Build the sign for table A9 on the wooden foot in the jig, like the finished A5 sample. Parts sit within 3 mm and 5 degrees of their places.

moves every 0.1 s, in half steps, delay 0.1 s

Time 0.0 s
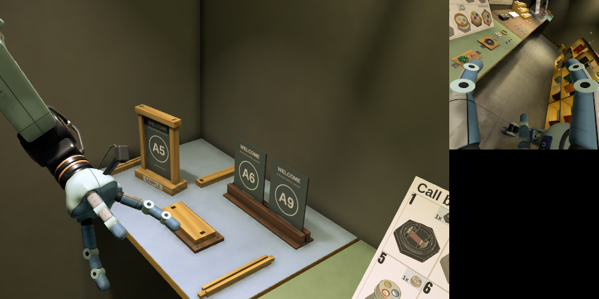C527 R462620396566540436431498428142t500418647i571541647m429541647e407524387

hold
B501501500
B505505500
B509511500
B514517500
B518522500
B522526500
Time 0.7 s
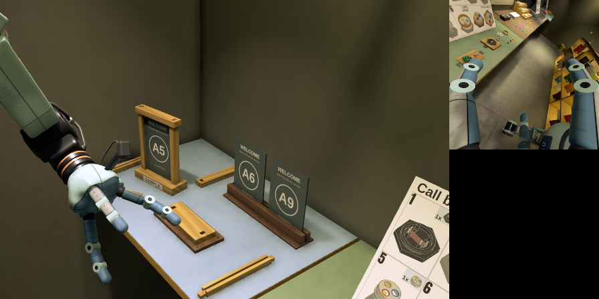C527 R462620403566540436431498428142t500418647i571541647m429541647e406524395

B525529500
B528532500
B530534500
B531535500
B531536500
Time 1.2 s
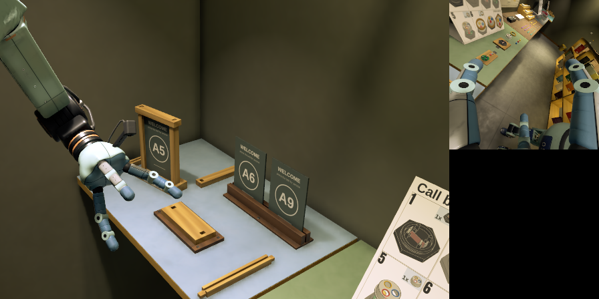C527 R461620426566540436431498428142t500418647i571541647m429541647e405524419

B531537500
B530536500
B529533500
B527530501
B524527501
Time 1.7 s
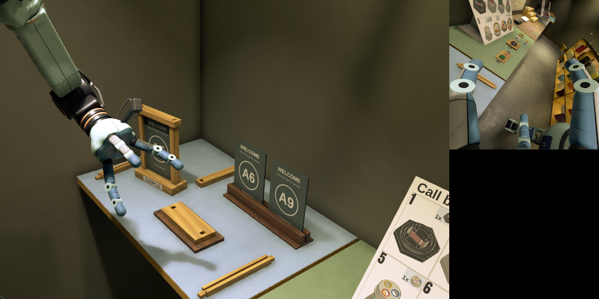C527 R460620451566540436431498428142t500418647i571541647m429541647e404524443

B520524500
B516519500
B512514500
B508509500
hold
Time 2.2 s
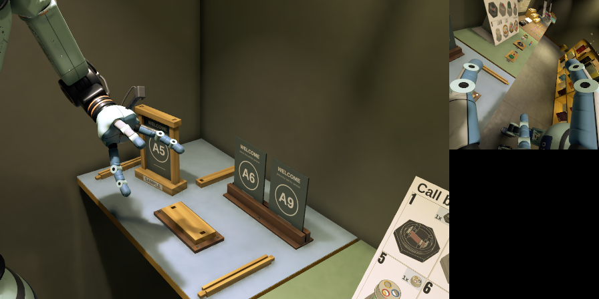C527 R459620465566540436431498428142t500418647i571541647m429541647e403524456

hold
hold
hold
hold
R508506502510504493500t500505500i495497500m505497500
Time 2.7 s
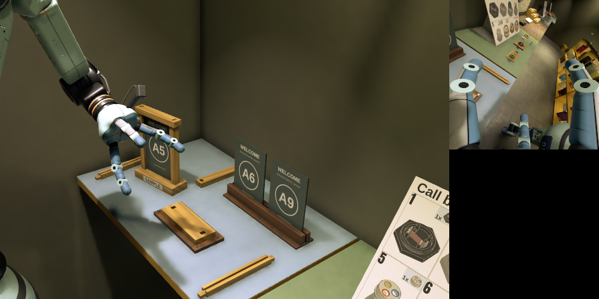C527 R459620465566540436431498428142t500418647i571541647m429541647e403524456

R517512497519510487500t500512500i490494500m510494500
R526516496531514481500t500511500i490494500m510494500
R532518497540518474500t500509499i491495499m509495499
R538520498552526469500t500506500i491495500m509495500
R541520497559532463500t500505500i490495500m510495500
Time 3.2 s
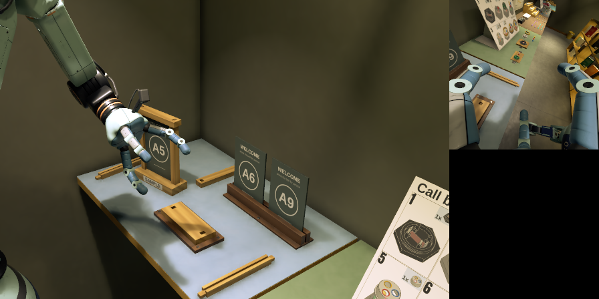C527 R464623465565544439426523437120t500431647i559534647m441534647e406525456

R541518497564534461500t500506500i490494500m510494500
R539516496566536462500t500507500i490494500m510494500
R537514495565538464500t500508500i490494500m510494500
R537512495565542464500t500508500i490494500m510494500
R537510497565544464500t500508500i490494500m510494500
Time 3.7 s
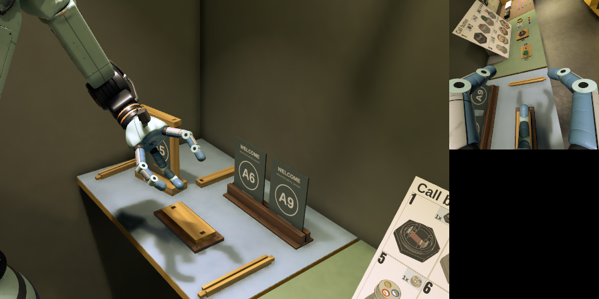C527 R475628464564555446431572492091t500442647i544525647m456525647e409524453

R535508496563544467500t500509500i490494500m510494500
R535506496563544467500t500509500i489494500m511494500
R535504496562546469500t500511500i489494500m511494500
R532504497562548471500t500512500i490495500m510495500
R533504495563552472500t500512500i495497500m505497500
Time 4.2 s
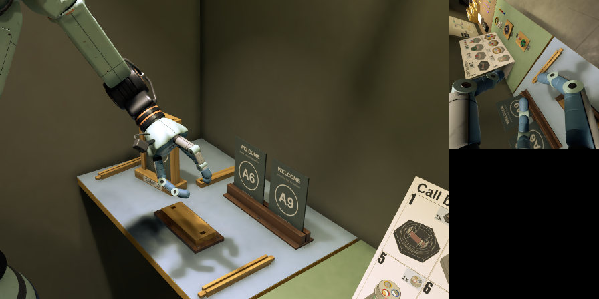C527 R486631463561565455473570566053t500458647i527516647m473516647e412523448

R533502495563552474500t500512500i497498500m503498500
R533500495562552475500t500503499i495497498m505497498
R532500497561554477500t500510496i485491493m515491493
R532500497560556479500t500503499i497498499m503498499
R532500497559556481500t500511497i490494496m510494496
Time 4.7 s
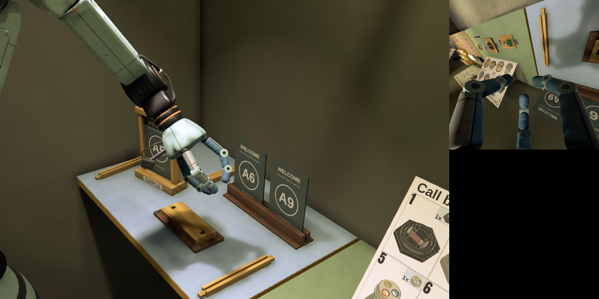C527 R494632463558573464523528593031t500471645i518510645m482510645e413523445

R533498495561558482500t500500502i508505503m492505503
R531498494560560484500i508505503
R531498494559560485500m491505503
R530500496557560486500
R532500497556562488500
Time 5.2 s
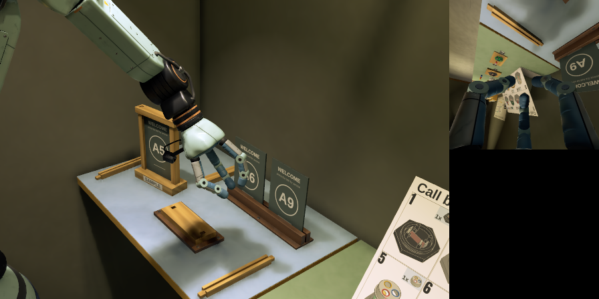C527 R503632462554581477573469560034t500474646i521513646m479512646e415523442

R533504495557564491500
R531506494553562494500
R531510494555564495500
R530512496554564496500
R528516495554566498500
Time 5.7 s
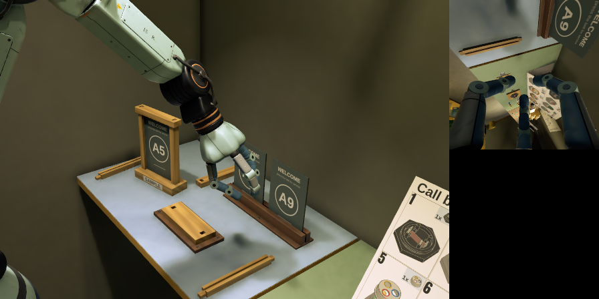C527 R511634461550586487586449495035t500474646i522513647m478513646e419524440

R524520496551566499500
R521524497550566501500
R519526498549566503500
R517530497550568505500
R512534497549568507500
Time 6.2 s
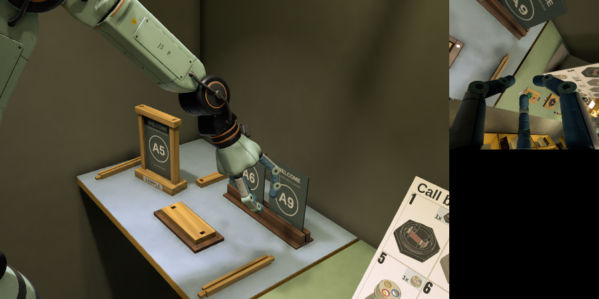C527 R517640461545589499558469425035t500474646i522513647m478513646e426527440

R508536497549568509500
R505538498547566513500
R503540497546568515500
R502542496546570515500
R501544498545570516500
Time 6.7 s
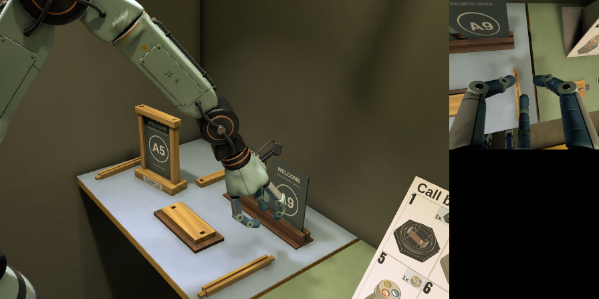C527 R519651460539591512492517402035t500474646i522513647m478513646e436532438

R501548498544570520500
R500550500541566521500
R502552501537560519500
R505552502526544514500
R510554507517530510500
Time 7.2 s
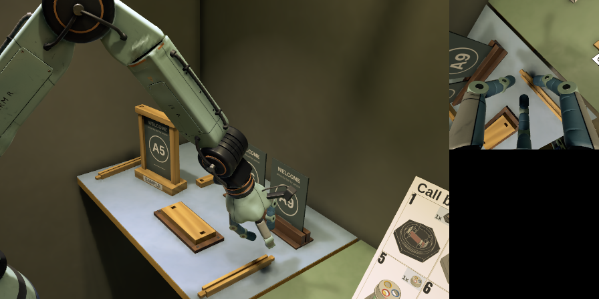C527 R520664461534591524435541437035t500474646i522513647m478513646e445540438

R511546509509514504500
R509534509
R506516505
hold
R500500500
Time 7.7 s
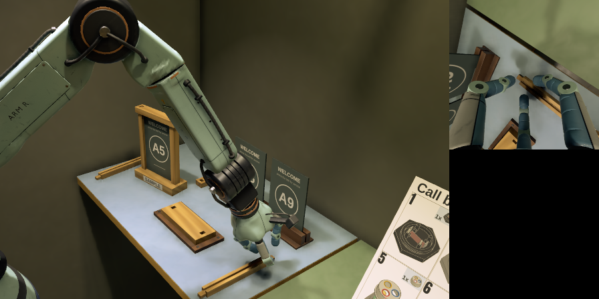C527 R522673462534591526428543445035t500474646i522513647m478513646e451545439

hold
hold
R499512511500502500500
R500524520
R502530519
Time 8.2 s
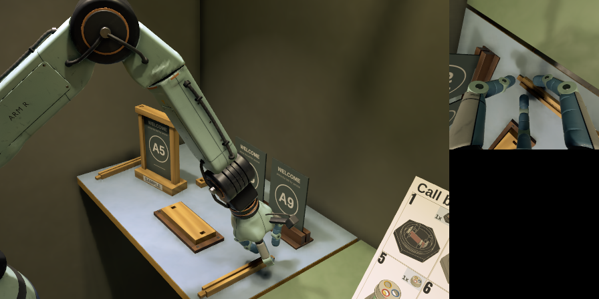C527 R522675464534591525427543446035t500474646i522513647m478513646e452547440

R505528513
R505524509
R506520505
R504512502
hold
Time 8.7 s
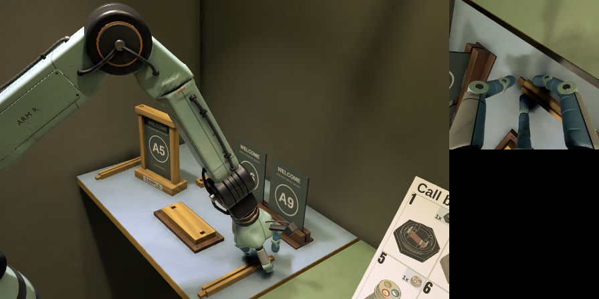C527 R523681467534590525427543446034t500474646i522512646m478512646e455551442

Rm499502501
R502504501499500502500
Ri501502501m499503502
hold
hold
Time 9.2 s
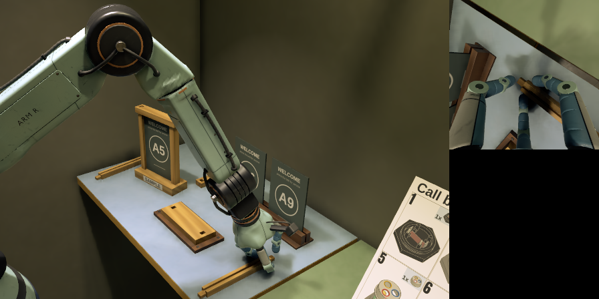C527 R523681467534591525427542446034t500474646i522512646m479511646e455551442

R502498501t500498500i503504501m496505502
R503494499
Ri503503501m495505501
Ri501500500m496504501
R500498500i500499500
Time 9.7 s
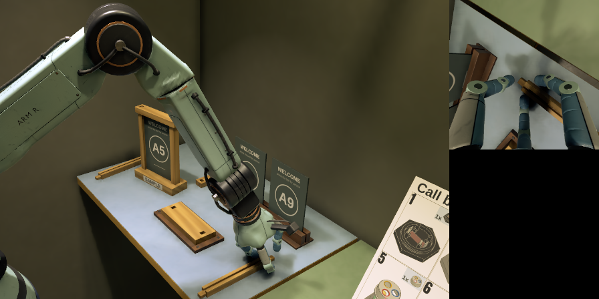C527 R523681466534591525427542446041t500472646i525515647m476515647e455551442

hold
hold
Ri494496500m498500499
Ri496497501m504496501
Ri495497501
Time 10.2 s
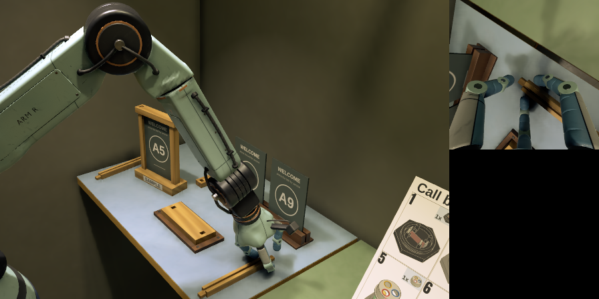C527 R523680466534591525427542446039t500472646i521512647m474515647e454551442

Ri494497500
Ri493496499
hold
hold
hold
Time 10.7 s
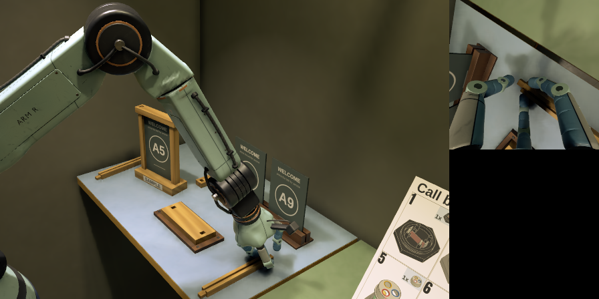C527 R523680466534591525427542446030t500472646i514508647m478512648e454551442

hold
Rt500497500i513508500m495503498
hold
hold
hold
Rm499501500
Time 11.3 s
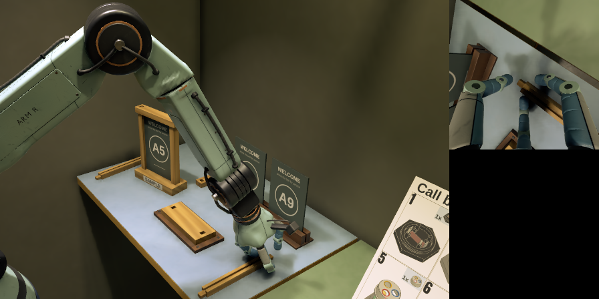C527 R523680466534591525427542446044t500469646i526515647m474515647e454551442

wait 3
R501500503t500502500i496498499m503498500
R503500503t500508498i489493496m510494497
Rt500503500i495497499m504498499
R502500501t500509497i489494496m511494496
Rt500498501i504502502m497502502
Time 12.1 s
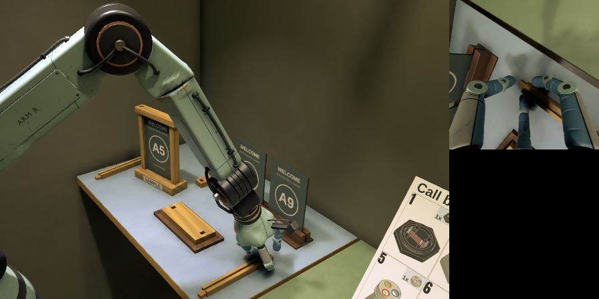C527 R523680467534591525427542446032t500474646i520511645m480512645e455551442

hold
Ri507504503m493504503
Rt500497501i495497501m505497501
Ri495497501m505497501
Rt500499500i495497500m506497500
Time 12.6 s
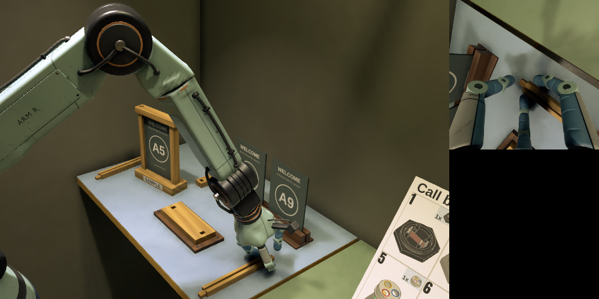C527 R524680467534591525427542446037t500473646i522513647m478513647e455551442

Ri494497499m506497499
Rm505497499
Ri495497499m505497499
Ri493496499m508496498
Ri492497498m509496497
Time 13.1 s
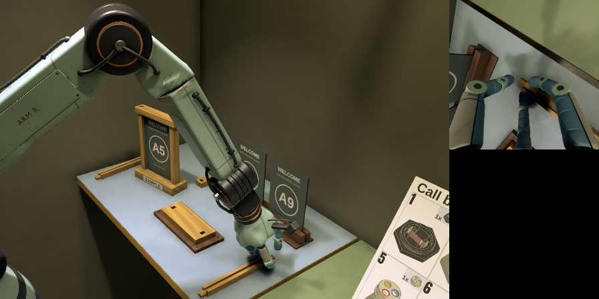C527 R524680467534591525427542446027t500472647i516508648m484508648e455551442

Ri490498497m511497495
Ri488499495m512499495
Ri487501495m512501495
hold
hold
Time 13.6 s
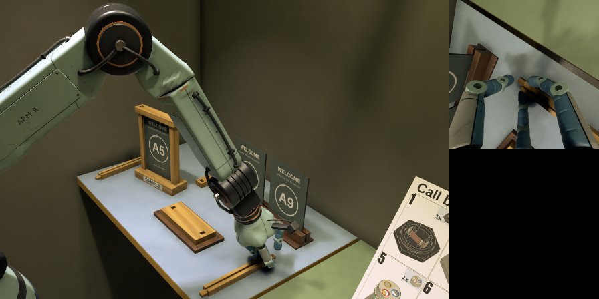C527 R524680467534591525427542446026t500472647i516508648m485508647e455551442

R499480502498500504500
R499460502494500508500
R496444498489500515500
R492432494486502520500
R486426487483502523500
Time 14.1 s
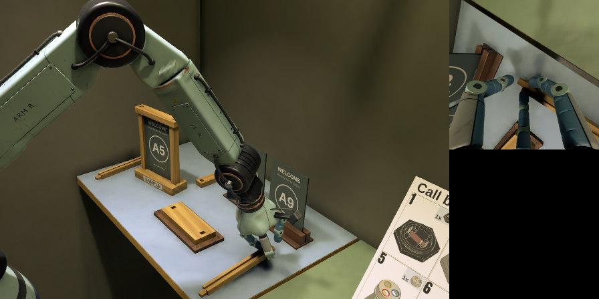C527 R523671467526594520424533444027t500472647i515509648m484509647e449545442

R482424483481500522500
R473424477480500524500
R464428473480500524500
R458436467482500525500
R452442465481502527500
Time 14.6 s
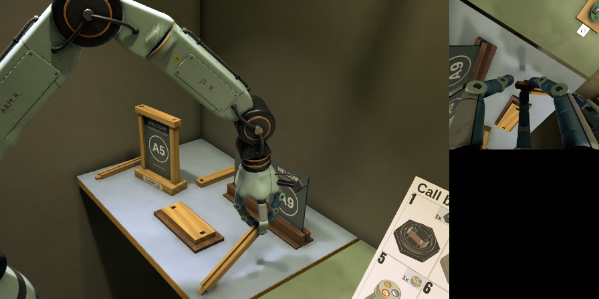C527 R515651460506600504420507441026t500472647i515510648m485509647e442537440

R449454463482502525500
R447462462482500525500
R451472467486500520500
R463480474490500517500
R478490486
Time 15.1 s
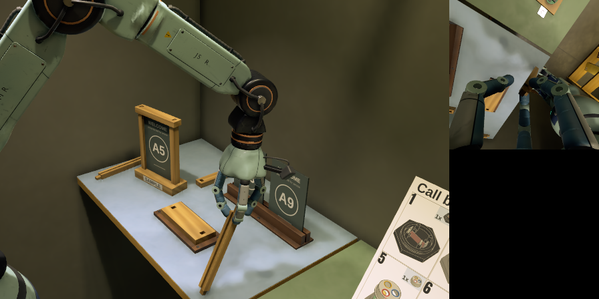C527 R502640450487599490420483442026t500472647i514510648m486509647e437534439

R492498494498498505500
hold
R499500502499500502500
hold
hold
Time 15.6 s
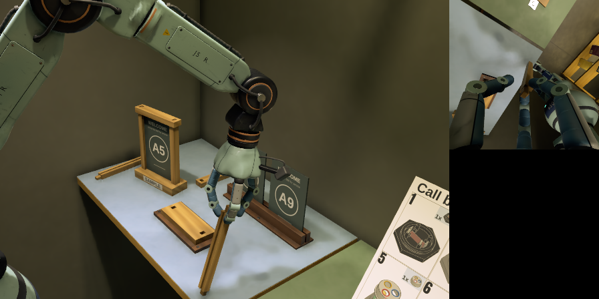C527 R500640449483598488421479442025t500472647i513510647m486509647e437534439

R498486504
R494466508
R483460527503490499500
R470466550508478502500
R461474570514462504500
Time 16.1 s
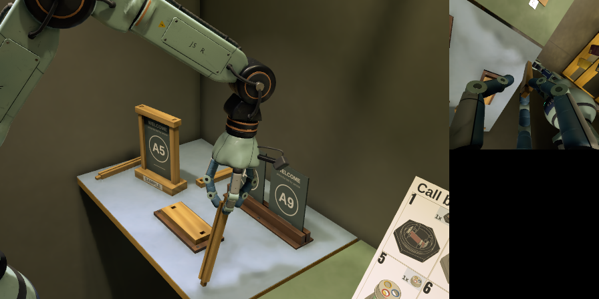C527 R497633454484598488424480437025t500472647i513509647m486509647e432530439

R457480579518448504500
R452482586522436501500
R451482588524428500500
R449482587525422498500
R451482588526420496500
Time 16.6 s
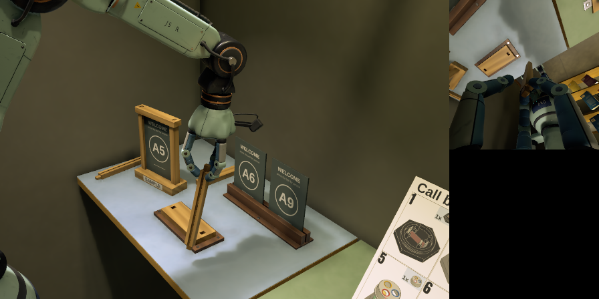C527 R485628476487599498470494405025t500472647i514509647m486509647e422526443

R452482586524422496500
R452486586525424494500
R453490584523430493500
R454496580519440491500
R460498572515454491500
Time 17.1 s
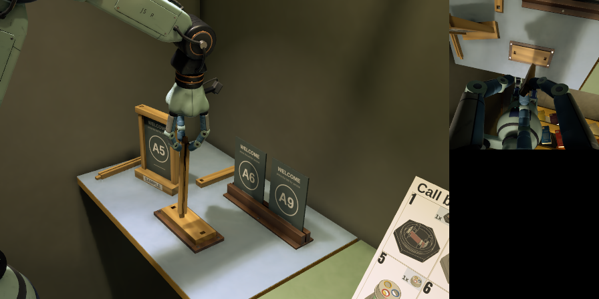C527 R472624499489599511539515409026t500472647i515510648m486509647e416524445

R466500564511464494500
R477506545508478497500
R485512528505490498500
R492512512
R498508505500498500500
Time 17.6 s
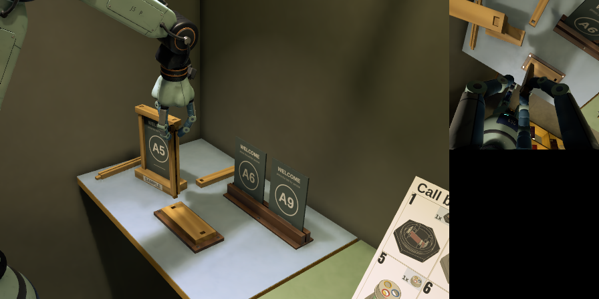C527 R465626512491598517560519422027t500472647i515510648m485509647e415524448

R500504500
R500502500
hold
hold
R499504497
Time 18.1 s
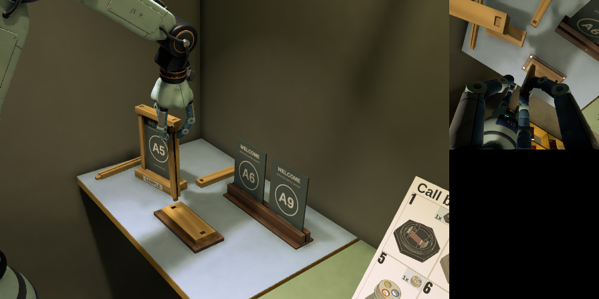C527 R465626513490598516560519422027t500472647i516510648m485509647e415525448

R498508495502500501500
R496512494
R494516493
R496516494
R498510495501498498500
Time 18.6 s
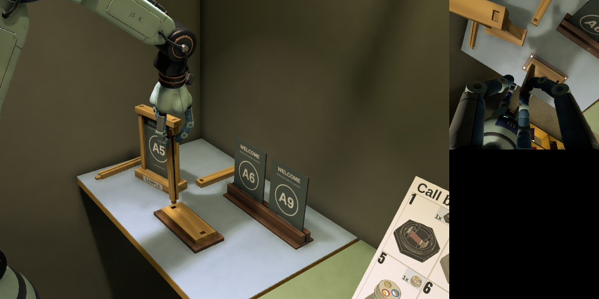C527 R464629511490598517560520423027t500472647i516510648m485509647e415525448

R499506497
R498502499500500500500
R500500500
hold
hold
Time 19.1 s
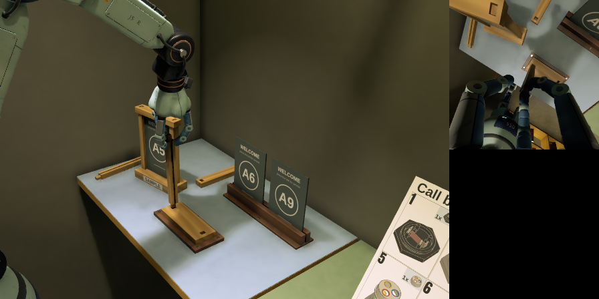C527 R464631511490598517561520423027t500472647i516510648m485509647e415525448

hold
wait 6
R500502500
R499504502
hold
R498504499
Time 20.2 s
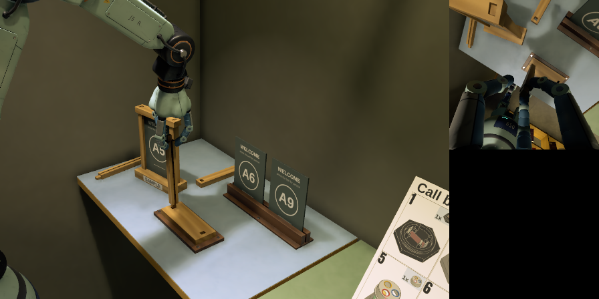C527 R464631511490598517561520423027t500472647i516510648m485509647e415525448

R498506499
R500506500
R500508500
R500510500
R502510501
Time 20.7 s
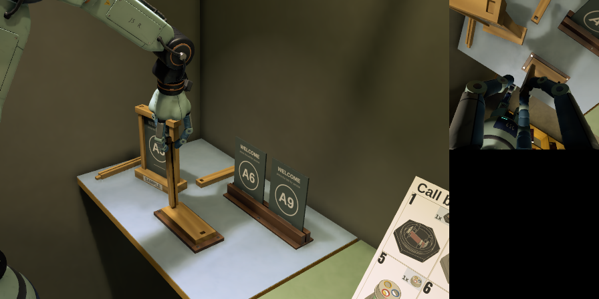C527 R464633511490598517561520423027t500472647i516510648m485509647e416525449

R502510501
R503512499502498501500
R501510498
R501508498499500502500
R500508500
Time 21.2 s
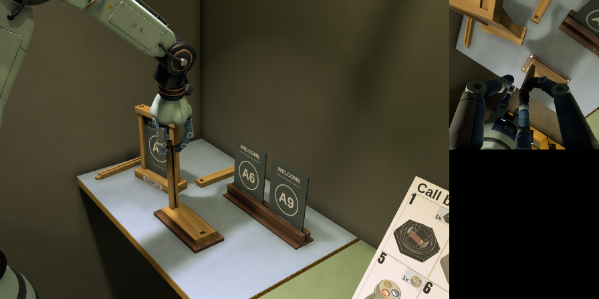C527 R464635511490598518561520424027t500472647i516510648m485508647e417526450

hold
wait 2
Ri491499497m508499497
Ri497499499m503500499
Rt500499500i501500500m499501500
Rt500496500i503502500m497502500
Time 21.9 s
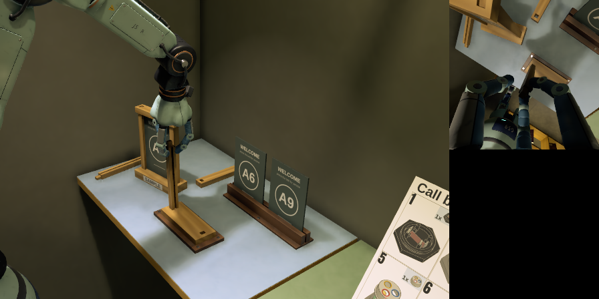C527 R464636511489598517561520423026t500472647i516509648m485508647e418526450

Rt500494500i504503500m495503500
Rt500496500i512507499m488507500
Rt500501500i510506499m490506500
Rt500504500i506503499m494504500
Rt500503500
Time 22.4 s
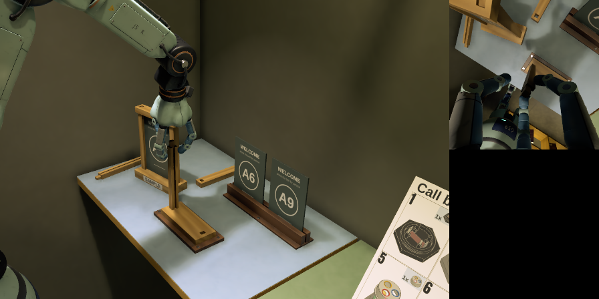C527 R464636511489598517561520423046t500468647i526515647m474514647e418526450

hold
Ri499500500
hold
hold
hold
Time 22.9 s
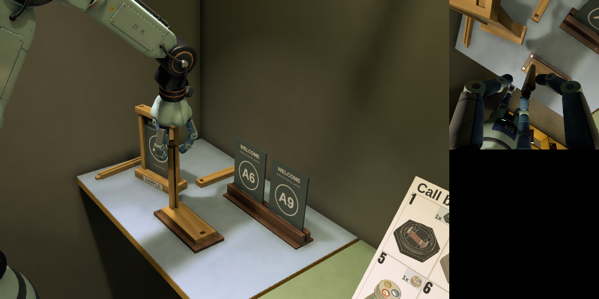C527 R464636511489598517561520423045t500470647i526516647m473515647e418526450

hold
R500478500t500495500i505502500m496503500
R496456500
R478446510501496498500i504502500
R458450520502488496500
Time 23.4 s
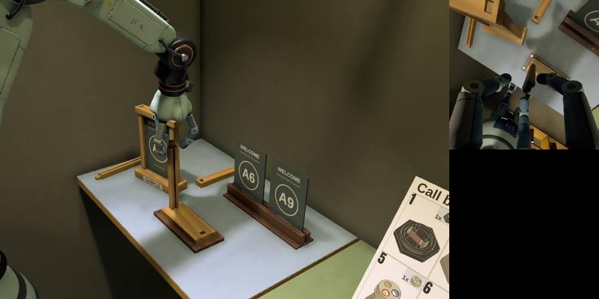C527 R463630511490598518561520424053t500465647i530517647m470517647e414524448

R441478528504468491500
R432508533506446483500
R431522535508432477500
R434524534507426475500
R439524533506422472500
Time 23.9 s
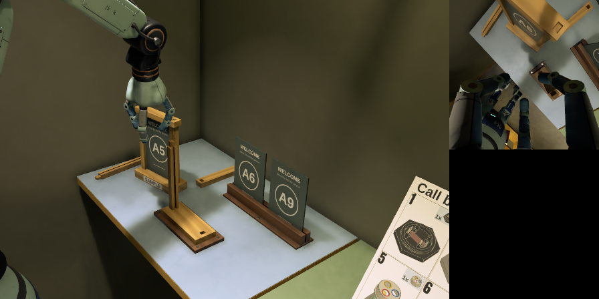C527 R447629519496598519590512458055t500465647i531518647m469518647e406521446

R443524533504422471500
R449526534502422472500
R453526536500420471500
R457526535498422471500
R461526537498424471500
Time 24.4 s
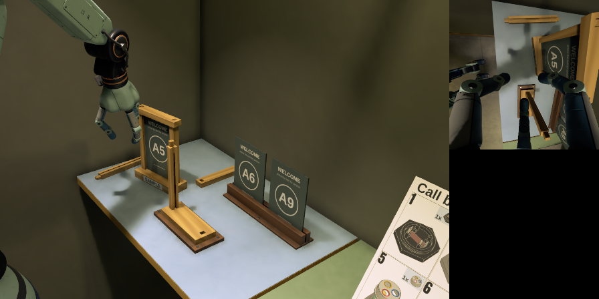C527 R433635528507597522594486531055t500465647i531518647m469518647e403522450

R463530538496424470500
R465530539494424469500
R467532542493424468500
R471534544491424467500
R472536547488426468500
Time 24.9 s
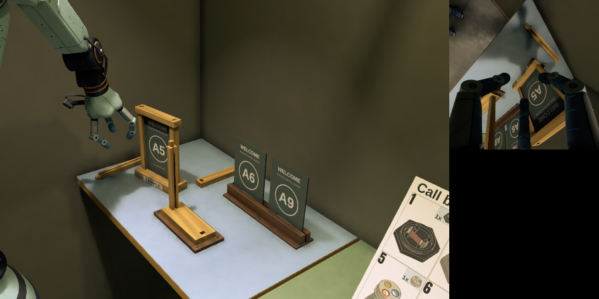C527 R424644539518595526543469585055t500465647i531518647m469518647e401526461

R474536547486428467500
R472540551485428465500
R471542555485428465500
R471544555484434468500
R474544552486444474500
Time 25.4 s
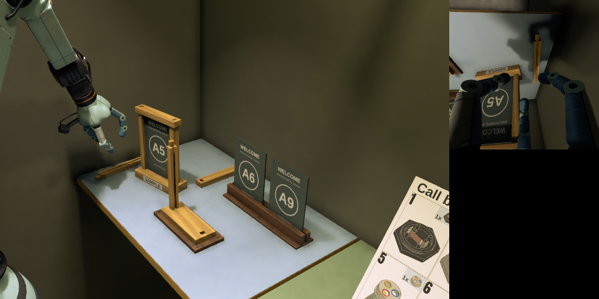C527 R417654553528592529470480593055t500465647i531518647m469518647e397535476

R478548543491460481500
R483552532494476489500
R491546520498490495500
R497536507
R500520500
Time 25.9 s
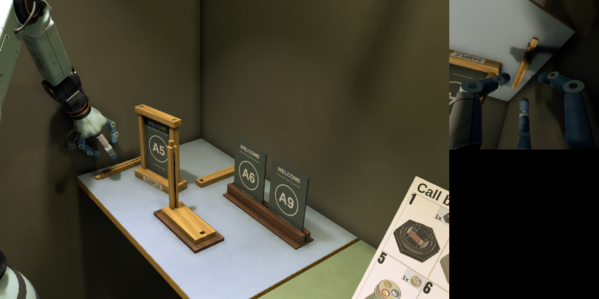C527 R413667562532590530444492583055t500465647i531518647m469518647e395544487

R501508498500500500500
hold
hold
hold
R502514495
R504532491
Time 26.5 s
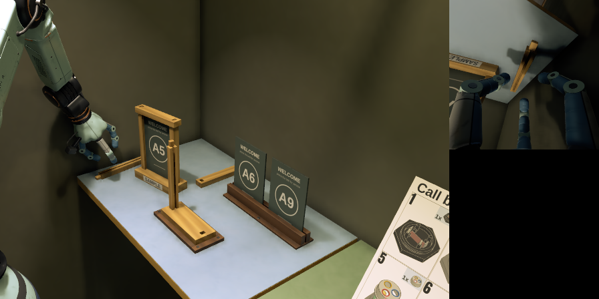C527 R413669562532590530444492582055t500465647i531518647m469518647e395545488

R506540492
R505538494
R506528492
R508520488
R515508482
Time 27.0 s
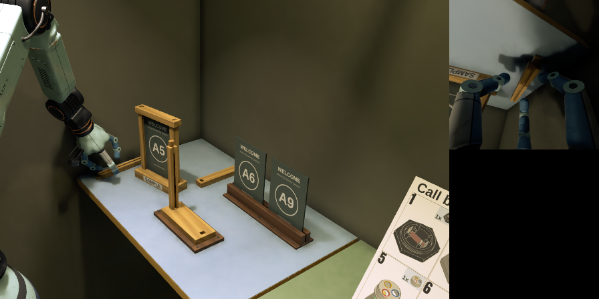C527 R415678559532590530444492583055t500465647i531518647m469518647e397550491

R522502477
R527500475
R525500474
R522500475
R519500478
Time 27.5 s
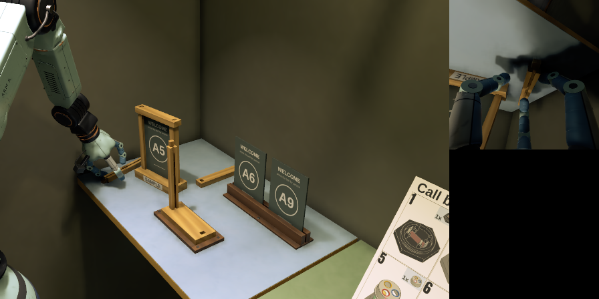C527 R420679554532590530444492582055t500465647i531518647m469518647e400548489

R513500486
hold
hold
hold
R496482505
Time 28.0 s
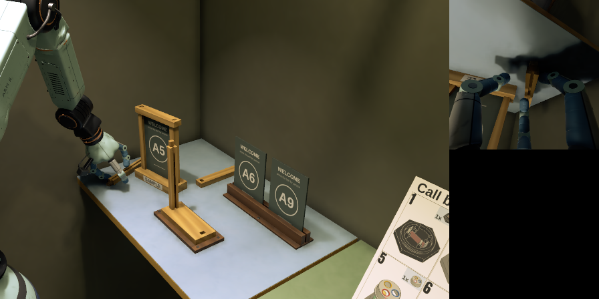C527 R423679551532590530444492583055t500465647i531518647m469518647e402547488

R492460507
R490440502
R488432497
R491452496
hold
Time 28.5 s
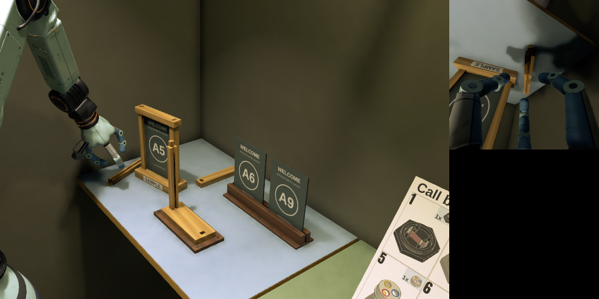C527 R420665551532590530444492582055t500465647i531518647m469518647e399539480

hold
hold
R491502491499520513500t500505500i495497500m505497500
R484502482496542527500
R489506486493556534500t500505500i495497500m505497500
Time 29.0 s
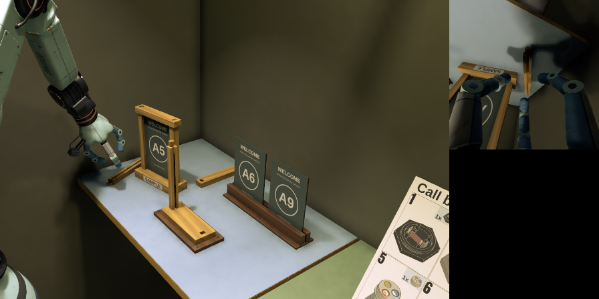C527 R419665550529592526453490588050t500467647i529517647m472517647e399539480

R496510494490564537500t500505500i495497500m505497500
R500512500489564534500t500501500i498499500m502499500
R502512501485568533500t500508497i490494496m510494496
R502512501483564527500t500501500i499499500m502499500
R503512503483560523500t500507498i492495497m509495497
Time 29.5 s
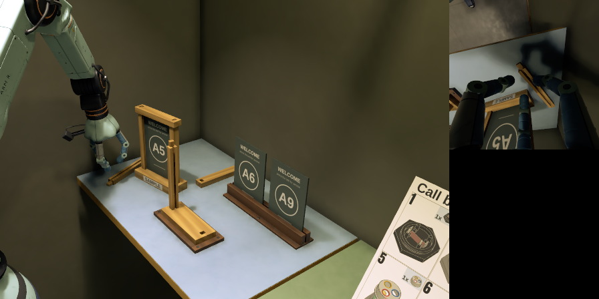C527 R417669548506600502521497598030t500476645i520511645m481511645e404544485

R503512503484548517500t500497501i502501501m498501501
R502512501485538513500t500499501i503502501m497502501
R502508501490528508500
R502506501493518506500
R500504500497510503500
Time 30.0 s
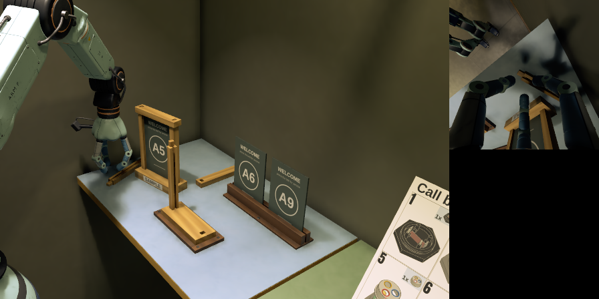C527 R417671548494599490551511585035t500475646i522513646m479513646e408551490

Rm499500500
R500500500
hold
hold
R499518497500496500500
R498536495500494500500
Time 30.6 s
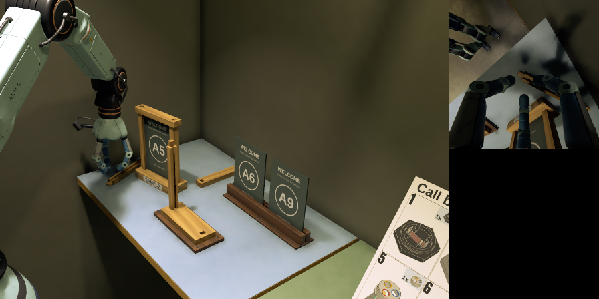C527 R417671548494599490552512585035t500475646i522513646m478513646e408551490

R498542495500496500500
R497538497
R497532497
R498524499
R500514500
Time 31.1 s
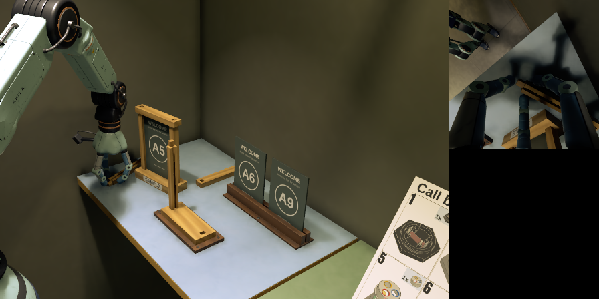C527 R416682547494599490550512586035t500475646i522513646m478513646e409557494

R500506500
Ri500501501
Rm500501501
Rt500498500i502502501m498502501
R498498499i502503501m498503501
R498492499i503503501m497503501
R497492501i502502501
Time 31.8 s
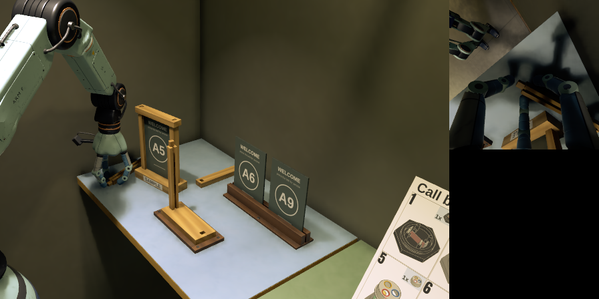C527 R416681547494599490550512586038t500473646i523514647m477514647e409557493

Ri501500500m499500500
Ri500499500m500499500
Rm501499500
Rt500499500i494497500m506497500
Ri495497501m505497501
Ri495497501m505497501
Ri494497500m506497500
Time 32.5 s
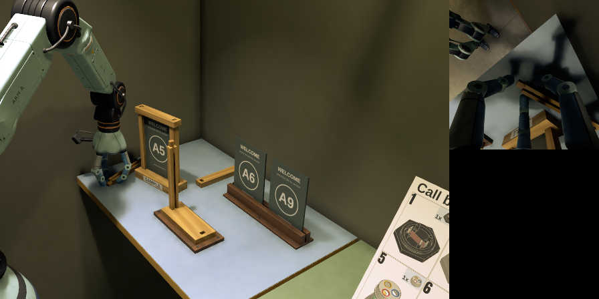C527 R416681547494599490550512586034t500472646i521512648m480512648e408556493

Ri493496499m507496499
Rm505497499
Ri494497498m505497498
Ri492497497m508496497
Ri490496496m510496496
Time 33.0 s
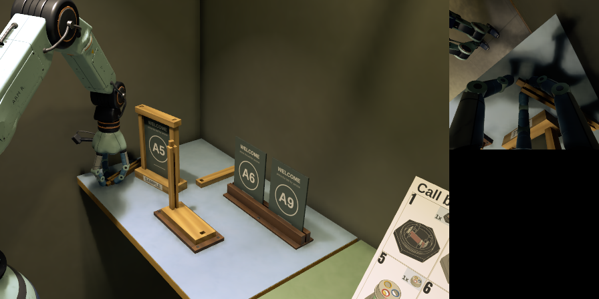C527 R416681547494599490550512586027t500472646i516508648m484508648e408556493

Ri488497495m511498496
Ri487499495m513499495
Ri487501495m514501495
hold
R500496500
R501482498503498499500
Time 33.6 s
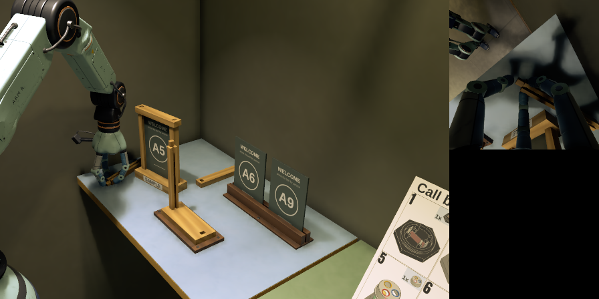C527 R416681547494599490550512586026t500472646i516508648m485508647e408556493

R499464497506498496500
R497442497509500495500
R497428497510500493500
R498422495511500494500
R498422495512500492500
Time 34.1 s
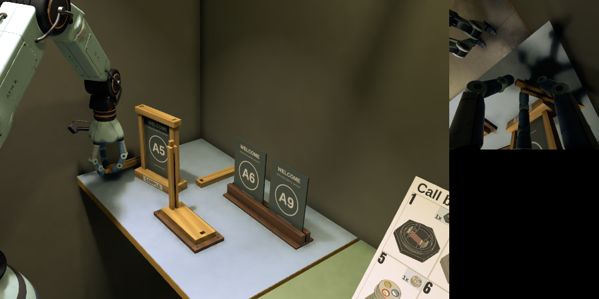C527 R416667546498600497549504587026t500472646i516509648m485509647e405543483

R495420496512500492500
R495420496515500491500
R498424495518500490500
R498428495518500490500
R495448496514500493500
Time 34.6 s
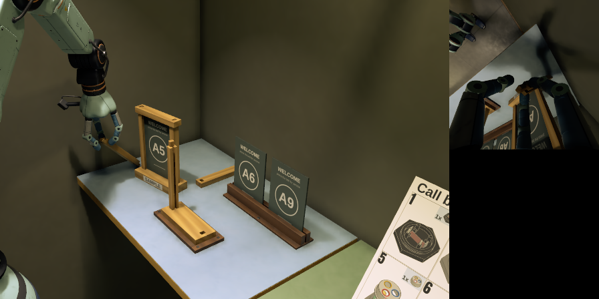C527 R416646545506599512549487586026t500472646i515509647m485509647e401530468

R497466497510500493500
R499482497506500496500
R500494500
hold
hold
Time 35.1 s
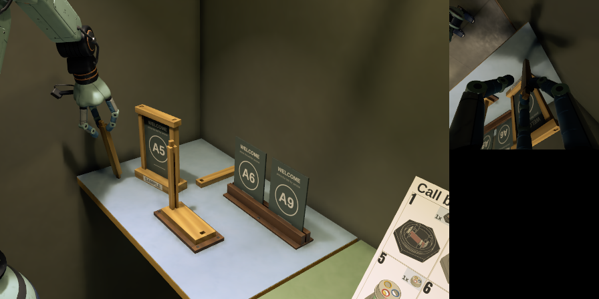C527 R415639545510598518549479585026t500472646i515509647m486509647e399527463

R502480495
R506460483
R517458453497492497500
R529468423493484497500
R537476405489474495500
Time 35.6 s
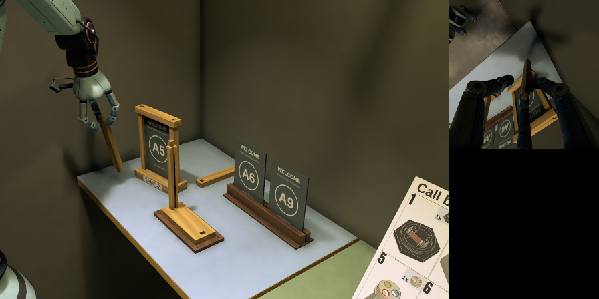C527 R418632538510598517545480587025t500472646i514509647m487509647e399522453

R542480394485468493500
R544480388483462494500
R549480388480456495500
R560484398478454494500
R574486406478452494500
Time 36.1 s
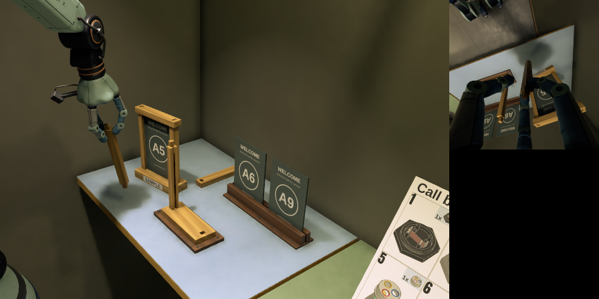C527 R430627509510599508511491599026t500472646i515509647m485509647e396517435

R586490423477452496500
R600492436477452498500
R612496452478454499500
R618498464480456500500
R619500471480460500500
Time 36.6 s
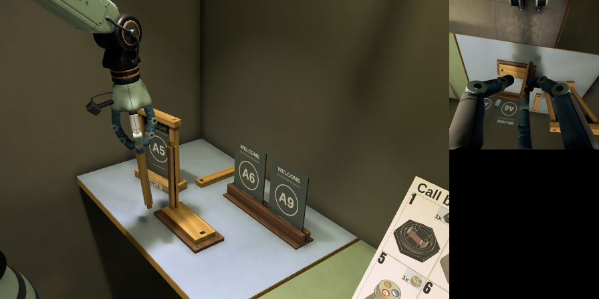C527 R455624491509599495467507594027t500472646i516509648m485509648e402518438

R615500475482464501500
R600500478487472500500
R583502481491480500500
R559508487494488499500
R534514493
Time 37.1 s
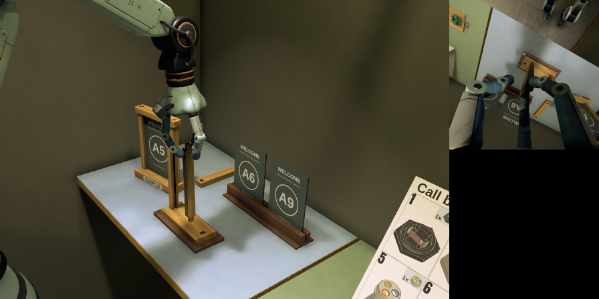C527 R481625485509599487443516581027t500472646i516509648m485509648e415524445

R514512498
R504508500
hold
hold
hold
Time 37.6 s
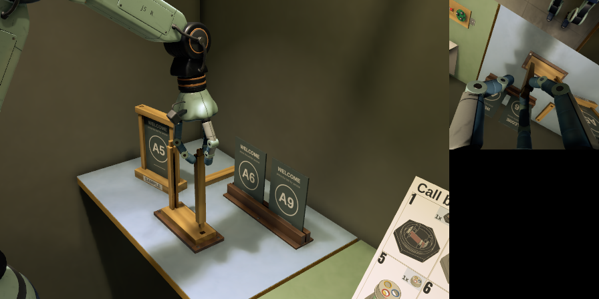C527 R484627484510599486443517580027t500472646i516509648m485509648e417524446

R502504501500498500500
R502508501
R504514502500498500500
R504516500502498501500
R504516500
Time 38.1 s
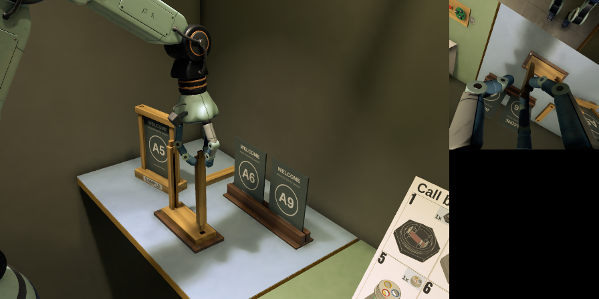C527 R485629484510599486442517579027t500472646i516509648m485509648e418525446

R503512499
hold
hold
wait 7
R499500502
hold
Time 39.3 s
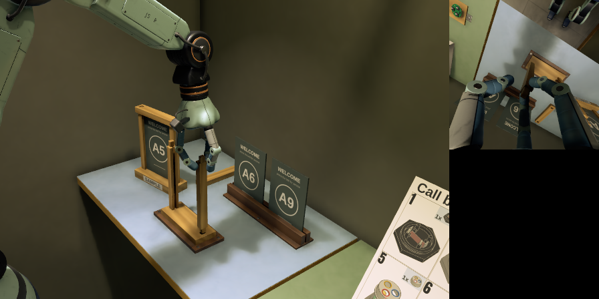C527 R485631484510599487441516579027t500472646i516509648m485509648e419526447

R499500502
R499500502
R499502502
R499504502
R500506500500498500500
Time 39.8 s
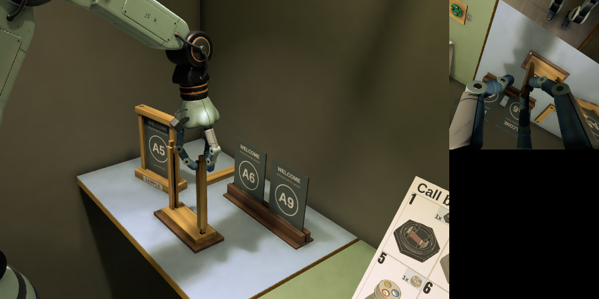C527 R485632485510599487441516579027t500472646i516509648m485509648e419526447

R500508500
R500510500
R501512498
R501512498502500501500
R501510498
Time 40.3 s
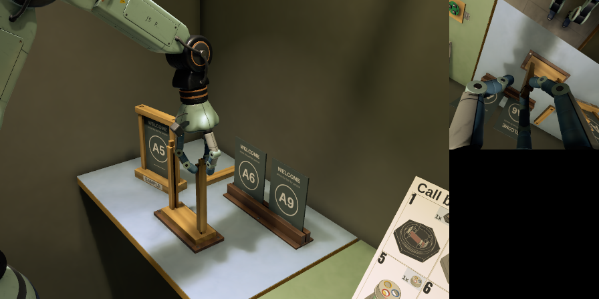C527 R485634484510599487441516579027t500472646i516509648m485509648e420526448

R501508498
R501508498
hold
hold
hold
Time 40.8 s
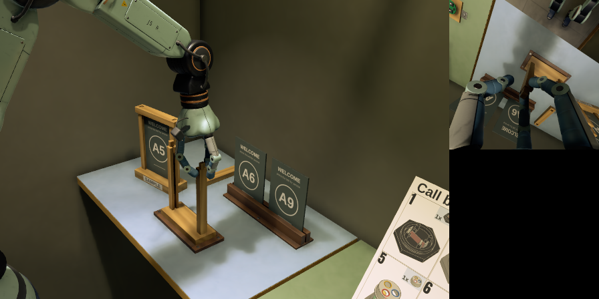C527 R485636484509599488441515579027t500472646i516508647m484508648e420527448

Ri493499498m507499498
Ri499500500m501500500
Rt500498500i502501500m498501500
Rt500495500i503503500m497503500
Rt500493500i511507499m489507499
Rt500498500m489507499
Rt500503500i507504499m493504499
Ri502501500
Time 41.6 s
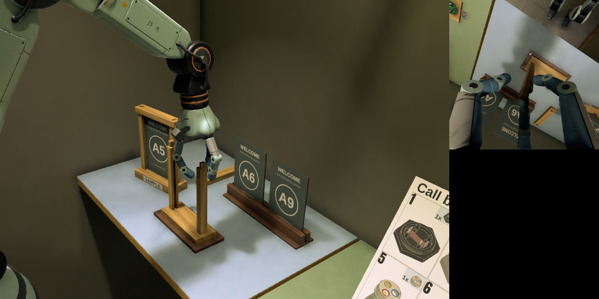C527 R485636484509599488441515579046t500467646i526515647m474515647e421527448

hold
hold
Rm501500500
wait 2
R498478499t500502500i496498499m503498499
R500452500t500507498i490495497m508495497
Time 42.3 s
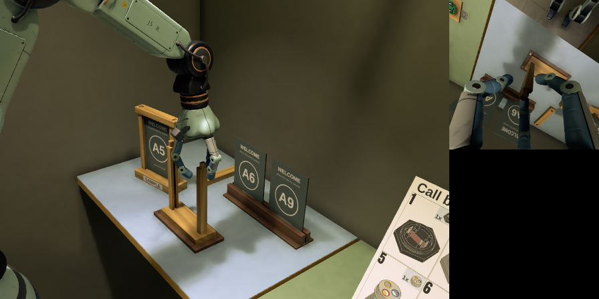C527 R485634484509599488441515579043t500471646i526515647m475515646e420526447

R508434502501502498500t500503499i496498499m503498499
R521432503503510499500t500499501i502501501m498501501
R547456508504530500500
R571490513509552500500t500498501
R583506516512570499500
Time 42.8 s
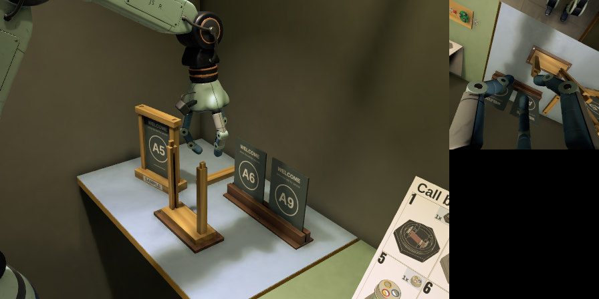C527 R494622486508599490459513590040t500472647i524514647m476514646e422527447

R583506516512580497500
R579506514512586497500
R575506514512586497500
R575506514512586499500
R577506515511586501500
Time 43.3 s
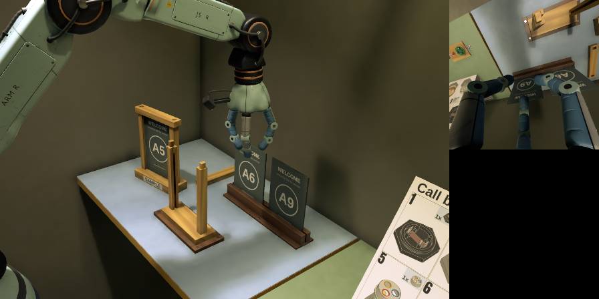C527 R516623490503600495536503593041t500472647i524514647m475514646e440540452

R577508515511578501500
R576510513508568502500
R569520512506550501500
R557532511504530500500
R536538508503514499500
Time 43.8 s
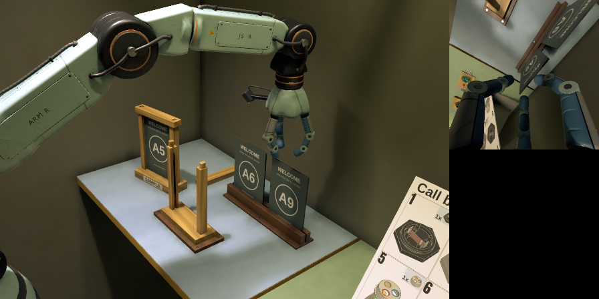C527 R534628494500600500579500561041t500472647i524514647m475514646e456561456

R515536505
R504520502
hold
hold
R500500500500500500500
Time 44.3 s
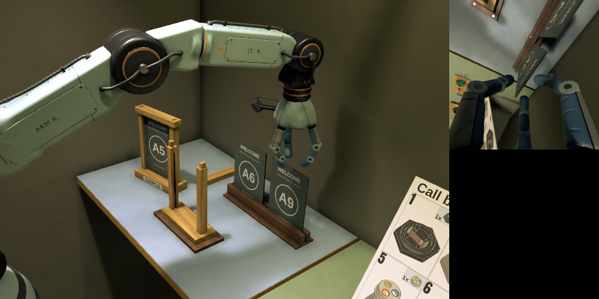C527 R536633494500600500580500560041t500472647i524514647m475514646e458564456

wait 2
R502516510499500502500t500505500i495497500m504498500
R502534519499502502500
R501542516499502502500t500505500i495497500m504498500
R502536510t500505500i495497500m504498500
R501530503t500505500i495497500m504498500
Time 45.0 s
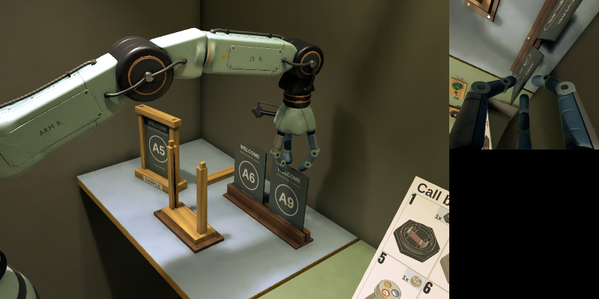C527 R537640497499600499581501559030t500477647i519511647m479512646e460570458

R500526500t500505500i495497500m504497500
R500516500t500505500i495497500m504497500
Rt500505500i495497500m504497500
Rt500505500i495497500m504498500
Rt500505500i494497500m504498500
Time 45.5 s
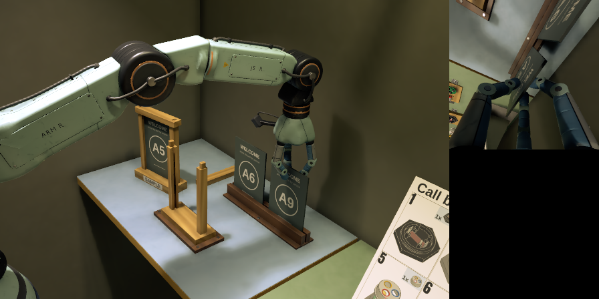C527 R537644498499600500581501559015t500485647i512507647m485508647e460571458

Rt500505500i494497499m504498500
Rt500501500i499499499m504497500
Ri500499499m505497500
Rm505497500
Rm505497499
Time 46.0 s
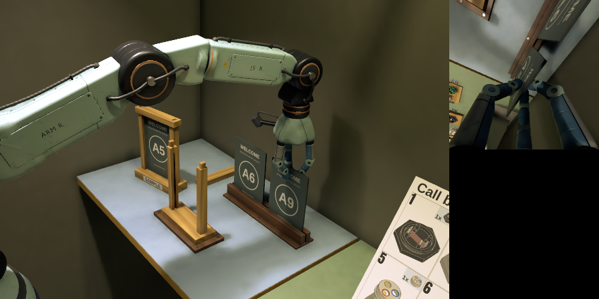C527 R537644497499600500581501559007t500488647i509506647m490506647e460571458

Rt500502499i499499500
R500498500t500512494i487492492m513492491
R500486500t500522487i476485481m524485480
R500472500t500528481i469482471m530482471
R500462500i471482473
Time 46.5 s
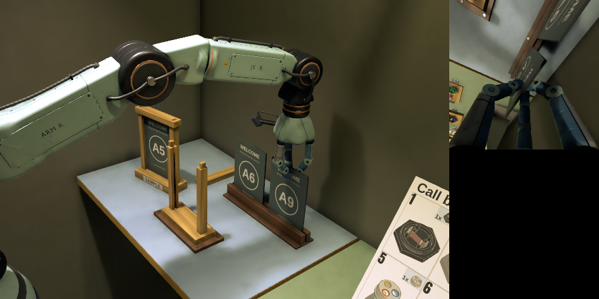C527 R537642498499600500581501559000t500490646i506504645m495504645e460570458

R500458500t500526483m528482473
R500464500
R500472500
R500484500
hold
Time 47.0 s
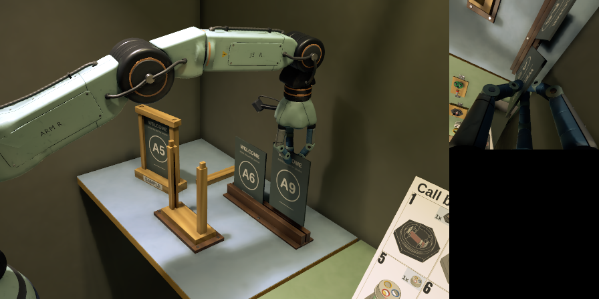C527 R537633498499600500581501559000t500490646i506504645m496504645e460569458

hold
R499478497
R497454492
R491430481
R483414470
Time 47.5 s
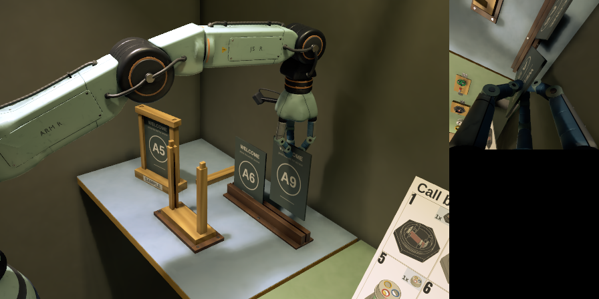C527 R536626496499600500581501559000t500490646i506504645m496504645e459566457

R474404462
R465400462
R445404471
R423418485
R404440502500502500500
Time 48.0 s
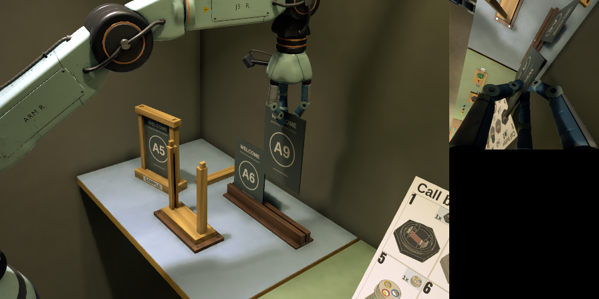C527 R526601488499600500581501559000t500490646i506504645m496504645e446545450

R393458517
R387468525
R387472525i471483474
R389474526
R389476526
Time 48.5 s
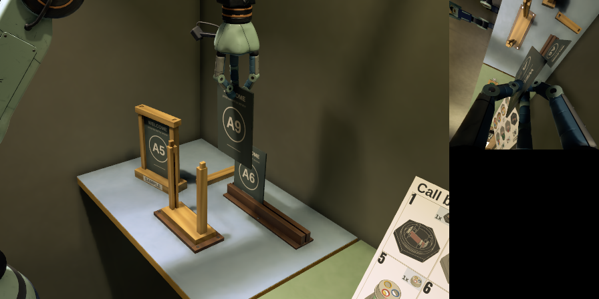C527 R497590493500600500581500558000t500490646i505504645m496504645e421526445

R401478523
R419484518
R448500513
R474514508
R491512505
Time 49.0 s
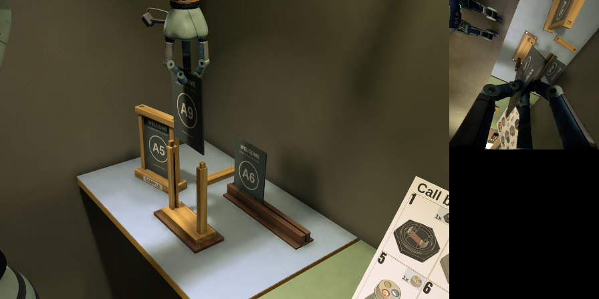C527 R476587498500600500581500558000t500490646i505504645m496504645e409521441

hold
hold
hold
hold
R502506501
R502510501
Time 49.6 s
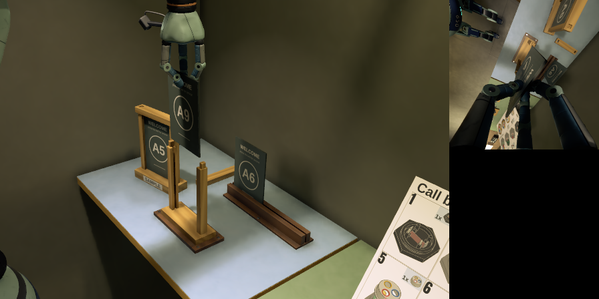C527 R475589498499600500581501558000t500490646i505504645m496504645e409521441

R501512503
R501512503
R501512503
R500510500
R500512500
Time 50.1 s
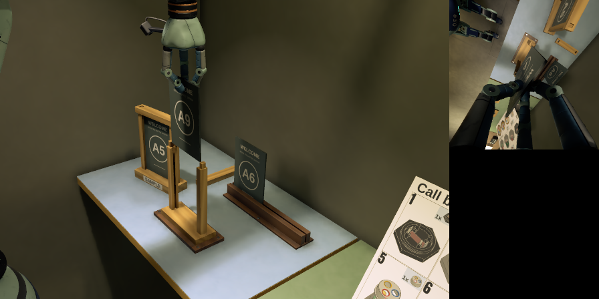C527 R475592499499600500581501558000t500490646i505504645m496504645e410521442

R500512500
R500512500
R500512500
R500510500
R500506500
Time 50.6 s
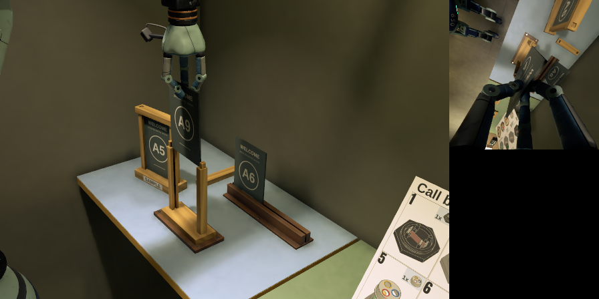C527 R475596498499600500581501558000t500490646i505504645m496504645e410521442

hold
hold
R500500500
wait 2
R502518501500498500500
R502538501
R502554501499498502500
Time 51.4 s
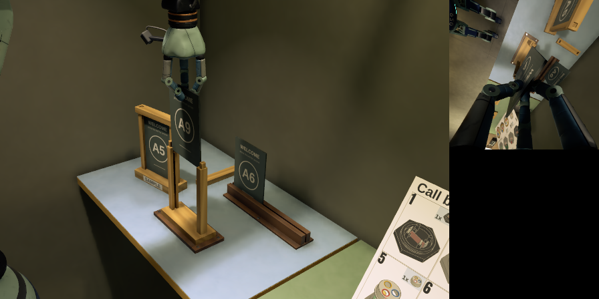C527 R475599499499600500581501559000t500490646i505504645m496504645e411522443

R502564501
R502574501
R502576501
R499576502
R499578502500500500500
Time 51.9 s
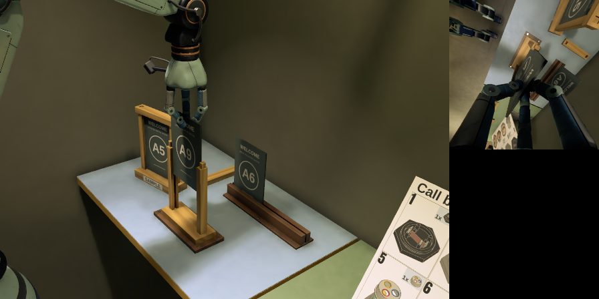C527 R476615499498600499580502559000t500490646i505504645m495504645e414523446

R500574500
R500570500
R500558500
R500542500
R500528500
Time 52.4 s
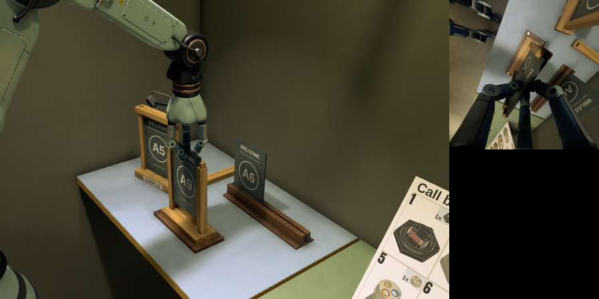C527 R476636499498600499581502559000t500490646i505504645m495504645e421528451

R500518500
R500508500
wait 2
R500500500t500514493i484490489m516490489
Rt500499500i499500500m501500500
Rt500498500i502501500m498501500
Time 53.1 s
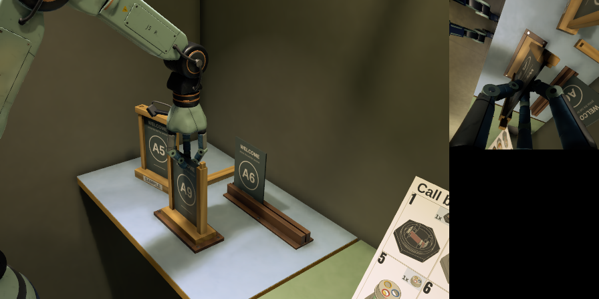C527 R476639499498600499581502559000t500490646i506504645m495504646e421529452

Rt500497499i503502499m497502499
Rt500493500i507504500m492504500
Rt500492500i507504501m492504501
Rt500495500i507503501m493503501
Rt500499500
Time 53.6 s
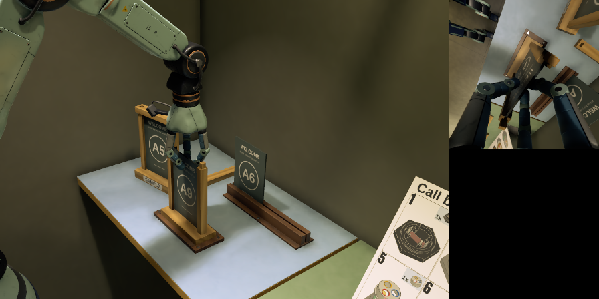C527 R476639499498600499581502559018t500481646i513509646m487509646e421529452

Rm498500500
hold
Rm499500500
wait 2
R500478500t500488500i511506500m489506500
R501454503t500484500i515508500m485508500
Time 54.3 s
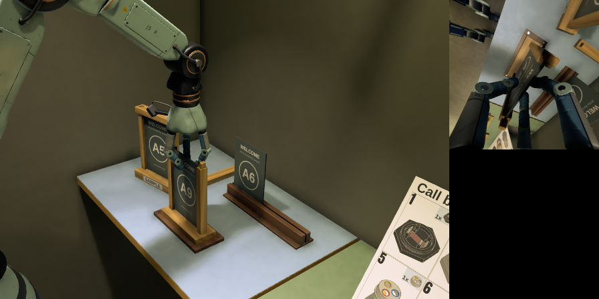C527 R476639499498600499581502559023t500480647i517510646m483510646e421529452

R505438513500502500500
R510436531500508500500
R520458566500524500500t500498500
R530484597501540498500
R537500611503554497500
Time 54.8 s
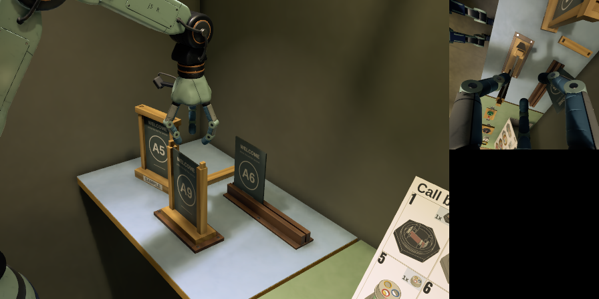C527 R480625512499600499589501545055t500465647i531518646m469517646e423531456

R535504615503564497500
R535508615505572498500
R535518611506576496500
R533542605506580496500
R530568593508580497500
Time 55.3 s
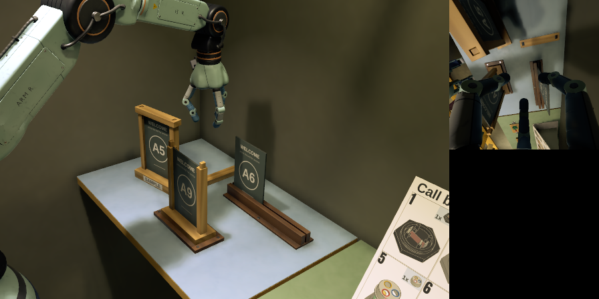C527 R490629542501600501598499480055t500465647i531518646m469518646e434552475

R523594570508576497500
R517608550508572497500
R512612536508562497500
R510606527508550497500
R507600519505536498500
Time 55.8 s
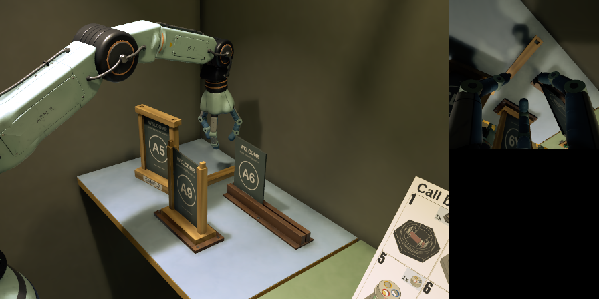C527 R494656555505600503568499427055t500465647i531518646m469518646e439573486

R507584514503520499500
R505562509503508499500
R503542503
R502522501
hold
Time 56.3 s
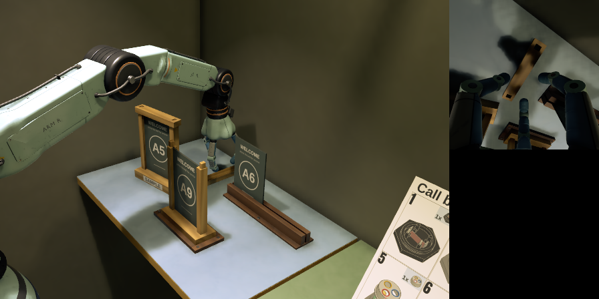C527 R495671557505600504561500421055t500465647i531518646m469518646e441582489

hold
hold
hold
R500516500
R500532500500502500500
R502538501
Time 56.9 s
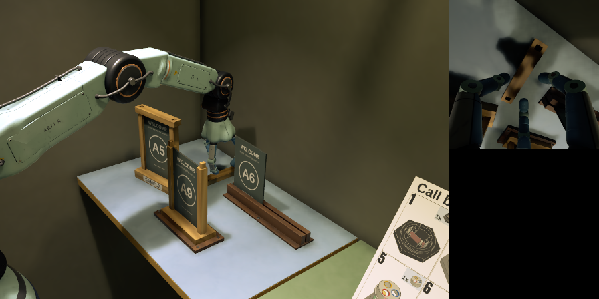C527 R495675557505600504561500421055t500465647i531518646m469518646e441584489

R502536501
R500532500
R502524501
R502512501
R500504500
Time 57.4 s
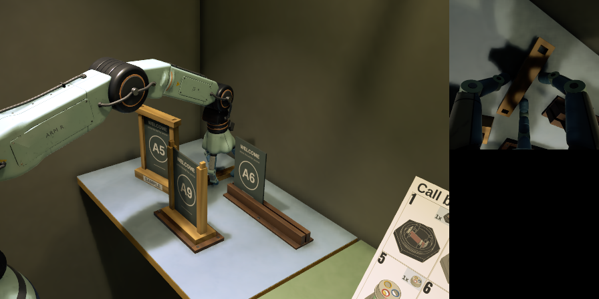C527 R495682557506600504561500420055t500465647i531518646m469517646e442589490

hold
hold
Rt500506500i495498500m505498500
Rt500512500i490495500m510495500
Rt500512500i490495500m510495500
Rt500510500i490494500m510494500
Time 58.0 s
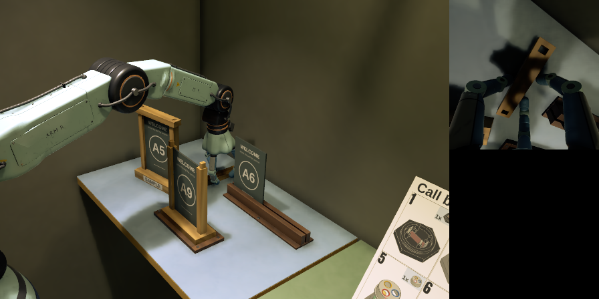C527 R495682557506600504561500421039t500473647i524515647m477515647e442588490

Rt500502499i499498499m501498499
Rt500506497i496495497m504495497
Rt500510495i493493495m507492495
hold
Rt500513496i493492497m507492497
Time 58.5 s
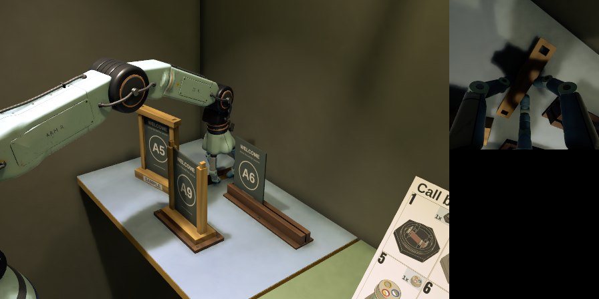C527 R495682557506600504561500421031t500474647i518513644m482513645e442588490

Ri496492498m504492498
R500496500t500512496i494493497m506493497
R498482499
R498466499
R497460497
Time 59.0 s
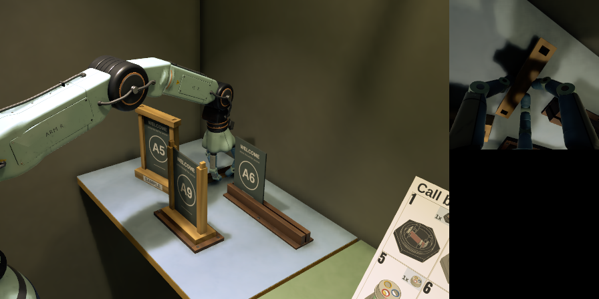C527 R495678557506600504561500421029t500474647i516513644m484513644e442586490

R499464497
R500478500
hold
hold
hold
R499478497
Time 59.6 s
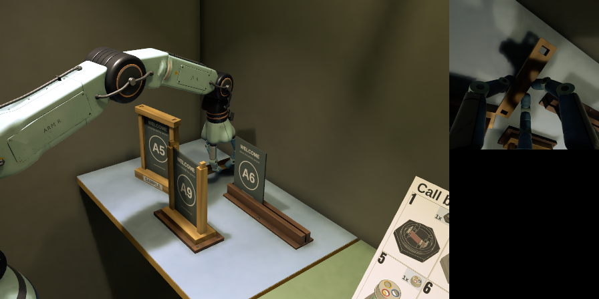C527 R495673557506600504561500421029t500474647i516513644m484513644e441582489

R497456492500498500500
R492438479499486502500
R489428466497474501500
R488414455497462501500
R484406449497450503500i497492497
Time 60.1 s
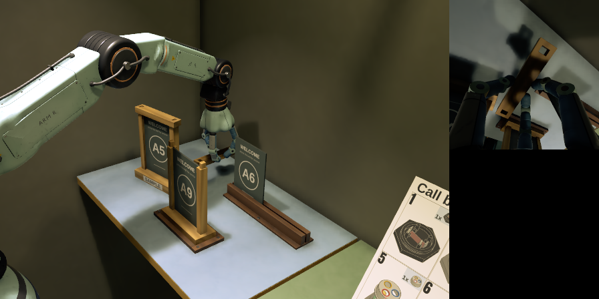C527 R494661553505600505568500427029t500474647i516513644m484513644e439571485

R483404446496442505500
R485406447496438505500
R486410449498436505500i495494497
R485412451498434505500
R484416444500434504500
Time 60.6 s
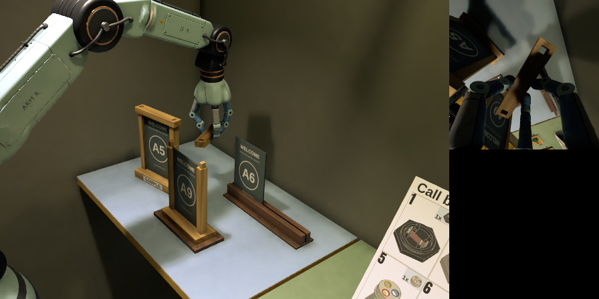C527 R489634538499600505598502478028t500474647i515513644m484513644e433547471

R481424436500434504500
R477444421500436504500
R473464406500436504500
R471490401502442505500i497493498
R470508403502448505500
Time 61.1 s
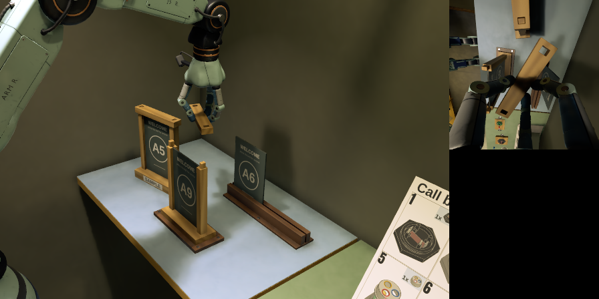C527 R483619520494600505595504532028t500474647i515513644m484513644e426534459

R475516416500462504500
R481518432499474502500
R488522455499484502500
R494524480
R499516493
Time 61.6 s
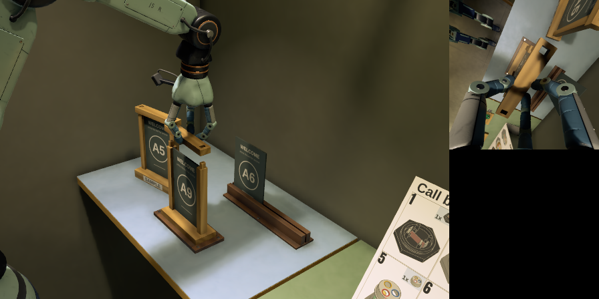C527 R477623499489599505579506561028t500474647i515513644m484513644e420526448

hold
hold
hold
hold
R500504500
R500506500498500499500
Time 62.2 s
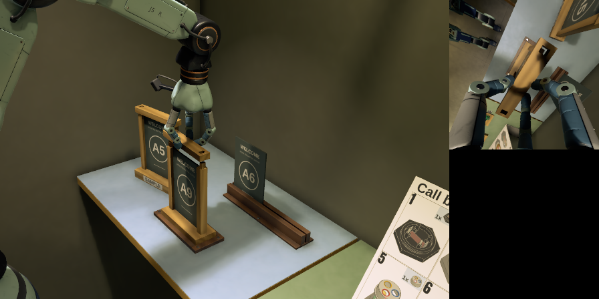C527 R477625499489599504579506561028t500474647i515513644m484513644e420527448

R502506501
R502506501498498499500
R502506501
R500508500
R500508500
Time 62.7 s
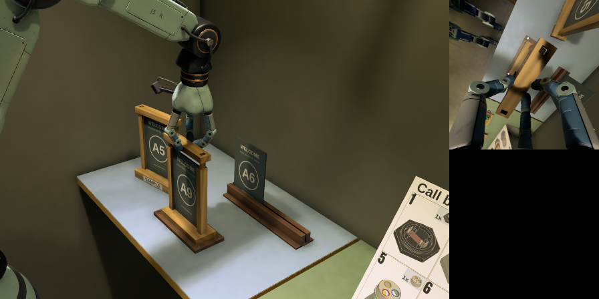C527 R477626499490599503579506561028t500474647i515513644m484513644e421527449

R500508500i497492498
R499508502
R499508502
Ri496494497
hold
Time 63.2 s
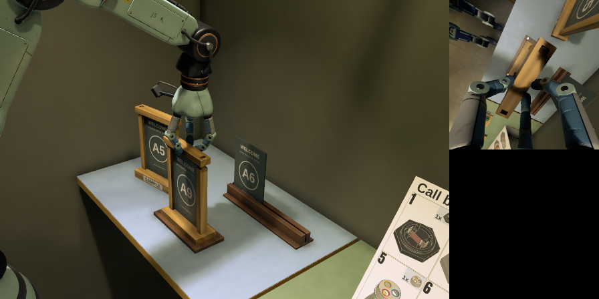C527 R477629499490599503579506561028t500474647i515513644m484513644e421528449

hold
R501504498
R500510500
R500512500
R500510500
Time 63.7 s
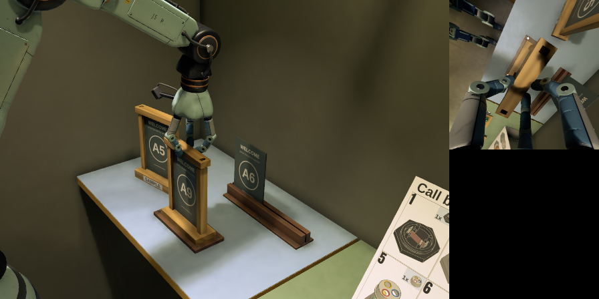C527 R477630499490599503579507561028t500474647i514513643m484513644e422528450

hold
Ri497493498
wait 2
Rt500506498i499496499m502497499
Rt500499500i499500500m501500500
Rt500498500i502501500m498501500
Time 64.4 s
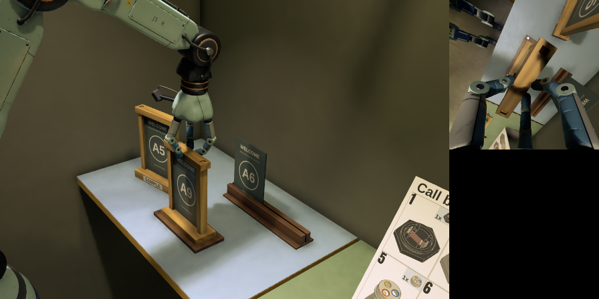C527 R477631499490599503579507561029t500473647i515513644m485513644e422528450

Rt500496500i504502500m496502500
Rt500491499i512505501m488505501
Rt500482499i521509502m479509502
Rt500486499i518507502m482507502
Rt500493500i512504502
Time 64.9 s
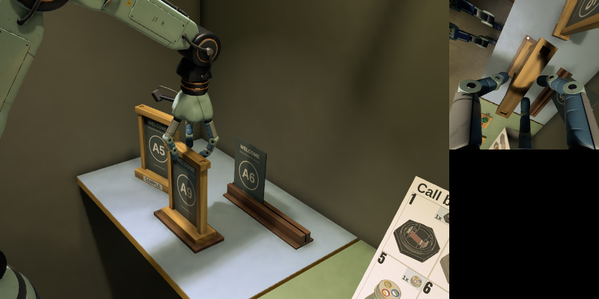C527 R477631499490599503579506561065t500456647i533521646m467521646e422528450

Ri506501501m495502500
hold
hold
Rm499500500
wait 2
R500488500
R500466500
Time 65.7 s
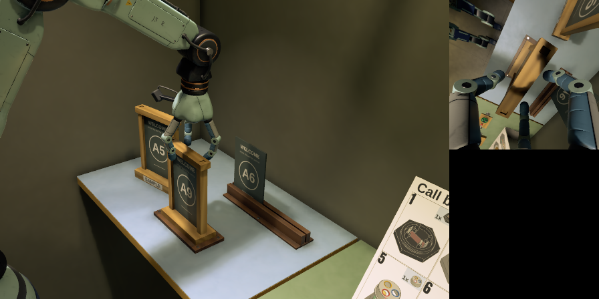C527 R477631499490599503579507561073t500455647i538522647m462523646e422528450

R496446498505500494500
R494430495515500482500
R489424491522500477500
R484428486522500475500
R486440487518500480500
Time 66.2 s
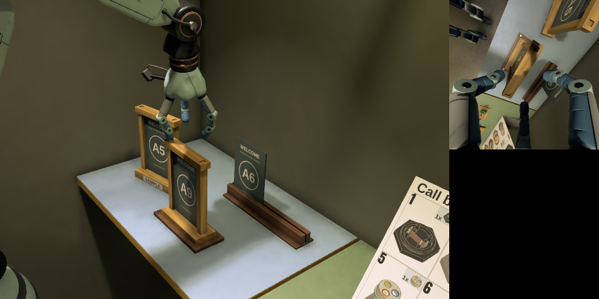C527 R475613497505599516578486561073t500455647i538522647m461523646e407519438

R491456491510500487500
R495474496506500492500
hold
hold
hold
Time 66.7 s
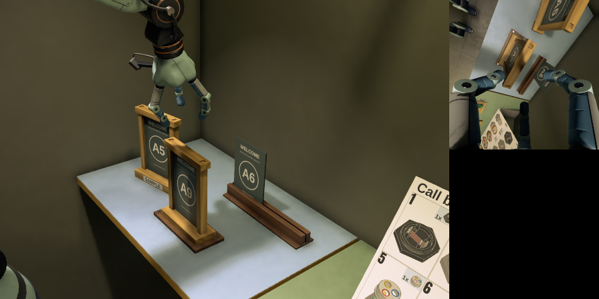C527 R474606496512597522577477560073t500455647i538522647m461523646e400517433

hold
hold
hold
hold
hold
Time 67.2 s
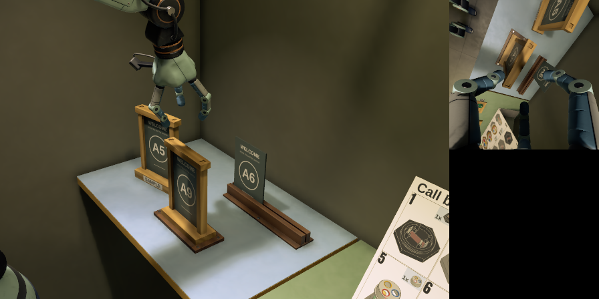C527 R474606496512597522577477560073t500455647i538522647m461523646e400517433

hold
hold
hold
hold
hold
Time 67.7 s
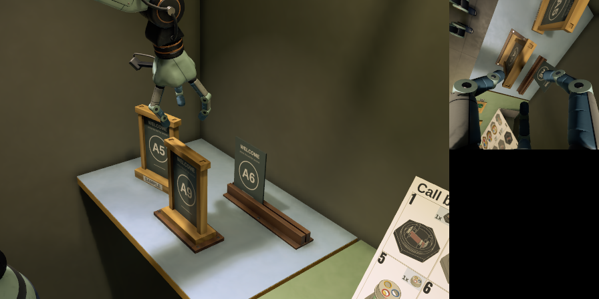C527 R474606496512597522577477560073t500455647i538522647m461523646e400517433

done
